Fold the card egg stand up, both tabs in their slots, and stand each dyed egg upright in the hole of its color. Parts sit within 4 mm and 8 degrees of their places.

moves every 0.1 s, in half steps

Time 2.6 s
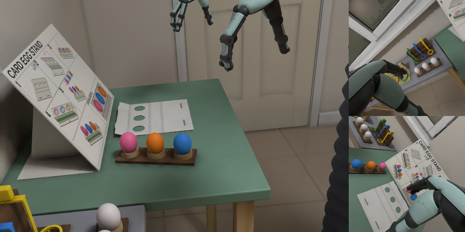C527 R508559493500600500409500459081t513490603i518589604m503590605e571467539 L526543376500600500591500541081t513510603i518411604m503411605e587503321

R504496499 L503498500
R504500499 L503500500
R503510500e500514500 L503510497e501518501
R503520500e499524499 L503522497e500534500
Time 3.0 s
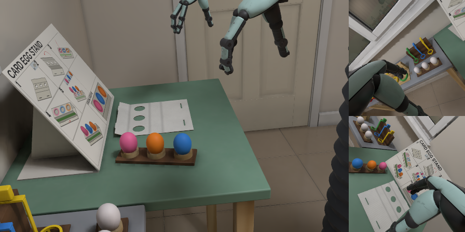C527 R508561493500600500409500459081t513490603i518589604m503590605e572469540 L526545376500600500591500541081t513510603i518411604m503411605e587505321

R501532499e497534497 L503534500e499548501
R501542499e497546500 L503542500e499554501
R501546499e499552501 L501548499e499554501
R501542499e497544500 L501542499e497550500
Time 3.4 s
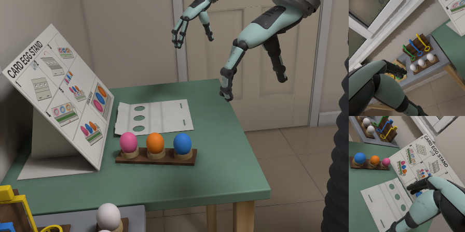C527 R508572493500600500409500459081t513490603i518589604m503590605e572479540 L526556376500600500591500541081t513510603i518411604m503411605e587516322

R501536499e494536497 L504536499500500500500e496546499
R503534497e497536497 L504536499e496546499
R504536499e499538499 L501536499e494548500
R504538499e499540499 L501536499e494548500
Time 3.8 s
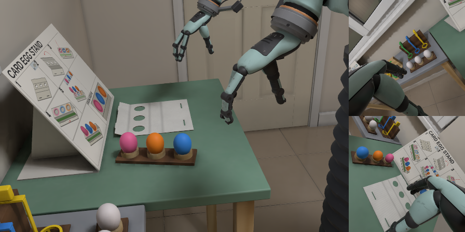C527 R508581493500600500409500459081t513490603i518589604m503590605e571487539 L526565376501600500591499541081t513510603i518411604m503411605e586527321

R504534499e499540499 L503534500e493546499
R501532499e501540501 L503536500e493546499
R503536500e501544501 L504536499e493546499
R503534500e504546501 L504534499e492544497
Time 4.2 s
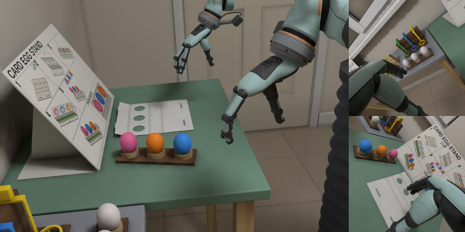C527 R508590493500600500409500459081t513490603i518589604m503590605e571497539 L526573376501600500591499541081t513510603i518411604m503411605e585537321

R503534500e506548503 L501536499e490546498
R503536500e506550503 L501538499e490548498
R504538499e507554504 L503538500e490548498
R503534497e510554504 L503534500e489546497
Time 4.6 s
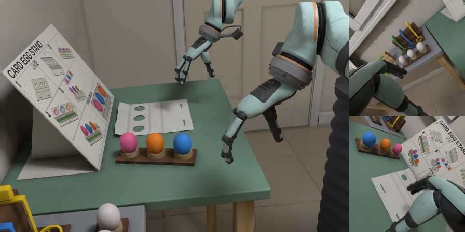C527 R508599493500600500409500459081t513490603i518589604m503590605e573508540 L526582376500600500591500541081t513510603i518411604m503411605e583548320

R501526499e511548503 L503526500e486542497
R503514500e514538503 L503514497e487530496
Re511522503 Le492510497
hold
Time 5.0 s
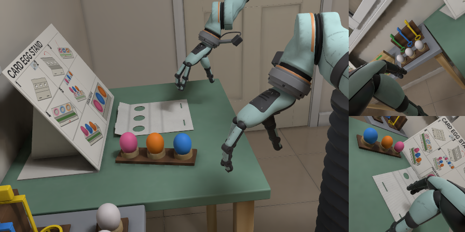C527 R508601493500600500409500459081t513490603i518589604m503590605e576516541 L526585376500600500591500541081t513510603i518411604m503411605e580554319

hold
hold
L503500500
B500499499
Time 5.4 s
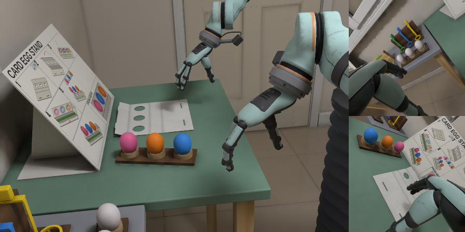C527 R508602493500600500409500459081t513490603i518589604m503590605e576516541 L526585376500600500591500541081t513510603i518411604m503411605e580554319

B501493493
B503480483
B504467471
B505456460
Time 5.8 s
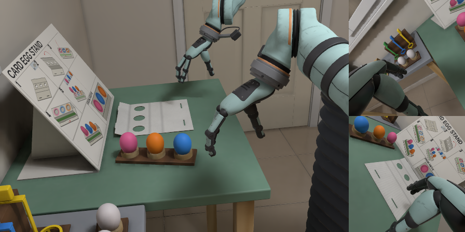C527 R508601509500600501406500466081t513490603i518589604m503590605e578516551 L518585391500600501594499534081t513510603i518411604m503411605e571554329

B506447452
B506442448
B506441447
B506445450
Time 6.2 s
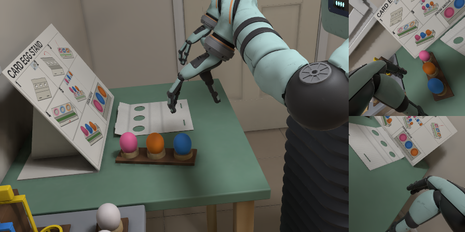C527 R512602551500600500402500481081t513490603i518589604m503590605e588516579 L503585433501600500598499519081t513510603i518411604m503411605e546554361

B505451456
L504496493501500501500 B505461465
B504472475
B502486487
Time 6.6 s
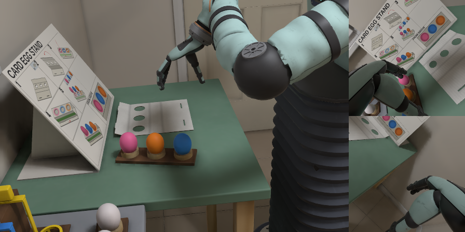C527 R518602575500600499400500490081t513490603i518589604m503590605e598516598 L497585459500600500600500510081t513510603i518411604m503411605e532554385

hold
L504498490
hold
hold
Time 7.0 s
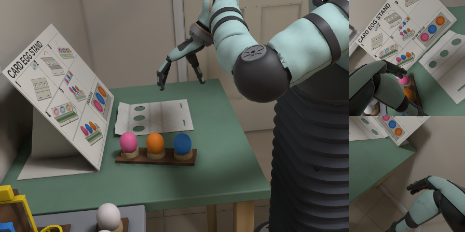C527 R518601574500600500400500491081t513490603i518589604m503590605e598516599 L498585457500600500600500510081t513510603i518411604m503411605e531554386

hold
hold
hold
hold
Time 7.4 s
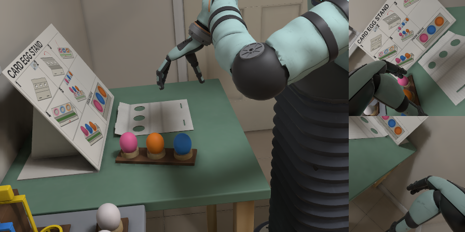C527 R518602575500600500400500491081t513490603i518589604m503590605e598516599 L498585458500600500600500510081t513510603i518411604m503411605e531554387

Lt501500500i500499500
Lt520487502i501492497m500496499
Lt544462495i502484491m500486497
Lt548438479i504471480m500470489
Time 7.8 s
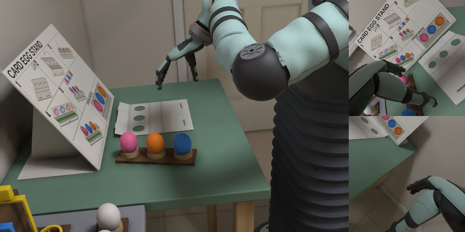C527 R518602575500600500400500491081t513490603i518589604m503590605e598516599 L498585458500600500600500510075t545489603i519401600m503401604e531554387

Lt525425463i504474479m500472487
Lt493436463i503484485m500480488
Lt481461477m500491492
Li501497496m500493493
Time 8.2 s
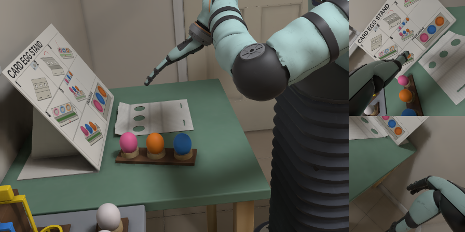C527 R518602575500600500400500491081t513490603i518589604m503590605e598516599 L498585458500600500600500510026t553417564i522382585m503375590e531554387

Li500497497
R496496493t500504501i500497501m500496500 L503500503501502501500t496497499
R480494472500500497500t500509501i500491501m500491500 L501508510506508500500
R467492449500500494500t500505501i500494501m500499500 L501518518510514499500i500498497
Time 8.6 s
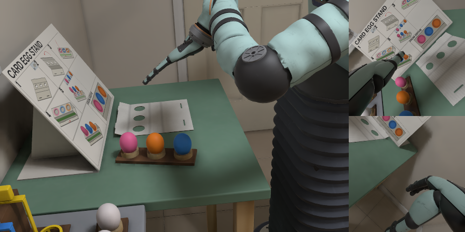C527 R515601571502600500400502491075t513496605i518582606m503584605e595516599 L498587460500600503600500505025t548413562i522380582m503371586e531555387

R454490433500500494500t500511502i500493501m500495500e425506498 L498526524514518497500t500500501i500498497
R447488429503502494500t500502500i500499500e436542501 L500532528517522497500t499500500
R441486423501502493500t500503500i500497500m500495500e442582495 L500534531517524497500t501500500i500499498e510516496
R439486415500500494500t500500499i500498499m500496500 L501534535518526499500t499499500e514522494
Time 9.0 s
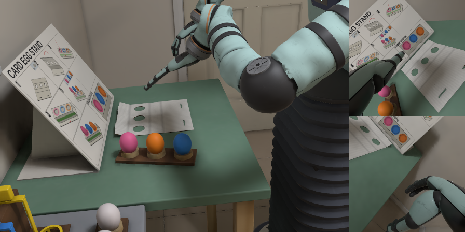C527 R502600555508600501401508492067t513500605i518579606m503580605e580526598 L497595467504599513599497488025t548413563i522381583m503371586e534559386

R437486410500500494500t500507500i500496500m500497500 L498538538520528500500t501500500
R436484409500500494500t500499500i500501500m500499500 L494540540520526500500
R436484409500500494500t500506500i500495500m500497500 L487548541518524499500t499500500
R436484409501500493500t500498500i500501500m500499500 L481558544517522497500
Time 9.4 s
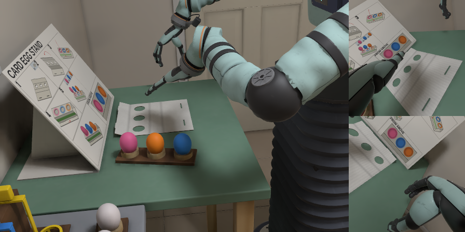C527 R488598535514599501401514492060t513504605i518575606m503577605e561545591 L495605477509596525595499469024t547413563i522381584m503371586e537564387

R437486410501500493500 L474560542513514499500
R437486413500500494500 L468556539508508500500
R437486413500500494500 L471546531
R439486412500502494500 L479532521
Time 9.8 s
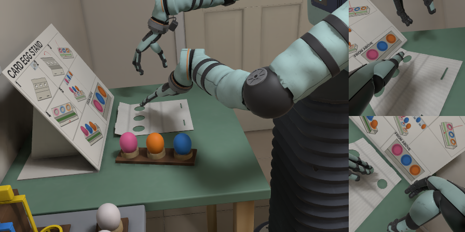C527 R473596516520598502402520493063t513502605i518578606m503577605e540552575 L488617485512595528593499463024t547413563i522381584m503371586e537567396

R439486412500502494500 L490516510
R437490413500500494500 L499502501
R444510423501500496500
R454534436500502497500 L501496499
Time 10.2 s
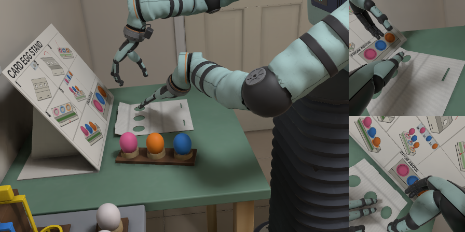C527 R460598498526597503404526493063t513502605i518578606m503577605e525553554 L487619486512595529593500464024t547413563i522381584m503371586e537568399

R472548460
R490550484
R500532500
hold
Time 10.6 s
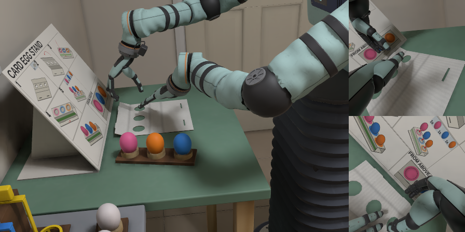C527 R458606494526597502404526494063t513502605i518578606m503577605e523557546 L487619486511595529593500464024t547413563i522381583m503371586e537568399

hold
R503496500500500500500
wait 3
L503496500
R503494500 L504494499
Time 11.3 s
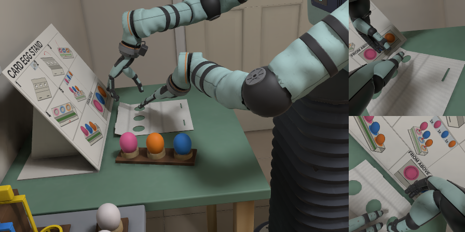C527 R458606495526597502404526494063t513502605i518578606m503577605e524557547 L487619486511595529593500464025t547413563i522381583m503371586e537568399

hold
hold
hold
L484512513
L473528524
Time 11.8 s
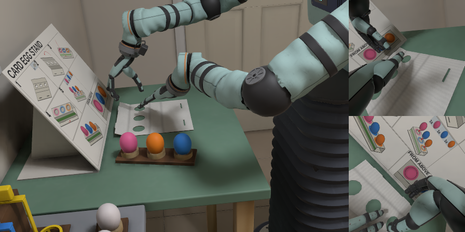C527 R458606495526597502404526494063t513502605i518578606m503577605e524557547 L486620487512595529593500464025t547413563i522381583m503371586e537568401

L484532515
L501532501
L510526496501498501500
L513520496m500501501
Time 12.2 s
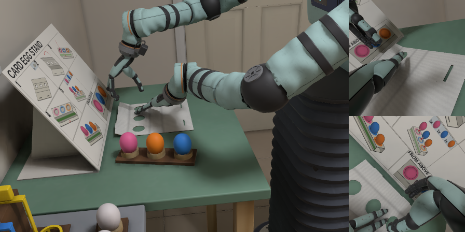C527 R458606495526597502404526494063t513502605i518578606m503577605e524557547 L484627489511595529593501464026t547413563i522380583m505368581e538570405

L517514497
L521508499499500499500m498503505e503504494
L525504500m497506509
L525504500i501500499m497507510
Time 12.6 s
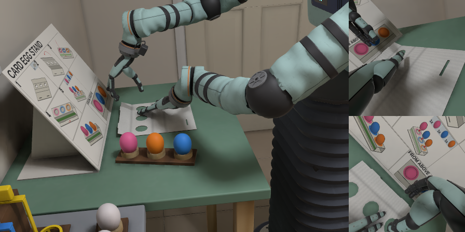C527 R458606495526597502404526494063t513502605i518578606m503577605e524557547 L488628489509595530593502464029t547413563i522379581m505364577e540572403

L520502500
Lm497509512
Lm497510512
Lm497511513
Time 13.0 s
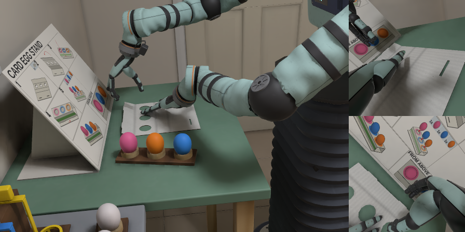C527 R458606495526597502404526494063t513502605i518578606m503577605e524557547 L490628489509595530593503464028t547413563i523380582m504365578e541572403

R501500499 Li500499498m497512513
R503516494500498494500 L500504497i500499497m497511512
R503532492500496489500 L494506497i500499497m497512513
R499532493502496484500 Li500499496m496513514
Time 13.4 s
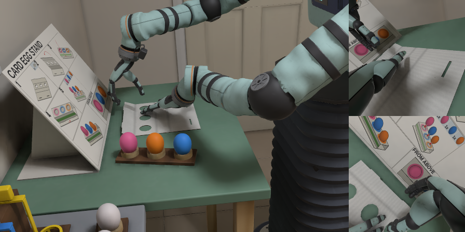C527 R458610494530595502405530492063t513502605i518578606m503577605e523558544 L489628489508595530593503464026t547413563i522381583m505367580e540572403

R496526499503498483500 Lm496513514
R496520499502500482500 Li500499497m495514514
R496514499502500479500 Li500500501m495514514
R500506500503500477500 Lm494515514
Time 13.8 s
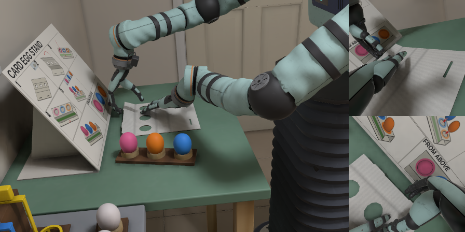C527 R458615494544590504411544492063t513502605i518578606m503577605e520557535 L488628489507595530593504464027t547413563i523379580m505369582e540572403

R504498501504500476500 Lm494514514
R508492500503500477500 Lm494515515
R513490499502500482500
R518488502502500490500i500499500 L504508499i500499499m493515515
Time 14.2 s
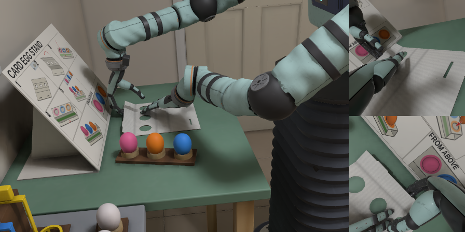C527 R459614494559581505420559493064t513502605i518579605m503579605e517553527 L488628489507595530593504464026t547413563i522380582m505369582e540572403

R525484503 Lm493516516
R532482505i500497500 Lm493517516
R535482505m500497500 Lm493519517
R534484503i500495500m500495500 Lm493519517
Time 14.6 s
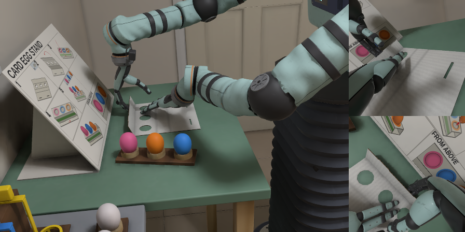C527 R465611494559580506420559493067t513502605i518581605m503581605e519556535 L488627489507595530593505464026t547413563i523379581m505370584e541572403

R528488503i500494500 Lm493519517
R510496502500500500500m500494500 Lm493519517
R490506498500500503500i500495500m500494500 L501508499m493520517
R477516497500500506500i500496500 L490496504497498489500m493519516
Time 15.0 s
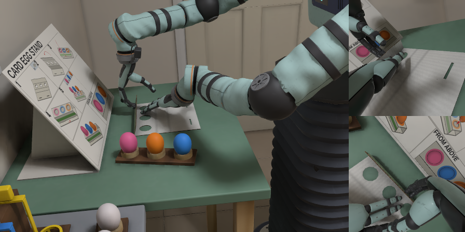C527 R467611494558581506419558493063t513502605i518576605m504577605e520556538 L488627489506595530593505464025t547413563i523379581m504371585e540572403

R475520497499500507500i500497501 L477480511497496489500
R482518498499500507500i500499501 L470464512m494517513
R492512500500500506500 L479454510497498491500
R503508500500500506500t502502500i500500501m500501501 L524456499i501499499m496502501
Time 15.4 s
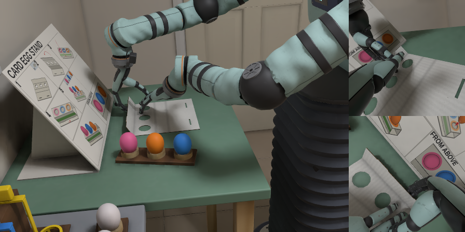C527 R462614495555583505417555492066t508497604i518575605m503575605e520556534 L483621492509595529594501466015t547413563i520382585m498389600e537567406

R510506496t506505501i500502500m500502500 L575466491i502497496m501494496e513514456
Rt507509501m500503500 L602494490i503499498m505484488e529532458
Rt508511501i500502499 L600514494i507498498m506486489e537538469
R501498499500502503500t503504501m500501500 L562516495i503499499m504490490
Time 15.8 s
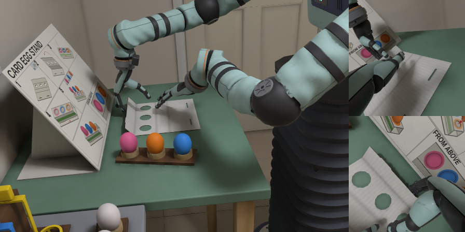C527 R463615494553584505416554492062t514502604i518577605m503577605e521558536 L501620489510595530594501467023t547413563i522380581m502375591e542574398

Rt499500500i500501500 Lm502495494
Rt498498500
Li499500500m501498497
L503500497m500498497
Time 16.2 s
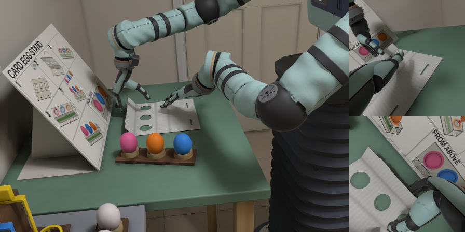C527 R463615494553585505416553493063t513502604i518578605m503578605e521558536 L503621489510595529594500466024t546413563i523379581m504373588e544575397

R504496501 L503512500500502500500
R504498501500504500500 L501524501500504500500
R506498500 L506530500
R511496500 L511528497
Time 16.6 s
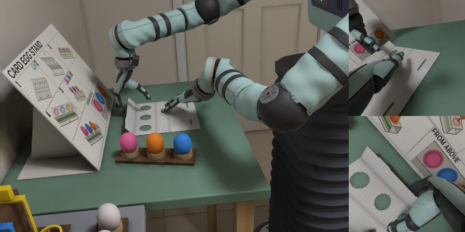C527 R463615494553585504415553494064t513501604i518578605m503578605e521558536 L504626489511595529593500464025t546413563i522379581m504371586e545576398

R516494502 L510520496
R516490502 L507516496m498502502
R516482502 L504512499m497504505
R517474500 Lm496505505
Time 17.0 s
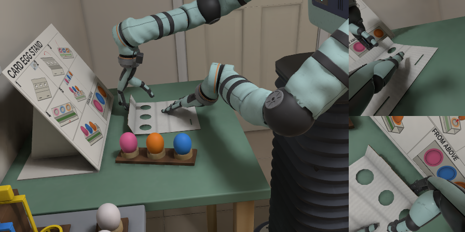C527 R466613495552585504415553494065t513501604i518579605m503580605e522558540 L504628489509595530593503465027t546413563i522379581m507367580e547578397

R518470502i500497500 Lm496505506
R521470502m500497500 Lm495506506
R524472502m500496500 Lm495506506
R527472502i499496501 Lm494507507
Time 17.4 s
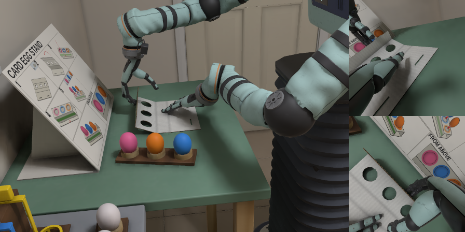C527 R470607495552585504415552494066t513501604i518580605m503580605e523557544 L505628489508595530593503465027t546413563i522379581m507367580e547578397

R533474502i499495501m500495500 Lm493508507
R533480502m500494500
R507496501501500496500i500496500 Lm493508507
R476512498501500493500 L500502500m493510509
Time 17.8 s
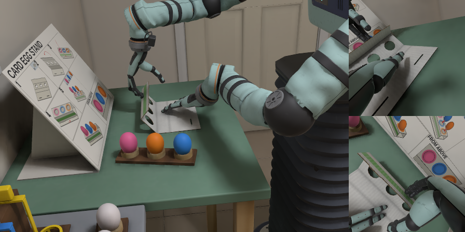C527 R474603495552585504415552494063t513501604i517576606m504577605e523556548 L505628489508595530593503464027t546413563i522379581m505367579e547578397

R462522495500500492500m500496501 L487488501m493510510
R465526495500500494500 L474472505m493510511
R475526497501500496500m500499501 L473458510
R483524497500500497500i500501500 L484448507m496501502e472470503
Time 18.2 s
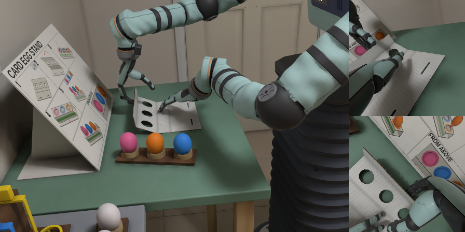C527 R466609495557582504418557494061t513501604i517575605m503574606e520556539 L500623491510595529593501464023t546413563i522379581m499376589e543575399

R493522499i500502500m500502500 L528456489m503498499
R503520500m500503499 L568474470m505496498
R510514499i500502500 L581492463m505497498
R510508499 L577506464m503497498
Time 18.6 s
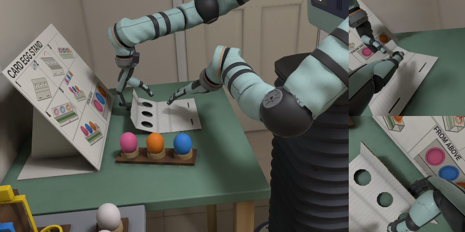C527 R466614495557582504418557494063t513501604i518577605m503577605e521558537 L511617486510595529594501465024t546413563i522379581m503373587e546576392

R506502500m500501500 L567514471
L553516479e527514473
R503498500 L530510488
L513502496
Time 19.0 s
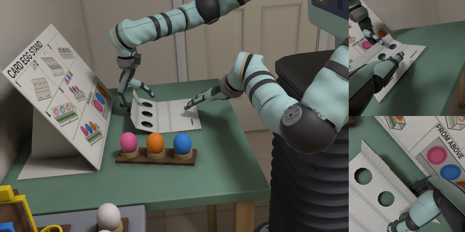C527 R466615495557582504418557494064t513501604i518578605m503578605e521558537 L521620481511595529594500465025t546413563i522379581m504371586e552580386

hold
hold
R506496500 L504510499
R510496499t500498500i500501500m500502500 L509524497500502500500
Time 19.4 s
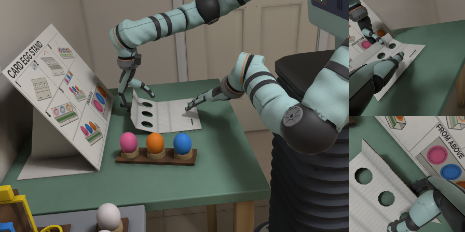C527 R467615495557582504418557494064t513501604i518578605m503578605e521558538 L522622481511595529594500465025t546413563i522379581m504371586e553581386

R511496500 L511530497
R513496502t500497500i500502500m500502500 L513530496
R517494500500500497500i500502500m500502500 L513524496
R521490502501502496500t500498500i500503500m500502500 L510520496m498502503
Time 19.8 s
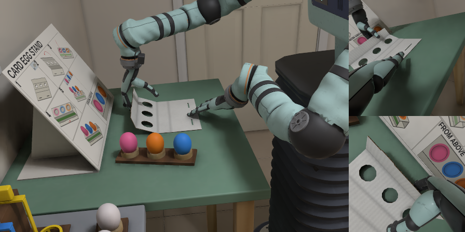C527 R469614495557582504418558494069t513498604i518580605m503580605e522559540 L524627480510595529593501464028t546413563i522379581m506366579e556583385

R525486503t500498500i500503500m500503500 L506514497
R528482500t500498500 Lm496507509
R530474502t500496500i500504500m500504500 Lm496509511
R531466503t500498500i500502500 Li500502502m495509512
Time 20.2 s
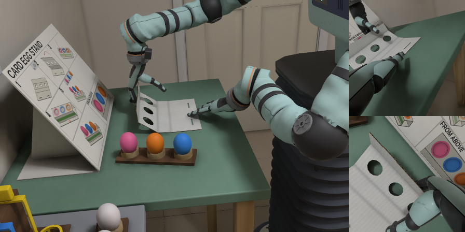C527 R475611495558581504419558495077t512495604i518586605m503583605e524559545 L524629480509595530593503464029t546413563i522378580m507365577e557583385

R533460502t500497500i500501500m500503500 Lm495508511
R535456502 L504506499m494509511
R540458503 Lm494509512
R542460503i500498501 Lm493510512
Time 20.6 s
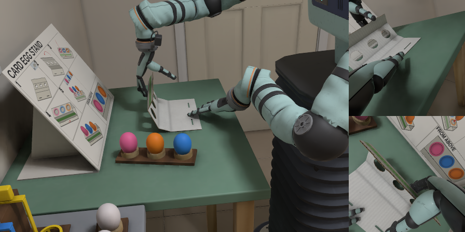C527 R483602496558582504418558495081t512492604i518588604m503587605e525555552 L525628480509595530593503464028t546413563i523379581m506365577e557584385

R548464503499498496500 Li500502502m493512514
R551470503500500494500i500497501 Lm492513515
R557478503501500493500m500497500 Li500502503m493514515
R559486503501500493500i500497501e511496523 Li500501502m493515516
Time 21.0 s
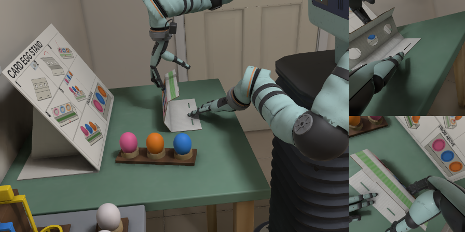C527 R494596496559580505420560495081t512492604i518587605m503587605e527551559 L524628480508595530593503464027t546413563i522380582m505366578e557583385

R559498503500500494500 Lm493516517
R557508503499500493500i500497501m500498501 Lm492517517
R554514503500500492500 Lm492518518
R540516503501500493500i500499500 Lm492519518
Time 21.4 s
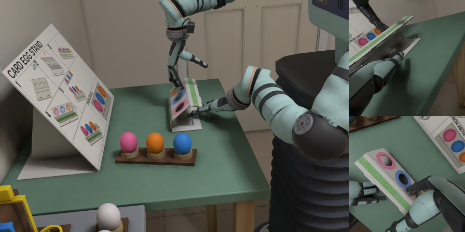C527 R507598497563578504422563495080t512492604i518584606m503586605e530552564 L524628480508595530593504463027t546413563i522380583m505367579e557584385

R492494500502500490500i500501499 Lm492519519
R443472494500500486500 Lm492520519
R415474491502500484500i500504499e460482447 Li500500499m493520519
R408488489503500483500e460492433 L500506497m493521520
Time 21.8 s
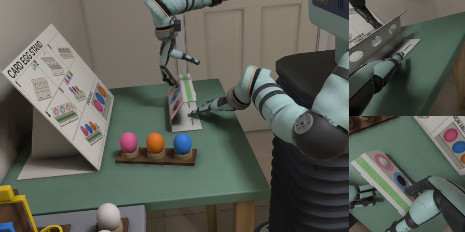C527 R497595497570571505429570495079t512492604i518583606m503585606e525549558 L524628480508595530593504463026t546413563i522381583m504367580e557583385

R417506492502500482500m500501499 L486492503i500499499m493522520
R434522495502500482500i500502499 L470476510i500499499m493523520
R463534497502500482500m500501500 L467458512m494522517e457472517
R492538500502500484500 L476448510m495514510e459470512
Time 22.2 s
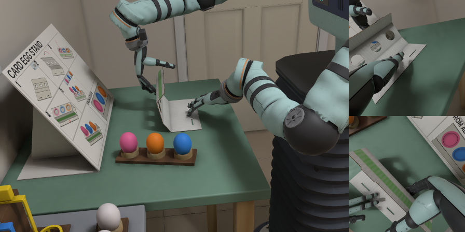C527 R483599495581559505441581496080t512492604i517584606m503586605e518549542 L519622482509595530593503464017t546413563i522380582m500386599e552580387

R503524500501500493500 L496456504m496504503e479482504
R506506500i500503499 L517476497m504485489e497496497
L534494495m506483486e511506494
L544504493m506484487e520514492
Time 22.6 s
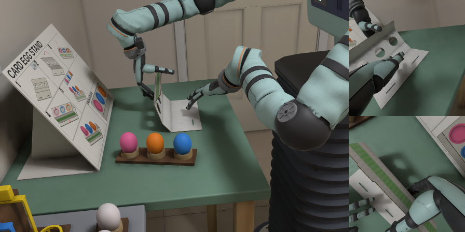C527 R484602496583556506444583496080t512492604i517584606m503586605e518551541 L521617482511595529593500464021t547413563i522380582m500379594e551579387

R501496499500500500500 L540512495m503492492e521514493
L528514495e517512495
L517508497m501498497e509506497
R503498500 Lm501498497
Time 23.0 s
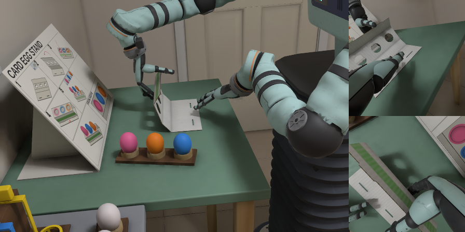C527 R483602496583556506444583496080t512492604i517584606m503586605e518551540 L528620481511595529593500464024t546413563i522380582m503373588e555582386

Lm500498497
hold
L501500499
R507500501500504500500 L504514493500504500500
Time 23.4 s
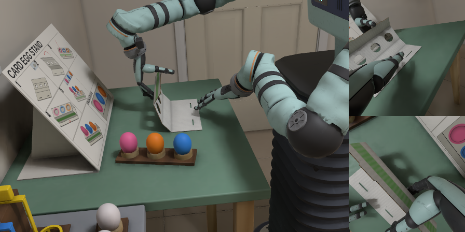C527 R484602496583556505444583497080t512492604i517584606m503586605e518551540 L528620481511595529593500463024t546413563i522380582m503373589e555582386

R513504502500508500500 L506528489500508500500
R511500500 L510530490
R510494499500502500500 L513530493
R520486500 L514530494
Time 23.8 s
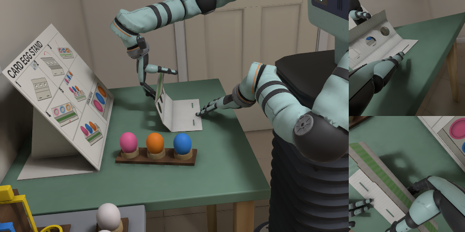C527 R486602496583556503444583499080t512492604i517584606m503586605e519551543 L530627479511595529592501461026t546413563i522380582m506368582e557583383

R530482502500500497500 L513530496m498501501
R534486503500500494500 L509522497m497502503
R533492502500500494500i501502499
R520502500 L501510499m495506509
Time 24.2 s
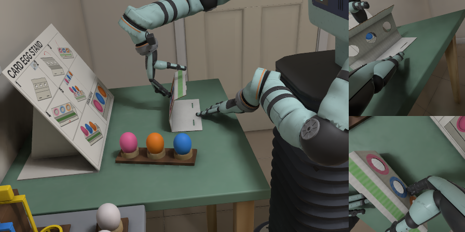C527 R493600496584554503446584499080t512492604i518585606m503586605e521550548 L530629479509595530592504461029t546413563i523379580m508364575e559584383

R507512501500500497500 L500508500m495507510
R500520500i500504498 Lm494508511
R496528499 L500508500m494510512
R499530499500500503500i500505497 Lm493511513
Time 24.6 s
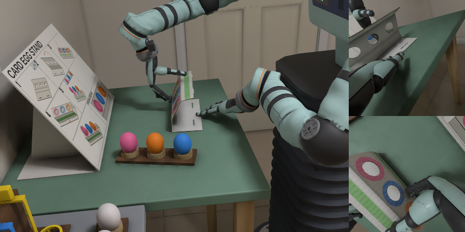C527 R492605496584554503446584499077t512492604i518584606m503579605e521553546 L530629479509595530592504461028t546413563i523379581m508365577e559584383

R506528500500500508500m500505499e516528502 L500510500m493512513
R516516502500500517500i500502499m500512499 Lm492512513
R521506502498500521500m500517499
R516498502497500514500m501507499 Lm491513513
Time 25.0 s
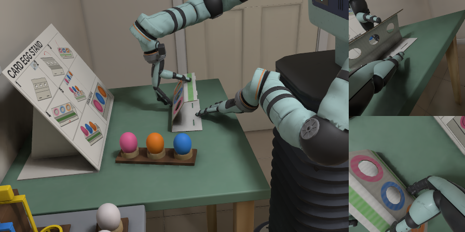C527 R495608496577564503436577498081t512492604i518585605m503588604e525557550 L530629479508595530592504460028t546413563i523379581m507365577e559584383

R508496500499500504500m500500501 Lm491514514
Rm500497501 Lm491515516
Lm490516517
R506498500500500500500 Lm490517518
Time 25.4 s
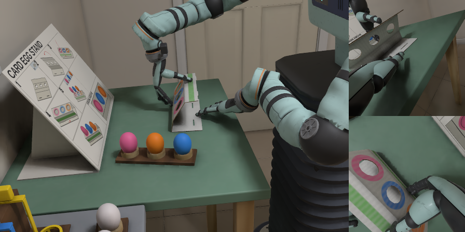C527 R495608496576565502435576498081t512492604i518586605m503587605e526557552 L530629479508595530592504460028t546413563i522379581m506366577e559584383

R517498500500504514500 Lm489518518
R528500500500508528500i500500499 Lm489518519
R528504500500506534500i500500499m500498500 Lm489519519
R521504499500502534500i500499499 Lm489520520
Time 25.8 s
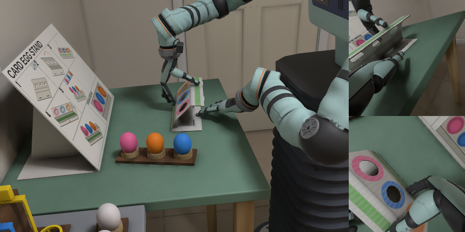C527 R499609496560580500420560501081t512492604i518586605m503587605e531559558 L530629479508595530591505460027t546413563i522380581m504367578e559584383

R513506499500500534500i500499499e531524520 Lm490520520
R508506500500500534500t500502501i500501500 Lm490521520
R504506499500498531500t500508502i500499501m500497501 Lm490521520
R501506499500498528500t500510502i500498500 Lm490521520
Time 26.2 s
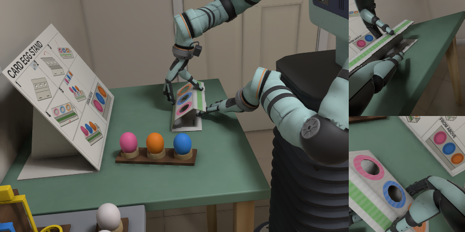C527 R500611496538592500408538500078t512494605i518585606m503584605e538564563 L530629479507595530591506460027t546413563i522380581m504367579e559584383

R497506500500500525500i500497501 Lm490522521
R493504499500500523500
R492502500500500523500t500506501i500498501m500499500 Lm490524522
R493504499501500521500 Lm490526523
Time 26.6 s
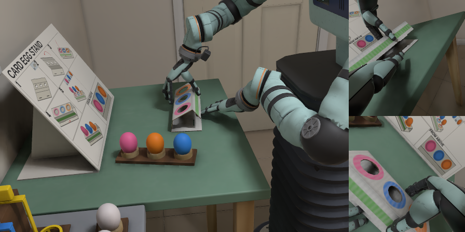C527 R498612496521598500402521501072t512497605i517582606m503583606e542567564 L530628479507595530591506460027t546413563i522380581m504367580e559584383

R494504500500500517500 Lm490528524
R494504500500500514500t501506501i500499500m500499500 Lm491529524
R497502500500500508500t501507501i500499500 Lm491530524
R497500500t501508501i500498500m500498500
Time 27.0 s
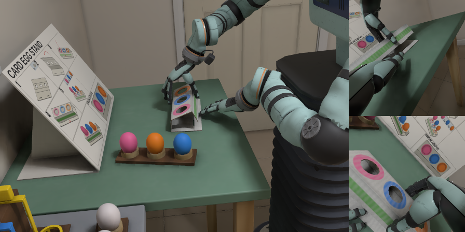C527 R497613496513599500401513500070t512499605i517580607m503582606e544568565 L530628479507595530591507460026t546413563i522380581m504368582e559584383

Rt501509501i500498501m500498500 Lm491531523
Rt501510501i500497501m500498500 Lm491531523
Rt501511501i500496501m500498500 Lm491531523
Ri500495501m500498500
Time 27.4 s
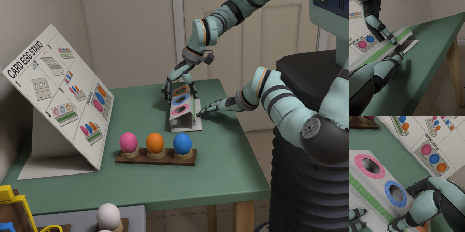C527 R497613496513599500401513500064t512503606i517579607m503580606e544568565 L529628479506595531591507460026t546413563i522380581m504369583e559584383

Rt501510500i500494501m500498500 Lm491531523
Rt501511500i500493501m500498500 Lm491532523
Rm500498500
Ri500493500m500497500 Lm491533523
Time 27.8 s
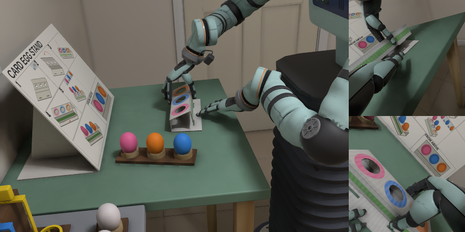C527 R497613496513599500401513500059t512506606i517578607m503578606e544568565 L529628479506595531591507460026t546413563i522380581m504369583e559584383

Rt501509500i500492500m500497500
hold
Rt501510499m500497499 Lm491533523
R501498499i500492500
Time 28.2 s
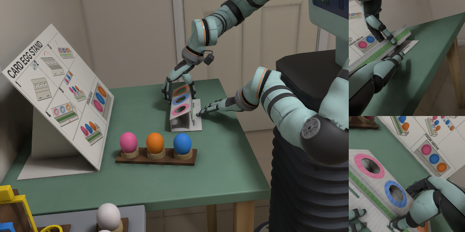C527 R497613496513599500401513500057t512507606i518577607m503577605e544568565 L529628479506595531591507460026t546413563i522380581m504370584e559584383

Rt501510499m500496500 Lm491533523
Rt501511499i500490500m500495500
Rt501509499i500492500
Rt501505500i500495500m500497500
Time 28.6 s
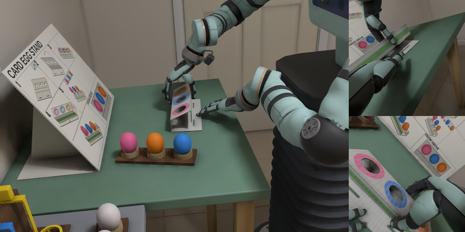C527 R497613496513599500401513500055t512508605i518576606m503576605e544568565 L529628479506595531591507460026t546413563i522380581m504370584e559584383

Rt501501500i500497500m500498500
Rt501500500i500499500m500499500
Rt501500500
Rt501501500i500500499m500500499
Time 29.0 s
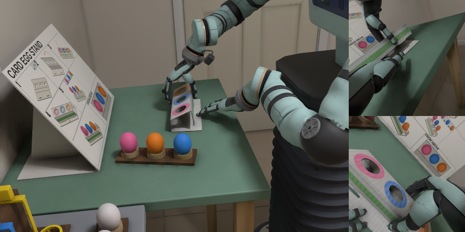C527 R497613496513599500401513500060t512504605i518577606m503576605e544568565 L529628479506595531591507460026t546413563i522380581m504370584e559584383

Rt501501500
Rt501501500m500501500
Ri500501500
Rt501502500
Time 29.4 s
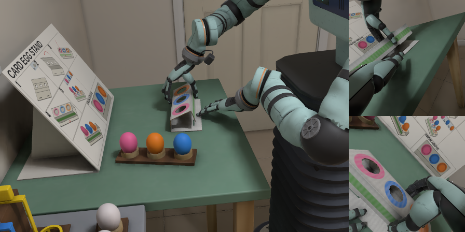C527 R497613496513599500401513500064t512502604i518578605m503578605e544568565 L529628479506595531591507460026t546413563i522380581m504370584e559584383

Rt501502500m500499500
hold
R500502500501502507500
R501506501501504518500
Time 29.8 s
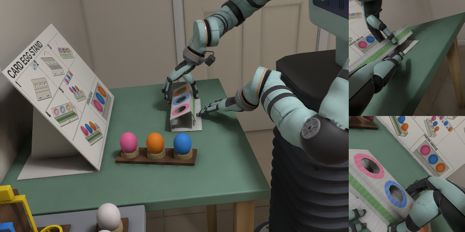C527 R497614496509600500400509501065t512501604i518578605m503577605e544569565 L529628479506595531591507460026t546413563i522380581m504370584e559584383

R504510501500504528500
R506510500500502531500
R506510500500502528500t500502500
R504508499501502524500
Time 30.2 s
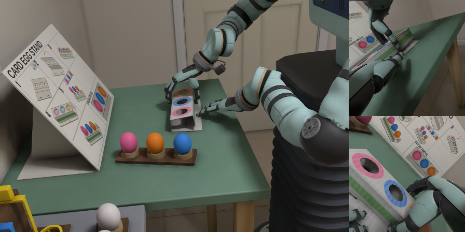C527 R497616496488599501401488503065t512500604i518578605m503577605e550573566 L529628479506595531591507460026t546413563i522380581m504370584e559584383

R503508500501500518500
R501510501
R500508500500500503500
hold
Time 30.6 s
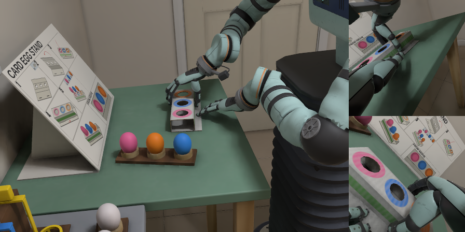C527 R497618496482598501402482503064t512501604i518578605m503577605e552575566 L529628479506595531591507460026t546413563i522380581m504370584e559584383

hold
hold
R500500500500500503500t500504501i500499500
R497500500500500506500t501508501i500496500m500497500
R497500500500500506500t501513501i500494501m500496500
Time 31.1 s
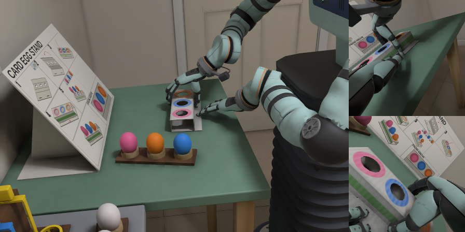C527 R497618496480598501402480503062t513502604i518577605m503577605e553575566 L529628479506595531591507460026t546413563i522380581m504370584e559584383

R500500500500500506500t501515500i500493501m500495500
R500500500m500496500
R500500500500500500500t500510500i500496500m500497500
R500498500500500494500t500503500i500499500m500499500
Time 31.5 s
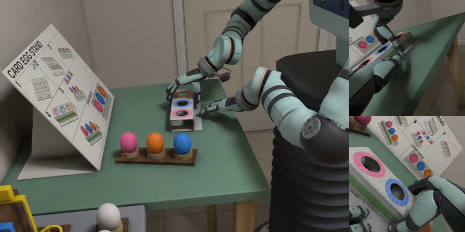C527 R497618496479598501402479503061t513503604i518577606m503577605e553575566 L529628479506595531591507460026t546413563i522380581m504370584e559584383

R500496500500500489500t500499500i500501500m500501500
R500492500500500483500i500499500m500499500
R499490499500500480500i500499500m500499500e480490497
Rm500499500e484492498
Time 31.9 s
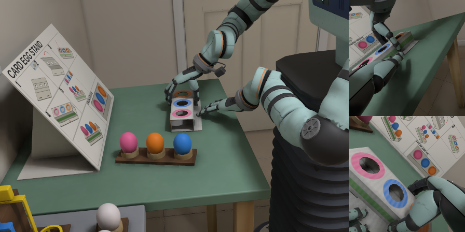C527 R497617496491600501400491503063t513502604i518577606m503577605e550574566 L529628479506595531591507460026t546413563i522380581m504370584e559584383

hold
R501496499499500499500
Rm500499500
hold
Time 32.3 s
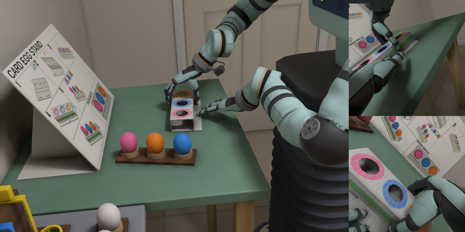C527 R497617496492600500400492503063t513502604i518577605m503577605e550573566 L529628479506595531591507460026t546413563i522380581m504370584e559584383

L506516497e484490504
Rm500498500 L506496497
L506470497
Rt500501500i500499500m500499500 L507446496
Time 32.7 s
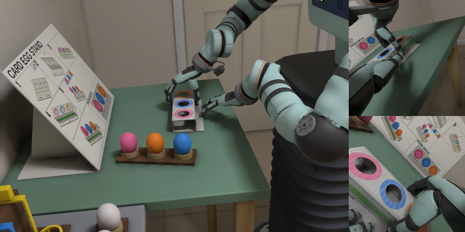C527 R497617496492600500400492503064t513500604i518577606m503576605e550573566 L530623479509595530592504460017t546413563i522380581m497386599e557583382

Rt499499500i500501500m500503500 L507428493m495525513e472478497
R503498500t499495500i500506500m500508500 L506414477m501501500e472470483
R503494500t500498500i500502500m500504500 L503412455497504497500m505479488e476462462
R503472500t500495500i500506500m500506500 L479430439494512503500m507475485e471444445
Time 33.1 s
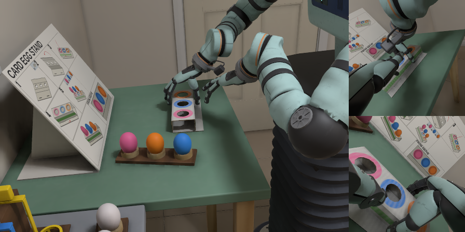C527 R497616497492600500400492503071t512497604i518580606m503582605e550573566 L530605472511595528591501458017t547413563i522380581m498388600e552577378

R501448501t500492499i500508499m500508500 L450452434491520506500m506482488
R500434517501502496500t500493499 L429472436490526507500m504491493
R500432540502502490500i500504499 L417488438489528508500m502493493
R499448568500500486500 L414494441487528510500
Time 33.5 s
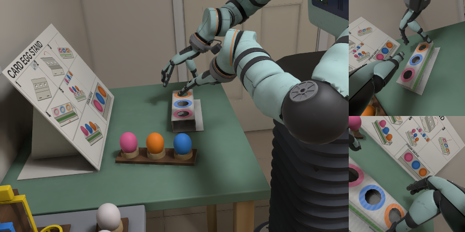C527 R497602503497600500400497504081t512490603i518589604m503589605e549568570 L513601458510598518581502441024t547413563i522380581m503373588e546561365

R499466591500500480500 L414494441487530510500
R498474600499500476500e523416572 L416494440487530510500
R496476602499500476500e528412565 L414494438489528511500
R496476599500500477500 L416494440489528511500
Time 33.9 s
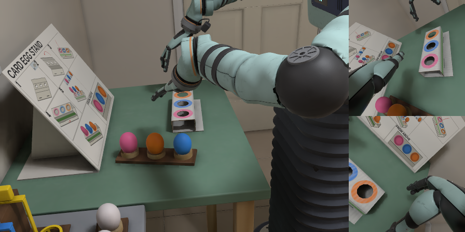C527 R497597525514599499401514503081t512490603i518589604m503589605e555551585 L493600445505600507565502424025t546413563i522380581m503371586e542548360

R496476593502500479500 L419494443489528511500
R499480576500500483500 L434496453491524508500
R499486554499502487500 L455496466493516507500
R501492527 L478498480496508504500
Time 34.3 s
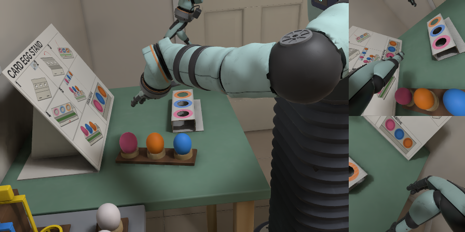C527 R497594540525597498403525504081t512490603i518589604m503589605e561537592 L480600435500600501553500415025t546413563i522380581m503371586e539543361

R501494507501500499500
hold
R503498497
hold
hold
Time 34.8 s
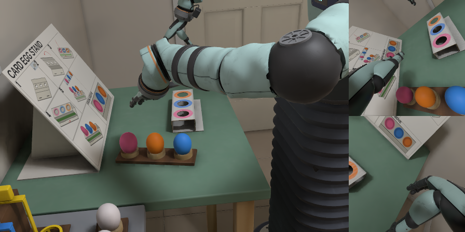C527 R497594540525597499403525504081t512490603i518589604m503589605e561537592 L480600435500600500552500415025t546413563i522380581m503371586e539543361

hold
R501500499
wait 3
Lt504501501
Lt520517508i499503503m500502502
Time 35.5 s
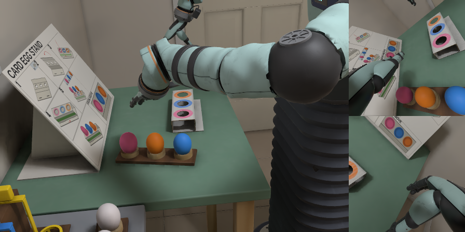C527 R497594540525597499403525504081t512490603i518589604m503589605e561537592 L480600435500600500552500415025t548413563i522380581m503371586e539543361

Lt524545521i497506506m500505503
Lt507572532i496509507m500514505
Lt471587526i497507505m500514502
Lt445578508m500508500
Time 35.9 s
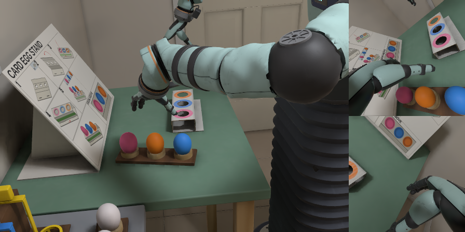C527 R497594540525597499403525504081t512490603i518589604m503589605e561537592 L480600435500600500552500415081t561481595i519388589m503385592e539543361

Lt455547497m500504499
Lt473524490m500502500
Lt489510492
L503502500t495495504i499503503m500504503
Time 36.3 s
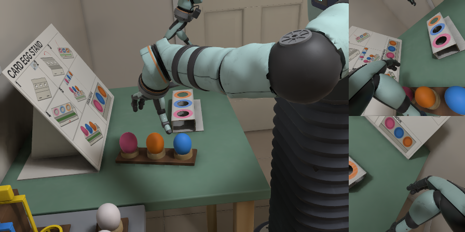C527 R497594540525597499403525504081t512490603i518589604m503589605e561537592 L480600435500600500552500415081t515530592i518389589m503389591e539543361

L503526497t498487509i499509507m500509507
L504550496t499490507i500512509m500513509
L504556496t500494503i500513509m500512509
L503546497t500494503i500512508m500512508
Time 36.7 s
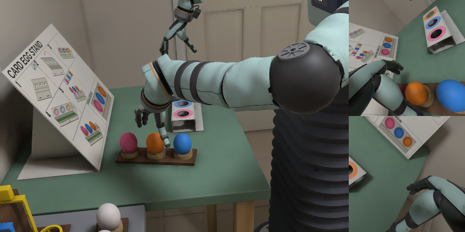C527 R497594540525597499403525504081t512490603i518589604m503589605e561537592 L480610435500600500552500415081t513519599i518401598m503401600e540548363

L503524500i500512506m500512505
R504496499 Lt500497501i500513505m500513503
Lt500494503i500512503m500512501
Lt500490503i500508501m500511500
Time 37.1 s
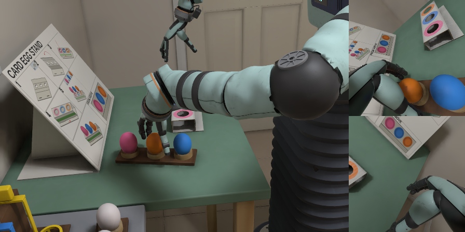C527 R497594540525597499403525504081t512490603i518589604m503589605e561537592 L480613435500600500552500415081t513513602i518416605m503416605e540550363

L501498499t500488502i500510500m500512500
Lt500491501i500511500m500512500
Lt500491500i500511500m500512500
Lt500488500i500512500m500512500
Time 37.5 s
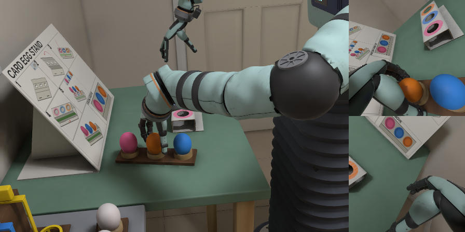C527 R497594540525597499403525504081t512490603i518589604m503589605e561537592 L480613435500600500552500415058t513500604i518429605m503431605e540551363

Lt500488500i500512500m500511500
Lt500488500i500505500m500499500
Lt500489500i500501500
Lt500499500i500503499m500502499
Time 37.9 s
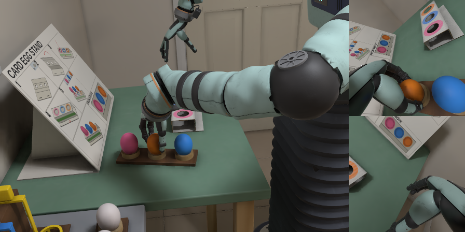C527 R497594540525597499403525504081t512490603i518589604m503589605e561537592 L480613435500600500552500415040t512489605i518437606m503435605e540550363

Lt501495499i500508498m500507499
Lt501491499i500512498m500508499
Li500510499
Lt501488499
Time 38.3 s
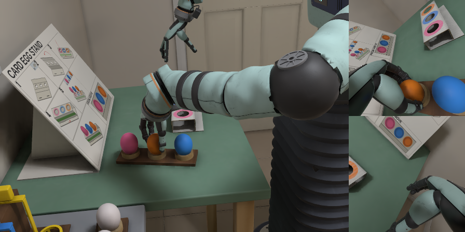C527 R497594540525597499403525504081t512490603i518589604m503589605e561537592 L480613435500600500552500415038t513490605i518439605m503439605e540550363

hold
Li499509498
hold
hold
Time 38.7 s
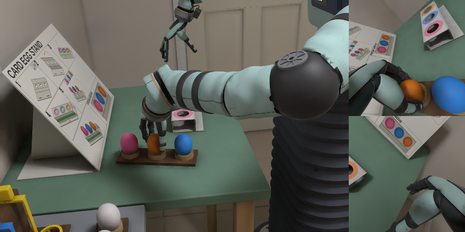C527 R497594540525597499403525504081t512490603i518589604m503589605e561537592 L480613435500600500552500415037t513489605i518439606m503439605e540550363

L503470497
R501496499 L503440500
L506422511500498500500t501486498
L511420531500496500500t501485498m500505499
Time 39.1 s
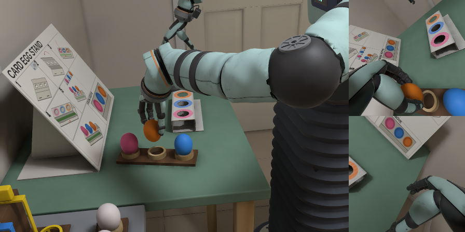C527 R497594540525597499403525504081t512490603i518589604m503589605e561537592 L480600437500600500553500415032t513487604i517444605m503439605e539545361

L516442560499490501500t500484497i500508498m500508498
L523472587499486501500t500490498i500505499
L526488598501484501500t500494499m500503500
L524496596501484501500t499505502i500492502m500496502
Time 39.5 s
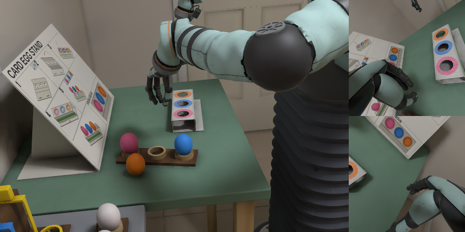C527 R497594540525597499403526504081t512490603i518589604m503589605e561537592 L485595456499600500562500422011t514472602i517450603m503446604e533542370

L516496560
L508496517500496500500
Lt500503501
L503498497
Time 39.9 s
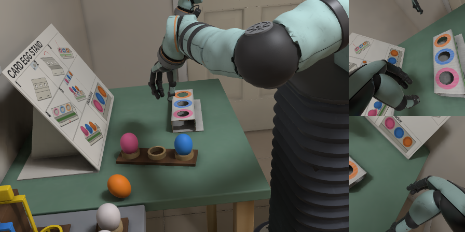C527 R497594540525597499403525504081t512490603i518589604m503589605e561537592 L487595461499600499565500424025t513479604i517442605m503442606e530543375

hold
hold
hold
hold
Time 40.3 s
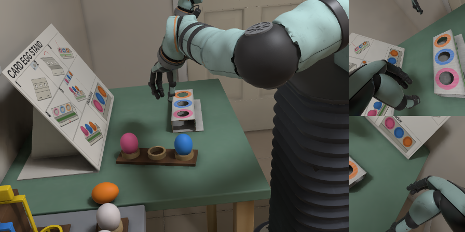C527 R497594540525597499403525504081t512490603i518589604m503589605e561537592 L486595461499600499565500424025t513480605i517442605m503442606e530543375

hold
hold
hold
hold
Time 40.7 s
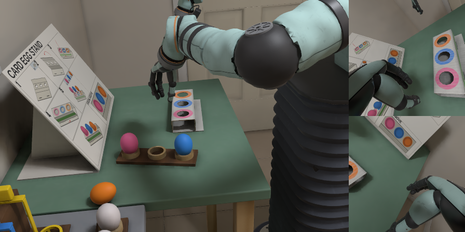C527 R497594540525597499403525504081t512490603i518589604m503589605e561537592 L486595461499600499565500424025t513480605i517442605m503442606e530543375

hold
hold
hold
L496496479499506507500t500501500i500499500m500498500
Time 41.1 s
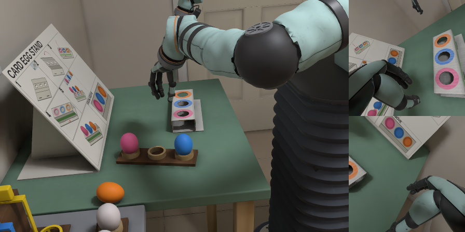C527 R497594540525597499403525504081t512490603i518589604m503589605e561537592 L486595460498600499564501423025t513480605i517442605m503442606e530543375

L489496457496512513500t500507500i500493500m500493500
L486496440493516518500t500513500i500488500m500488500
L482496428491520523500t500517500i500484500m500484500
L481496423490522524500t500514500i500487500m500487500
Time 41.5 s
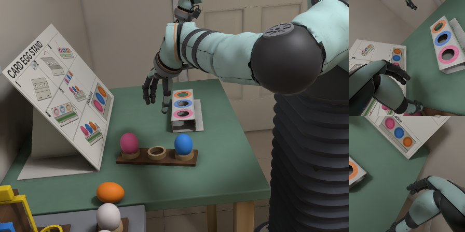C527 R497594540525597499403525504081t512490603i518589604m503589605e561537592 L482595446483598495553505415053t513493605i517428606m503428606e535542366

L480496422490522524500
L480496422493520524500
L480496422493520524500
L481496423490522524500
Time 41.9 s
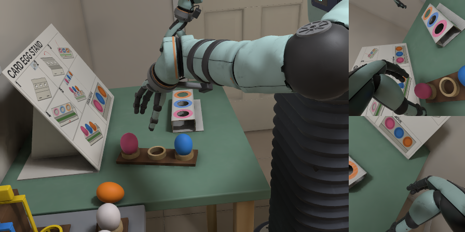C527 R497594540525597499403525504081t512490603i518589604m503589605e561537592 L476594429464593493537507407064t513499605i518423605m503423606e542539355

L481496423490522524500
L480498422490522524500
L478500423490522524500
L478506426490522524500
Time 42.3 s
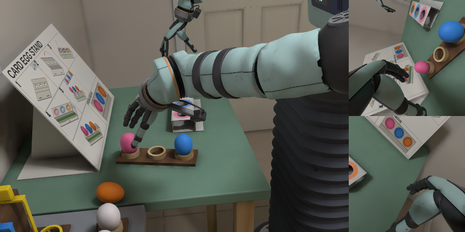C527 R497594540525597499403525504081t512490603i518589604m503589605e561537592 L470594413446584494519506402064t513499605i518423605m503423606e548535348

L478516429491522525500
L477530436491520525500
L478544446491520523500
L483546460493516518500
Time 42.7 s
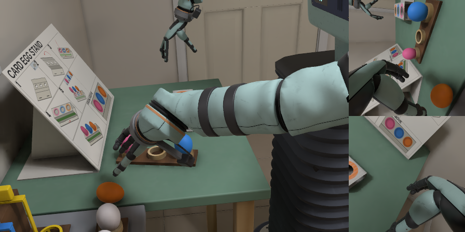C527 R497594540525597499403525504081t512490603i518589604m503589605e561537592 L464602400433574499503502400064t513500605i518423605m503423606e554543346

L489540474494510514500
L496522490496506507500
L501506499
hold
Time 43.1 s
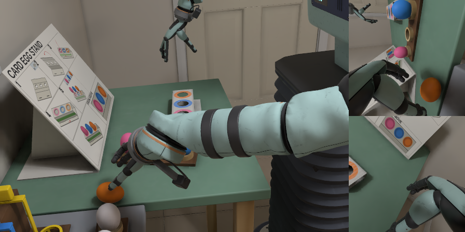C527 R497594540525597499403525504081t512490603i518589604m503589605e561537592 L463607398429571500499500400064t513500605i518423605m503423606e556551348

hold
hold
R501496496 L504496496 B501500498
R500496492500498500500 L510496490501498501500 B502500496
R500498489500496500500 L514498486500496500500 B503500493
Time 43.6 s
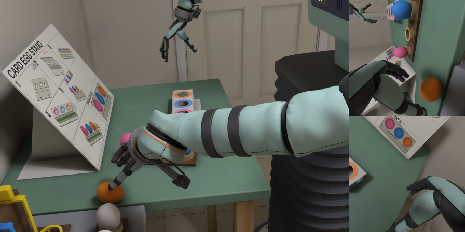C527 R497594539525597499403525504081t512490603i518589604m503589605e560537592 L463606397429571500500500400064t513500605i518423605m503423606e556551347

R500498486500496500500 L519498482500496500500 B504501490
R499498482500494500500 L526496478500494500500 B505501487
R497498477500494500500 L529496472500494500500 B506501485
R496496476500494500500 L531498469500494500500 B506501483
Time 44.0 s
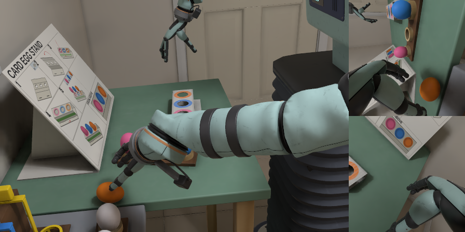C527 R497594539526597499403526503081t512490603i518589604m503589605e561540592 L463606397429571500500500400064t513500605i518423605m503423606e554548344

R496496473500492500500 L534498466500492500500 B507500481
R497496472500492500500 L539496462500492500500e533478473 B508500480
R496498470500492500500 L540498464500492500500 B509501479
R496498467499490501500 L540498461500492500500 B509501478
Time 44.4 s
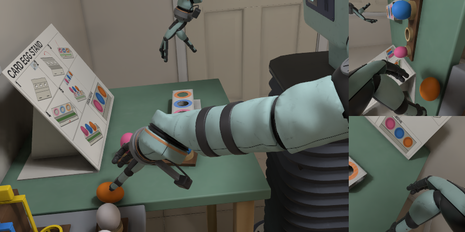C527 R496594539526597499403526504081t512490603i518589604m503589605e561543592 L463606397429571500500500400064t513500605i518423605m503423606e550544341

R495498466499490501500 L540498458500490500500 B509501477
R496496467500492500500 L541496459500490500500 B509501477
R496496470500492500500 L540496464500492500500 B508501478
R497498472500490500500 L537498466500492500500 B508501480
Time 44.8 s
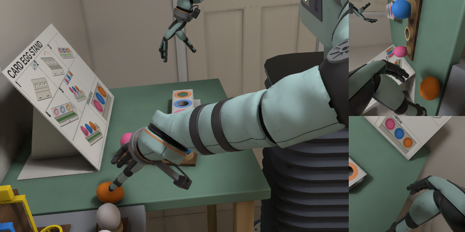C527 R496594539526597499403526504081t512490603i518589604m503589605e561546591 L463606397429571500501500400064t513500605i518423605m503423606e546539338

R499498473500492500500 L536498468500492500500 B508501481
R499498476500494500500 L531496469500494500500 B507501482
R497496480499494501500 L529496472500494500500 B506501484
R499496482499494501500 L526496478 B505500487
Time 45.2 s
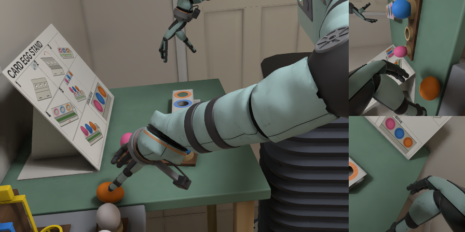C527 R496594539525597499403525503081t512490603i518589604m503589605e561548591 L463606397429571499501500400064t513500605i518423605m503423606e543536337

R499498484500496500500 L521498482500496500500 B504500490
R500498492500496500500 L516498487 B503501492
R500498494 L509496492500498500500 B502501495
R501496496 L504496496
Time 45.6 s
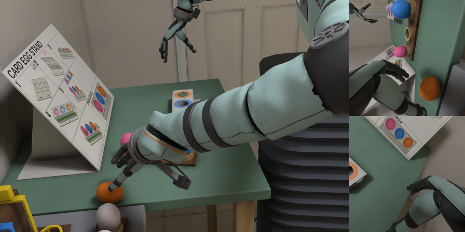C527 R496594539525597499403525503081t512490603i518589604m503589605e561549591 L463606397429571500500500400064t513500605i518423605m503423606e542535337

L504498499
hold
hold
hold
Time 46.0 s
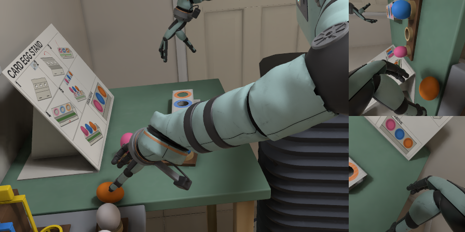C527 R496594539525597499403525503081t512490603i518589604m503589605e561548591 L463606396429571500500500400064t513500605i518423605m503423606e542535337

L499496501500500489500
L494496500500498477500
L492496500502498470500
L490496501503498466500
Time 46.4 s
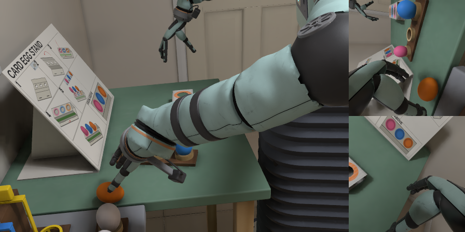C527 R496594539525597499403525503081t512490603i518589604m503589605e561549591 L462607396440580500501500400064t513500605i517423605m503423606e538533338

L491496503502498465500
L490496501502496465500
L490498501502496465500
L490496501502498465500
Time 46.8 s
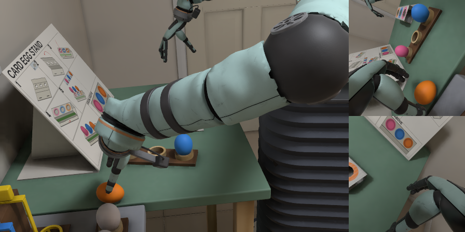C527 R496594539525597499403525503081t512490603i518589604m503589605e561549591 L461607397464593500504501400064t513500605i517423605m503423606e532533342

L490496501502498465500
L490498501502498465500
L490498501502496465500
L490498501500498466500e454508536
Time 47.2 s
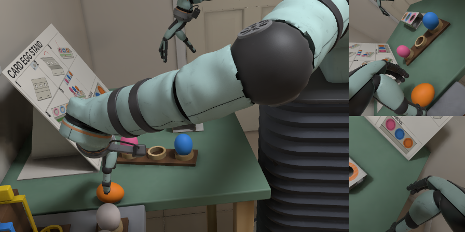C527 R496594539525597499403525503081t512490603i518589604m503589605e561548591 L459608397491600501506502400064t513500605i517423605m503423606e523536348

L490498501500498466500e453508541
L490498501502496465500
L489500503502498465500
L489500503502498467500e457530556
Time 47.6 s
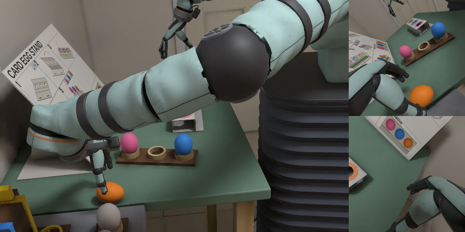C527 R496594539525597499403525503081t512490603i518589604m503589605e561548591 L457608397518598503508501400064t513499605i517423605m503423606e514539357

L493498501500498472500e468532551
L497498500499498479500
L500498500499500490500
L501496501500500497500
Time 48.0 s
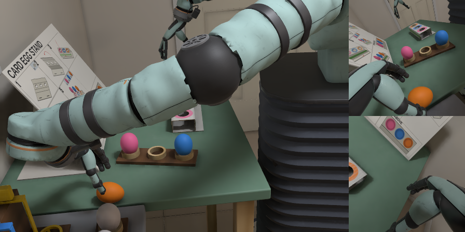C527 R496594539525597499403525503081t512490603i518589604m503589605e561548591 L456608398534594503509500400064t513499605i517423605m503423606e508543365

L503498500
hold
L503502500
L507522501500504500500e500528517
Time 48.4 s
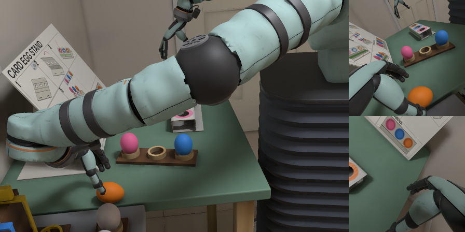C527 R496594539525597499403525503081t512490603i518589604m503589605e561548591 L456609397534594503509500400064t513499605i517423605m503423606e508544366

L511540503500508500500e501546527
L513542502e501542524
L510532502e503530520
L506514500
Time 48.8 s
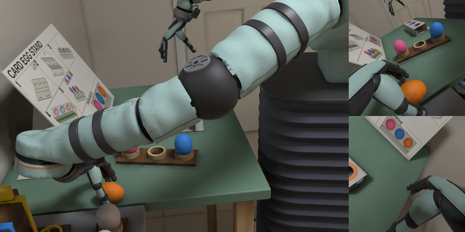C527 R496594539525597499403525503081t512490603i518589604m503589605e561548591 L458617398534594502506500400064t513499605i517423605m503423606e509552370

hold
hold
Lt500498500i500502500m500502500
Lt500493500i500508500m500508500
Lt500489500i500512500m500512500
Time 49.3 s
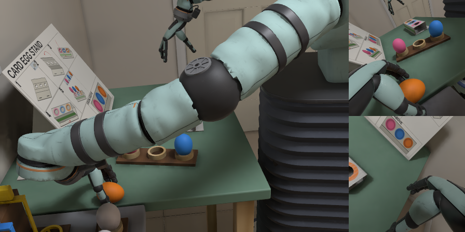C527 R496594539525597499403525503081t512490603i518589604m503589605e561548591 L458618398534594502506500400059t513497605i517426605m503425606e509552370

Lt500489500i500511500m500512500
Lt500490500i500512500m500512500
Lt500490500i500505500m500506500
Lt500501500i500501500m500501500
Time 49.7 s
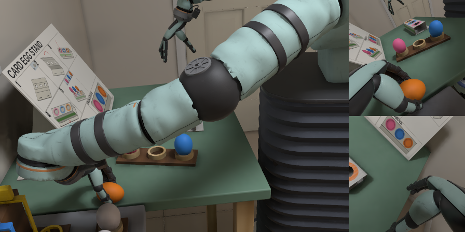C527 R496594539525597499403525503081t512490603i518589604m503589605e561548591 L458618398534594502506500400038t513488605i518437606m503438606e509552370

Lt501494499i500504499m500502499
Lt501488498i500508498m501504498
Lt501483497i500510498m501506498
hold
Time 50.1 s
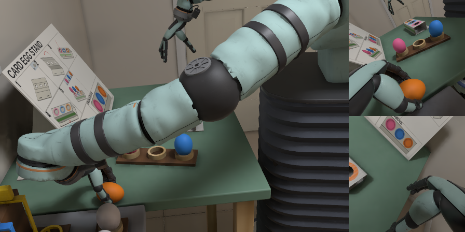C527 R496594539525597499403525503081t512490603i518589604m503589605e561548591 L458618398534594502506500400037t513488605i518437605m504438605e509552370

Lt501482497i499512498m500507499
hold
Lm500507498
hold
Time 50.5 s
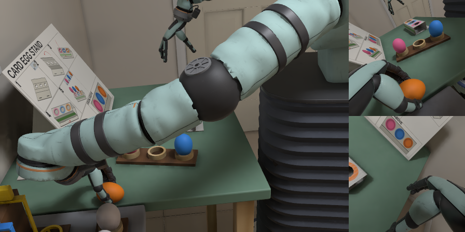C527 R496594539525597499403525503081t512490603i518589604m503589605e561548591 L458618398534594502506500400037t513487605i517438605m503438606e509552370

L504494501
L506476506499500504500
L506454511498500510500
L513436519497498520500
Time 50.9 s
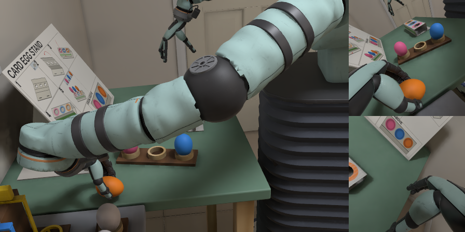C527 R496594539525597499403526503081t512490603i518589604m503589605e561548591 L458613399531595501506499400037t513488605i517438605m503439605e512550365

L517426526497496528500
L521424536498496533500
L524432544497496534500
L528448560498498533500
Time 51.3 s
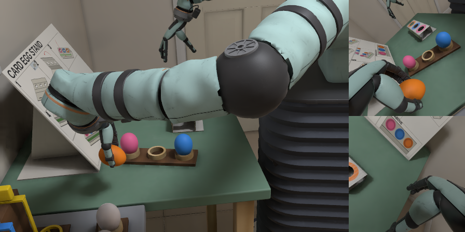C527 R496594539525597499403525503081t512490603i518589604m503589605e561548591 L461599406507600498509498400037t513488605i517438605m503439605e521541351

L533466577500498531500
L534482587497498528500
L537494592497498525500
L540498595498498527500
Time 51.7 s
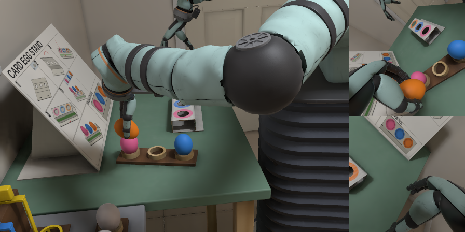C527 R496594539525597499403525503081t512490603i518589604m503589605e561548591 L468595424485599495511497401037t513488605i517438605m503439605e522540349

L540496592498498527500
L540496592498498527500
L539498594498498527500
L537498592498498527500
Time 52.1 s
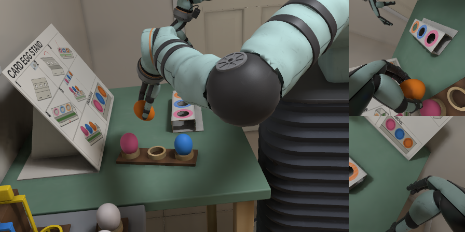C527 R496594539525597499403525503081t512490603i518589604m503589605e561548591 L476595445465594493513498401037t513488605i517438605m503439605e518548357

L537498592497498525500
L537498592497498525500
L537498592498498527500
L539498591497496528500
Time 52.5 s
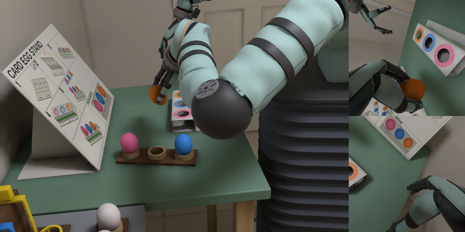C527 R496594539525597499403525503081t512490603i518589604m503589605e561548591 L483595466448585491515499401037t513488605i517438605m503439605e513563374

L539498591495496527500
L537500592497498525500
L537502592497498525500
L537502589495498527500
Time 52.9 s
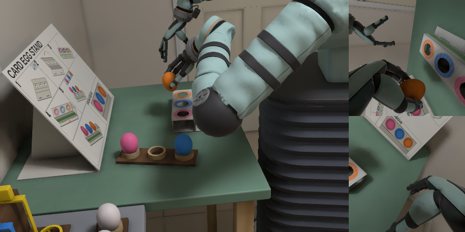C527 R496594539525597499403525503081t512490603i518589604m503589605e561548591 L491595486433573488518500402037t513488605i517438605m503439605e515575398

L537504587495498527500
L533518577497500523500
L528534563497500520500
L515544536497500511500e510502535
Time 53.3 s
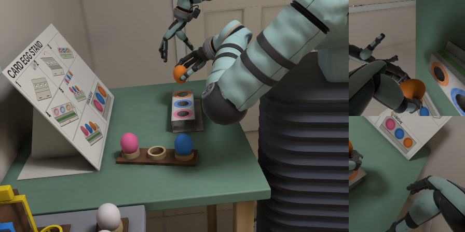C527 R496594539525597499403525503081t512490603i518589604m503589605e561548591 L497598504421560485520502402037t513488605i517438605m503439605e520580416

L504544510e500498508
L501528499
hold
hold
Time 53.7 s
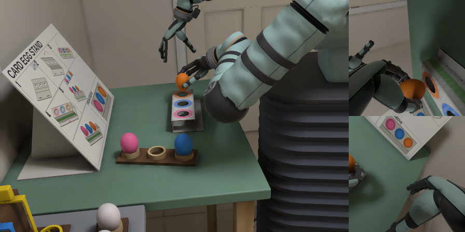C527 R496594539525597499403525503081t512490603i518589604m503589605e561548591 L498604505420559485520501402037t513488605i517438605m503439605e521581418

hold
hold
hold
L499498496
hold
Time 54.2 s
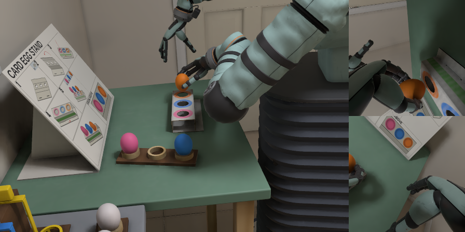C527 R496594539525597499403525503081t512490603i518589604m503589605e561548591 L498605505420559485519501402037t513488605i517438605m503439605e520580417

hold
hold
L503512497
L501524496
L501522496
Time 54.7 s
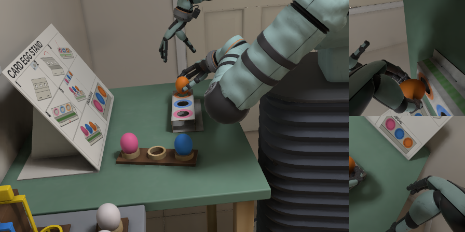C527 R496594539525597499403525503081t512490603i518589604m503589605e561548591 L498608505420559485519501402037t513488605i517438605m503439605e521581417

L500516497501500501500t500487498i500509498m500504499
L501508499t500496500i500503500m500502500
Lt500501500i500499500m500499500
Lm500499500
Lt501501500i500498500m500498500
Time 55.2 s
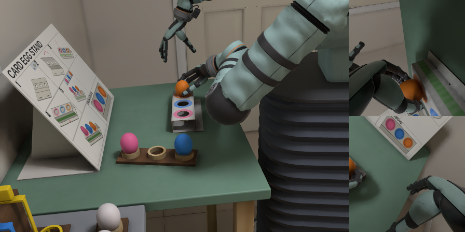C527 R496594539525597499403525503081t512490603i518589604m503589605e561548591 L498610505420558485519501402041t513490605i517436606m503437606e521581417

Lt501502500i500498500m500498500
Lt500505500i500493500m500493500
Lt500510500i500489500m500488500
Lt500506500
hold
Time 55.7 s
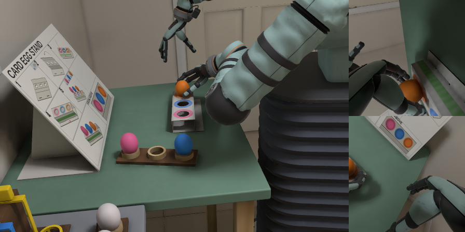C527 R496594539525597499403525503081t512490603i518589604m503589605e561548591 L498610505420558485519501402059t513497605i517426606m503426606e521581417

hold
hold
L501468499
L501438493e490492501
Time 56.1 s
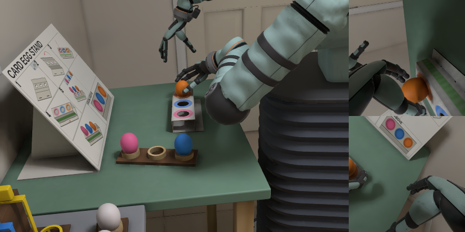C527 R496594539525597499403525503081t512490603i518589604m503589605e561548591 L498606505420558485519501402060t513497605i517425606m503424606e521581417

L500432475503498492500e490494484
L499440453506494483500e498502466
L498464429510490476500e506510443
L497490411512488472500e512512421
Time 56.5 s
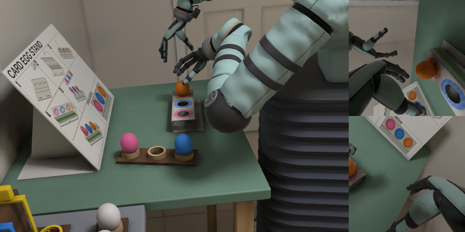C527 R496594539525597499403525503081t512490603i518589604m503589605e561549591 L498596493430570485524504403060t513498605i517425606m503424606e520581409

L497500405512488469500e518508412
L497502402512486466500e519500408
L497504402512486466500
L497504405512488466500
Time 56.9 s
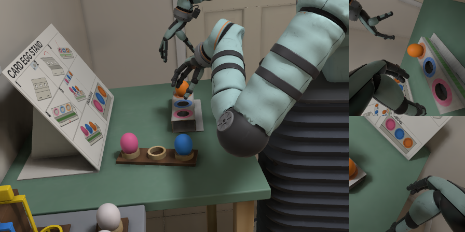C527 R496594539525597499403525503081t512490603i518589604m503589605e561548591 L497598472451587487534505406060t513498605i517425606m503424606e524582388

L497504405512488466500
L495504404512486469500
L495504404512486469500
L495504404512488466500
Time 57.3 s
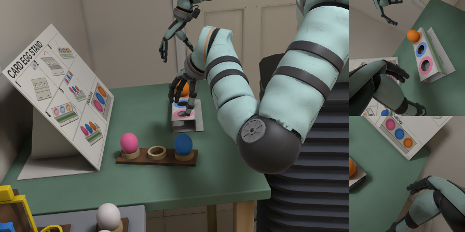C527 R496594539525597499403525503081t512490603i518589604m503589605e561548591 L496599452475597492543504410060t513498605i517425606m503424606e530574366

L495504404512488466500
L497504408512488469500
L497502425509490475500
L498500446506494480500
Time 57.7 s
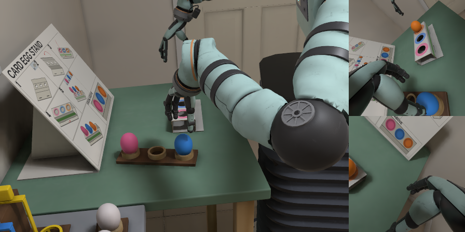C527 R496594539525597499403525503081t512490603i518589604m503589605e561548591 L496600434497600499551501414060t513498605i517425606m503424606e538560348

L499500473504496490500
L501500493
hold
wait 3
L501496501
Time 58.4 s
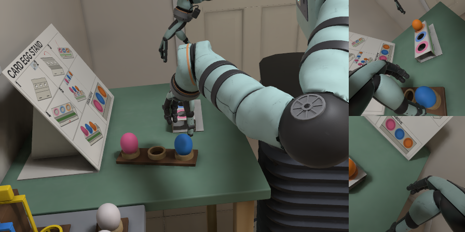C527 R496594539525597499403525503081t512490603i518589604m503589605e561548591 L496601432500600500552500414060t513498605i517425606m503424606e540557346

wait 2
L503498500
hold
L503502500
L503526500
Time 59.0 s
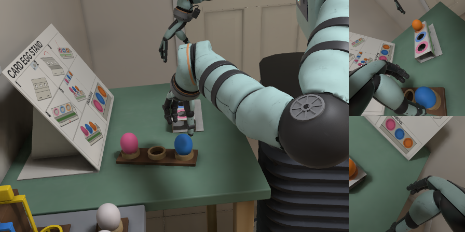C527 R496594539525597499403525503081t512490603i518589604m503589605e561548591 L496601432500600500552500414060t513498605i517425606m503424606e540558346

L503552497
L506556497
L504546499
L503526500
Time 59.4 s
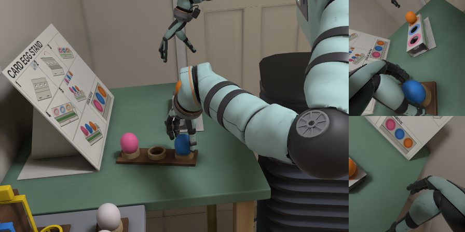C527 R496594539525597499403525503081t512490603i518589604m503589605e561548591 L496613432500600500552500414060t513498605i517425606m503424606e543564348

hold
hold
Lt500499500i500501500m500502500
Lt500493500i500507500m500508500
Lt500489500i500511500m500512500
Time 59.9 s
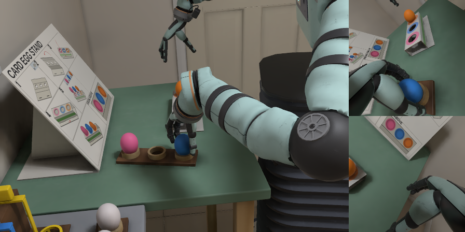C527 R496594539525597499403525503081t512490603i518589604m503589605e561548591 L497614432500600500552500414057t513496605i517427606m503427606e544564348

Lt500490500i500511500m500512500
Lt500490500i500511500
Lt500498500i500506500m500506500
Li500502499m500502499
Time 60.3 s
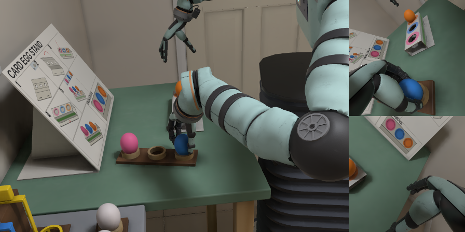C527 R496594539525597499403525503081t512490603i518589604m503589605e561548591 L497614432500600500552500414039t513488605i517437606m503437606e544564348

Lt500492498i500506498m501504498
Lt501484497i500509498m501505498
Lt501483497i500510498
Lt501482497i500511498m500507499
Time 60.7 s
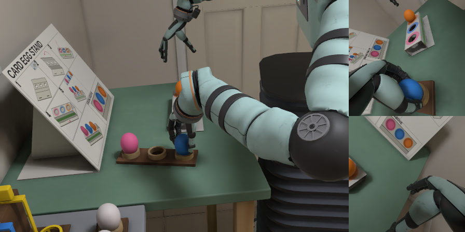C527 R496594539525597499403525503081t512490603i518589604m503589605e561548591 L497614432500600500552500414037t513488604i518438605m504438605e544564348

hold
Li499511498m500507498
hold
hold
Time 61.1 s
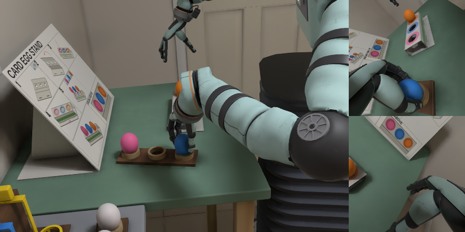C527 R496594539525597499403525503081t512490603i518589604m503589605e561548591 L497614432500600500552500414037t513488604i518439605m503439605e544564348

L501470499
L501444501
L501428510499498499500
L501422524500496500500
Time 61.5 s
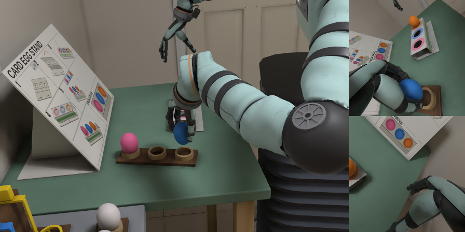C527 R496594539525597499403525503081t512490603i518589604m503589605e561548591 L496604433500600500552500415037t513488604i518439605m503439605e540559347

L502442554500490500500
L502468582499484501500
L500484598499480501500e438562594
L502492602500480503500
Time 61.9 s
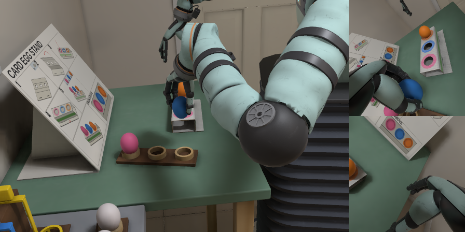C527 R496594539525597499403525503081t512490603i518589604m503589605e561548591 L496596449500600499562500421036t513488604i518439605m503439605e527566360

L503494603500480503500
L505496602500478503500
L503496600500478503500
L503498600500480503500
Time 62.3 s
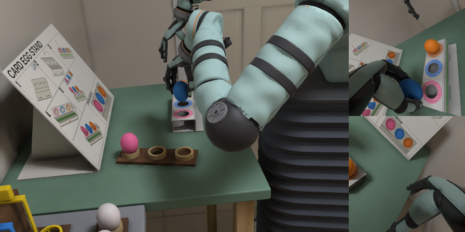C527 R496594539525597499403525503081t512490603i518589604m503589605e561548591 L497595472498600498574500432036t513488604i518439605m503439605e518575386

L503510592500482503500
L502524579500484503500
L502534548500490503500
L503538517
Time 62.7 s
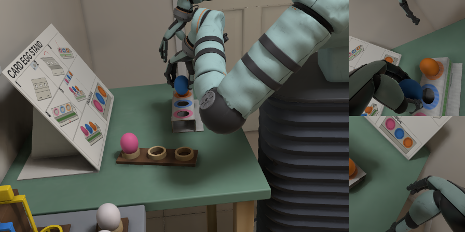C527 R496594539525597499403525503081t512490603i518589604m503589605e561548591 L497600489497600497581501441036t513488604i518439605m503439605e518579405

L503526500
hold
hold
hold
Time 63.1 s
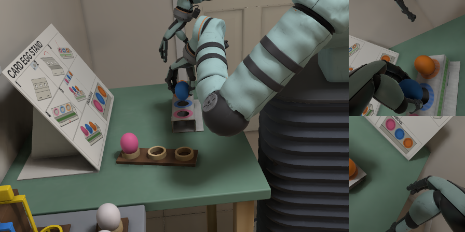C527 R496594539525597499403525503081t512490603i518589604m503589605e561548591 L497604489496600497581501441036t513488604i518439605m503439605e519580404

L501512499
L503526497
L503522497
L501516496t501487498i500508499m500505499
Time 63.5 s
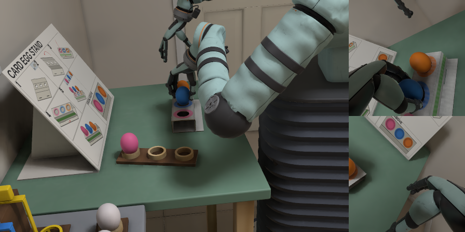C527 R496594539525597499403525503081t512490603i518589604m503589605e561548591 L497608489496600497581501441036t513488604i518439605m503439605e520581403

Lt500495500i500503500m500502500
L501500499t500501500i500499500m500499500
Lt500501500i500499500m500499500
Lt500502500i500498500m500498500
Lt500502500i500498500m500498500
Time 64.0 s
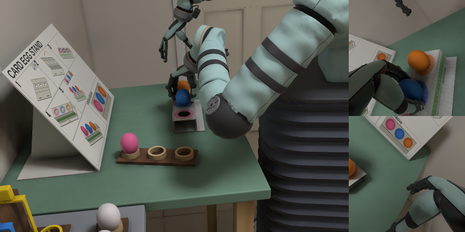C527 R496594539525597499403525503081t512490603i518589604m503589605e561548591 L497610489496600497581501441041t513490605i518436606m503437606e520581403

Lt500505500i500493500m500493500
Lt500509500i500488500m500488500
Lt500506500
Lt500503500
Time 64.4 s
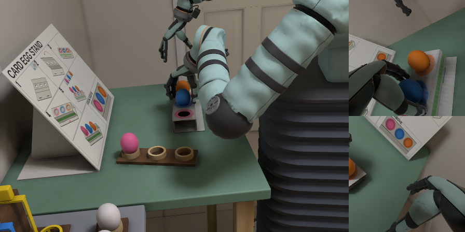C527 R496594539525597499403525503081t512490603i518589604m503589605e561548591 L497610489496600497581501441060t513498605i518425606m503425606e520581403

hold
hold
Lt500499500
hold
hold
L501496496
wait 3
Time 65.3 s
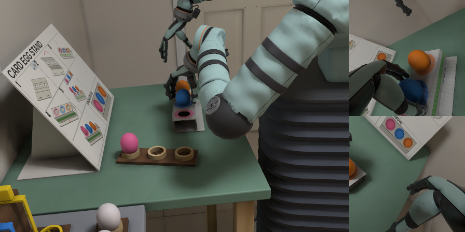C527 R496594539525597499403525503081t512490603i518589604m503589605e561548591 L497610489496600497581501441060t513497605i518424606m503424606e520581403

L501468499
L499438496e483488508
L489434477500504500500
L474444453500510497500
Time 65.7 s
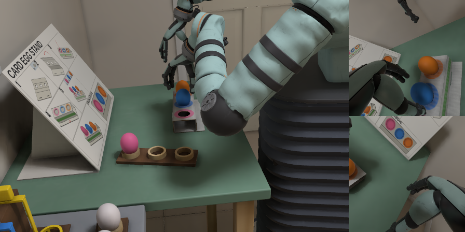C527 R496594539525597499403525503081t512490603i518589604m503589605e561549591 L496600487496600498580502440060t513497605i518424606m503424606e518579403

L457470430500514497500
L447496412501518499500
L443506405501520499500
L442506406501520499500
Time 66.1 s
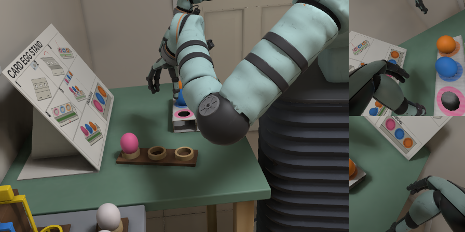C527 R496594539525597499403525503081t512490603i518589604m503589605e561549591 L485597469498600499571501430060t513497605i518424606m503424606e516572383

L443506408500520497500
L443506408500520497500
L443508408501520499500
L446508410501520499500
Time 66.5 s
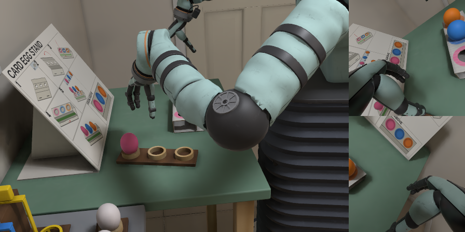C527 R496594539525597499403525503081t512490603i518589604m503589605e561548591 L471599449499600500560500420060t513497605i518424606m503424606e519563366

L455504426501516499500
L468502447500512500500
L483500472
hold
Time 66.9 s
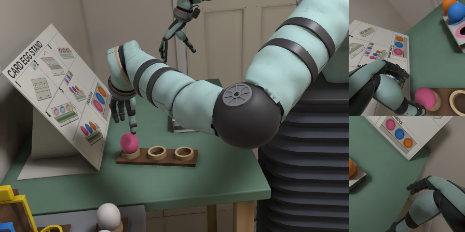C527 R496594539525597499403525503081t512490603i518589604m503589605e561548591 L464600437500600500552500415060t513497605i518424606m503424606e521558360

hold
hold
hold
hold
L501498501
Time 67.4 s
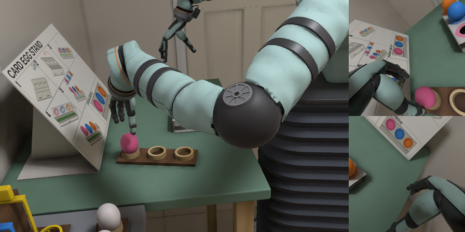C527 R496594539525597499403525503081t512490603i518589604m503589605e561548591 L464601437500600500552500415060t513497605i518424606m503424606e521558360

hold
L503498500
hold
hold
L503526500
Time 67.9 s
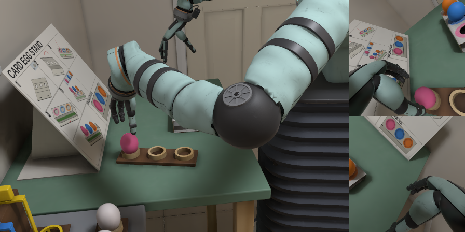C527 R496594539525597499403525503081t512490603i518589604m503589605e561548591 L464601437500600500552500415060t513497605i518424606m503424606e521559360

L503554497
L503556497
L504546499
L503526500
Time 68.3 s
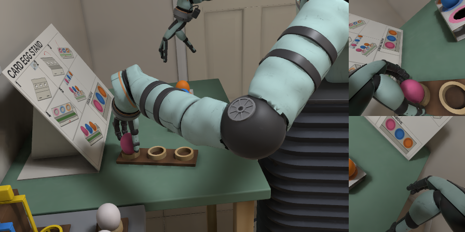C527 R496594539525597499403525503081t512490603i518589604m503589605e561548591 L464613437500600500552500415060t513497605i518424606m503424606e523564362

hold
hold
Lt500498500i500501500m500502500
Lt500492500i500507500m500508500
Lt500489500i500511500m500512500
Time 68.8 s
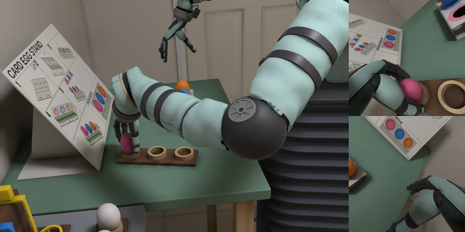C527 R496594539525597499403525503081t512490603i518589604m503589605e561548591 L464614437500600500552500415051t513493605i518428606m503429606e524565362

Lt500489500i500511500m500512500
Lt500490500i500511500
Lt500503500i500506500
Lt500499499i500502499m501503499
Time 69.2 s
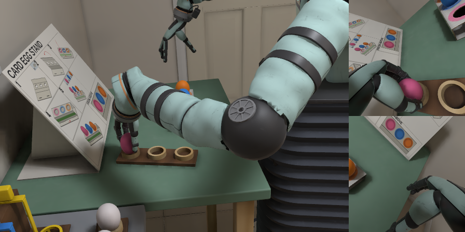C527 R496594539525597499403525503081t512490603i518589604m503589605e561548591 L464614437500600500552500415039t513489605i518437606m503437606e524565362

Lt500491498i499505498m501504498
Lt501482497i499507498m500504498
Lt501482497i500508498m500505498
Lt501482497i500510498m500507498
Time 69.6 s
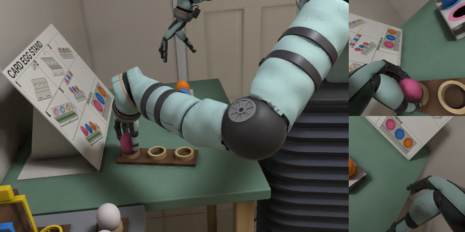C527 R496594539525597499403525503081t512490603i518589604m503589605e561548591 L464614437500600500552500415037t513487604i518437605m503437605e524565362

Lt501483497
hold
Lm500507499
hold
hold
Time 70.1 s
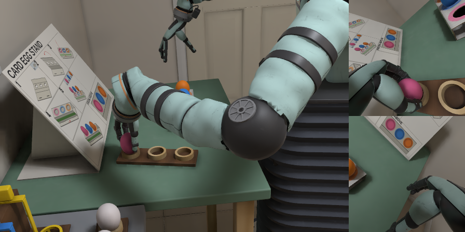C527 R496594539525597499403525503081t512490603i518589604m503589605e561548591 L464614437500600500552500415036t513487604i518438605m503438606e524565362

hold
hold
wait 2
L501468499
L501438501
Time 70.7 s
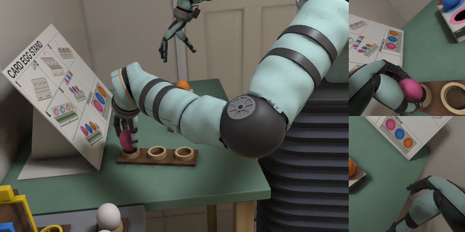C527 R496594539525597499403525503081t512490603i518589604m503589605e561549591 L464609437500600500552500415036t513487604i518438605m503438606e523564362

L510424510500498500500e485474493
L521422521500494500500
L542442543500486500500
L563470564499478501500
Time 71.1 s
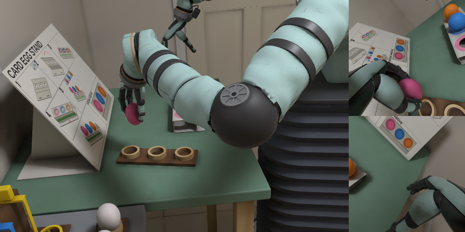C527 R496594539525597499403525503081t512490603i518589604m503589605e561549591 L471596444499600499559500419036t513487604i518438605m503438606e520559361

L571488576499476501500
L573494577499474501500e488544556
L573496577499474501500
L573500577500474503500
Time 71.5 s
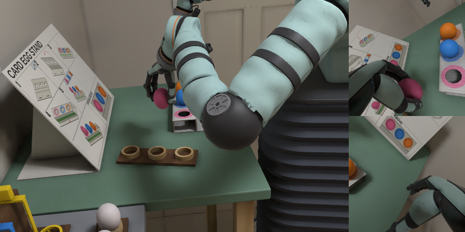C527 R496594539525597499403525503081t512490603i518589604m503589605e561548591 L486596461498600498573500432036t513487604i518438605m503438606e517567373

L570508571500476503500
L562518563500480503500
L539534540499486501500
L518540516500494500500
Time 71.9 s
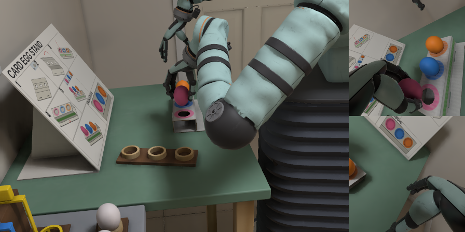C527 R496594539525597499403525503081t512490603i518589604m503589605e561548591 L497602473496600497582501443036t513487604i518438605m503438606e519577388

L507524501
L503506497
hold
hold
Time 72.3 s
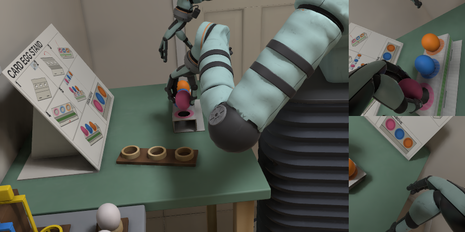C527 R496594539525597499403525503081t512490603i518589604m503589605e561549591 L498604473497600497582501443036t513487604i518438605m503438606e521579388

L501512499
L501526499
L503524497
L503514497t500487498i499507499m501505498
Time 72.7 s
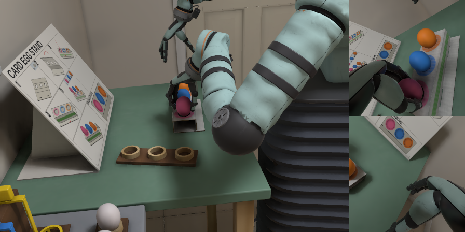C527 R496594539525597499403525503081t512490603i518589604m503589605e561549591 L498609473497600497582501443036t513487604i518438605m503438606e522580387

L501506499t500496500i500503500m500502500
Lt500501500i500499500m500499500
Lt500501500i500499500m500499500
Lt500502500i500498500m500498500
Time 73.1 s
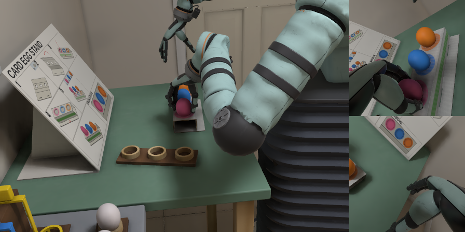C527 R496594539525597499403525503081t512490603i518589604m503589605e561549591 L498610473497600497582501442040t513489604i518436605m503436606e522580387

Lt500502500i500498500m500498500
Lt500505500i500495500m500493500
Lt500509500i500490500m500489499
Lt500506500i500491500
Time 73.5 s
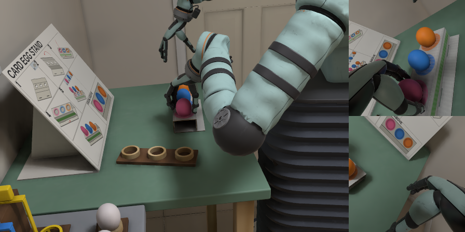C527 R496594539525597499403525503081t512490603i518589604m503589605e561549591 L498610473497600497582501442055t513495605i518428605m503428605e522580387

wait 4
Lm501500500
hold
hold
L501470499
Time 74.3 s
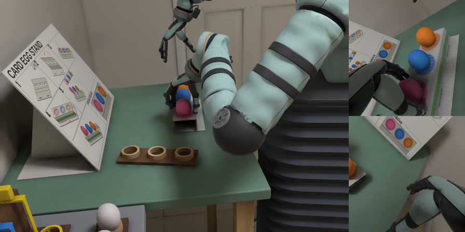C527 R496594539525597499403525503081t512490603i518589604m503589605e561549591 L498609473497600497582501443060t513497604i518425605m504424605e522580387

L501442496t500502500i500497500m500498500
L506428486t500508500i500491500m500492500e480482503
L510422470t500513499i500490500m500487500
L515434444t500516496i500485496m500484498
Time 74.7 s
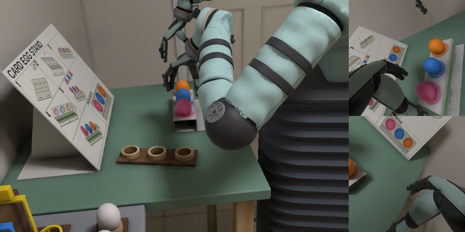C527 R496594539525597499403525503081t512490603i518589604m503589605e561548591 L499594468496600498582502442080t512507604i518415605m504414605e519577387

L519452422t500516494i500484493m500483494
L518466429t502517490i500483490m500482490
L515476449t498517488i500485490m500484489
L509488472t500511491i500488491
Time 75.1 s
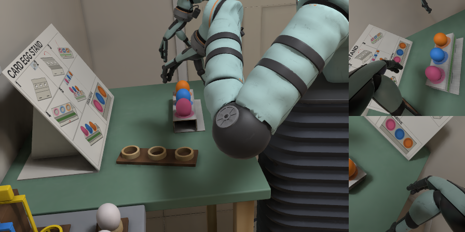C527 R496594539525597499403525503081t512490603i518589604m503589605e561548591 L502587455496600498582502442081t512528593i518395594m504393594e521572374

L503496492m500494495
Lt501502497
hold
hold
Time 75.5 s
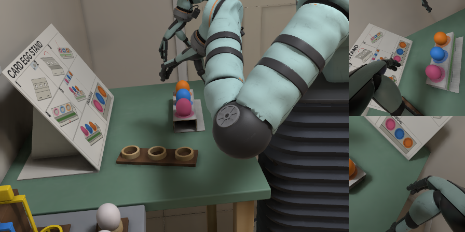C527 R496594539525597499403525503081t512490603i518589604m503589605e561549591 L502587455497600497582501442081t513531589i518390590m504389591e521572373

hold
hold
hold
hold
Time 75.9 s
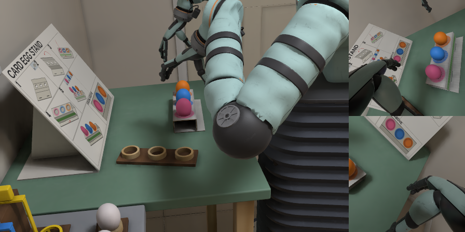C527 R496594539525597499403525503081t512490603i518589604m503589605e561548591 L502587455497600497582501442081t513531589i518390590m504389591e521572373

hold
hold
hold
hold
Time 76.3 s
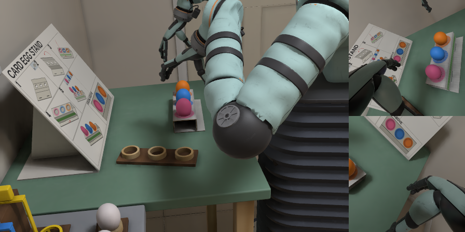C527 R496594539525597499403525503081t512490603i518589604m503589605e561548591 L502587455497600497582501442081t513531589i518390590m504389591e521572373

done
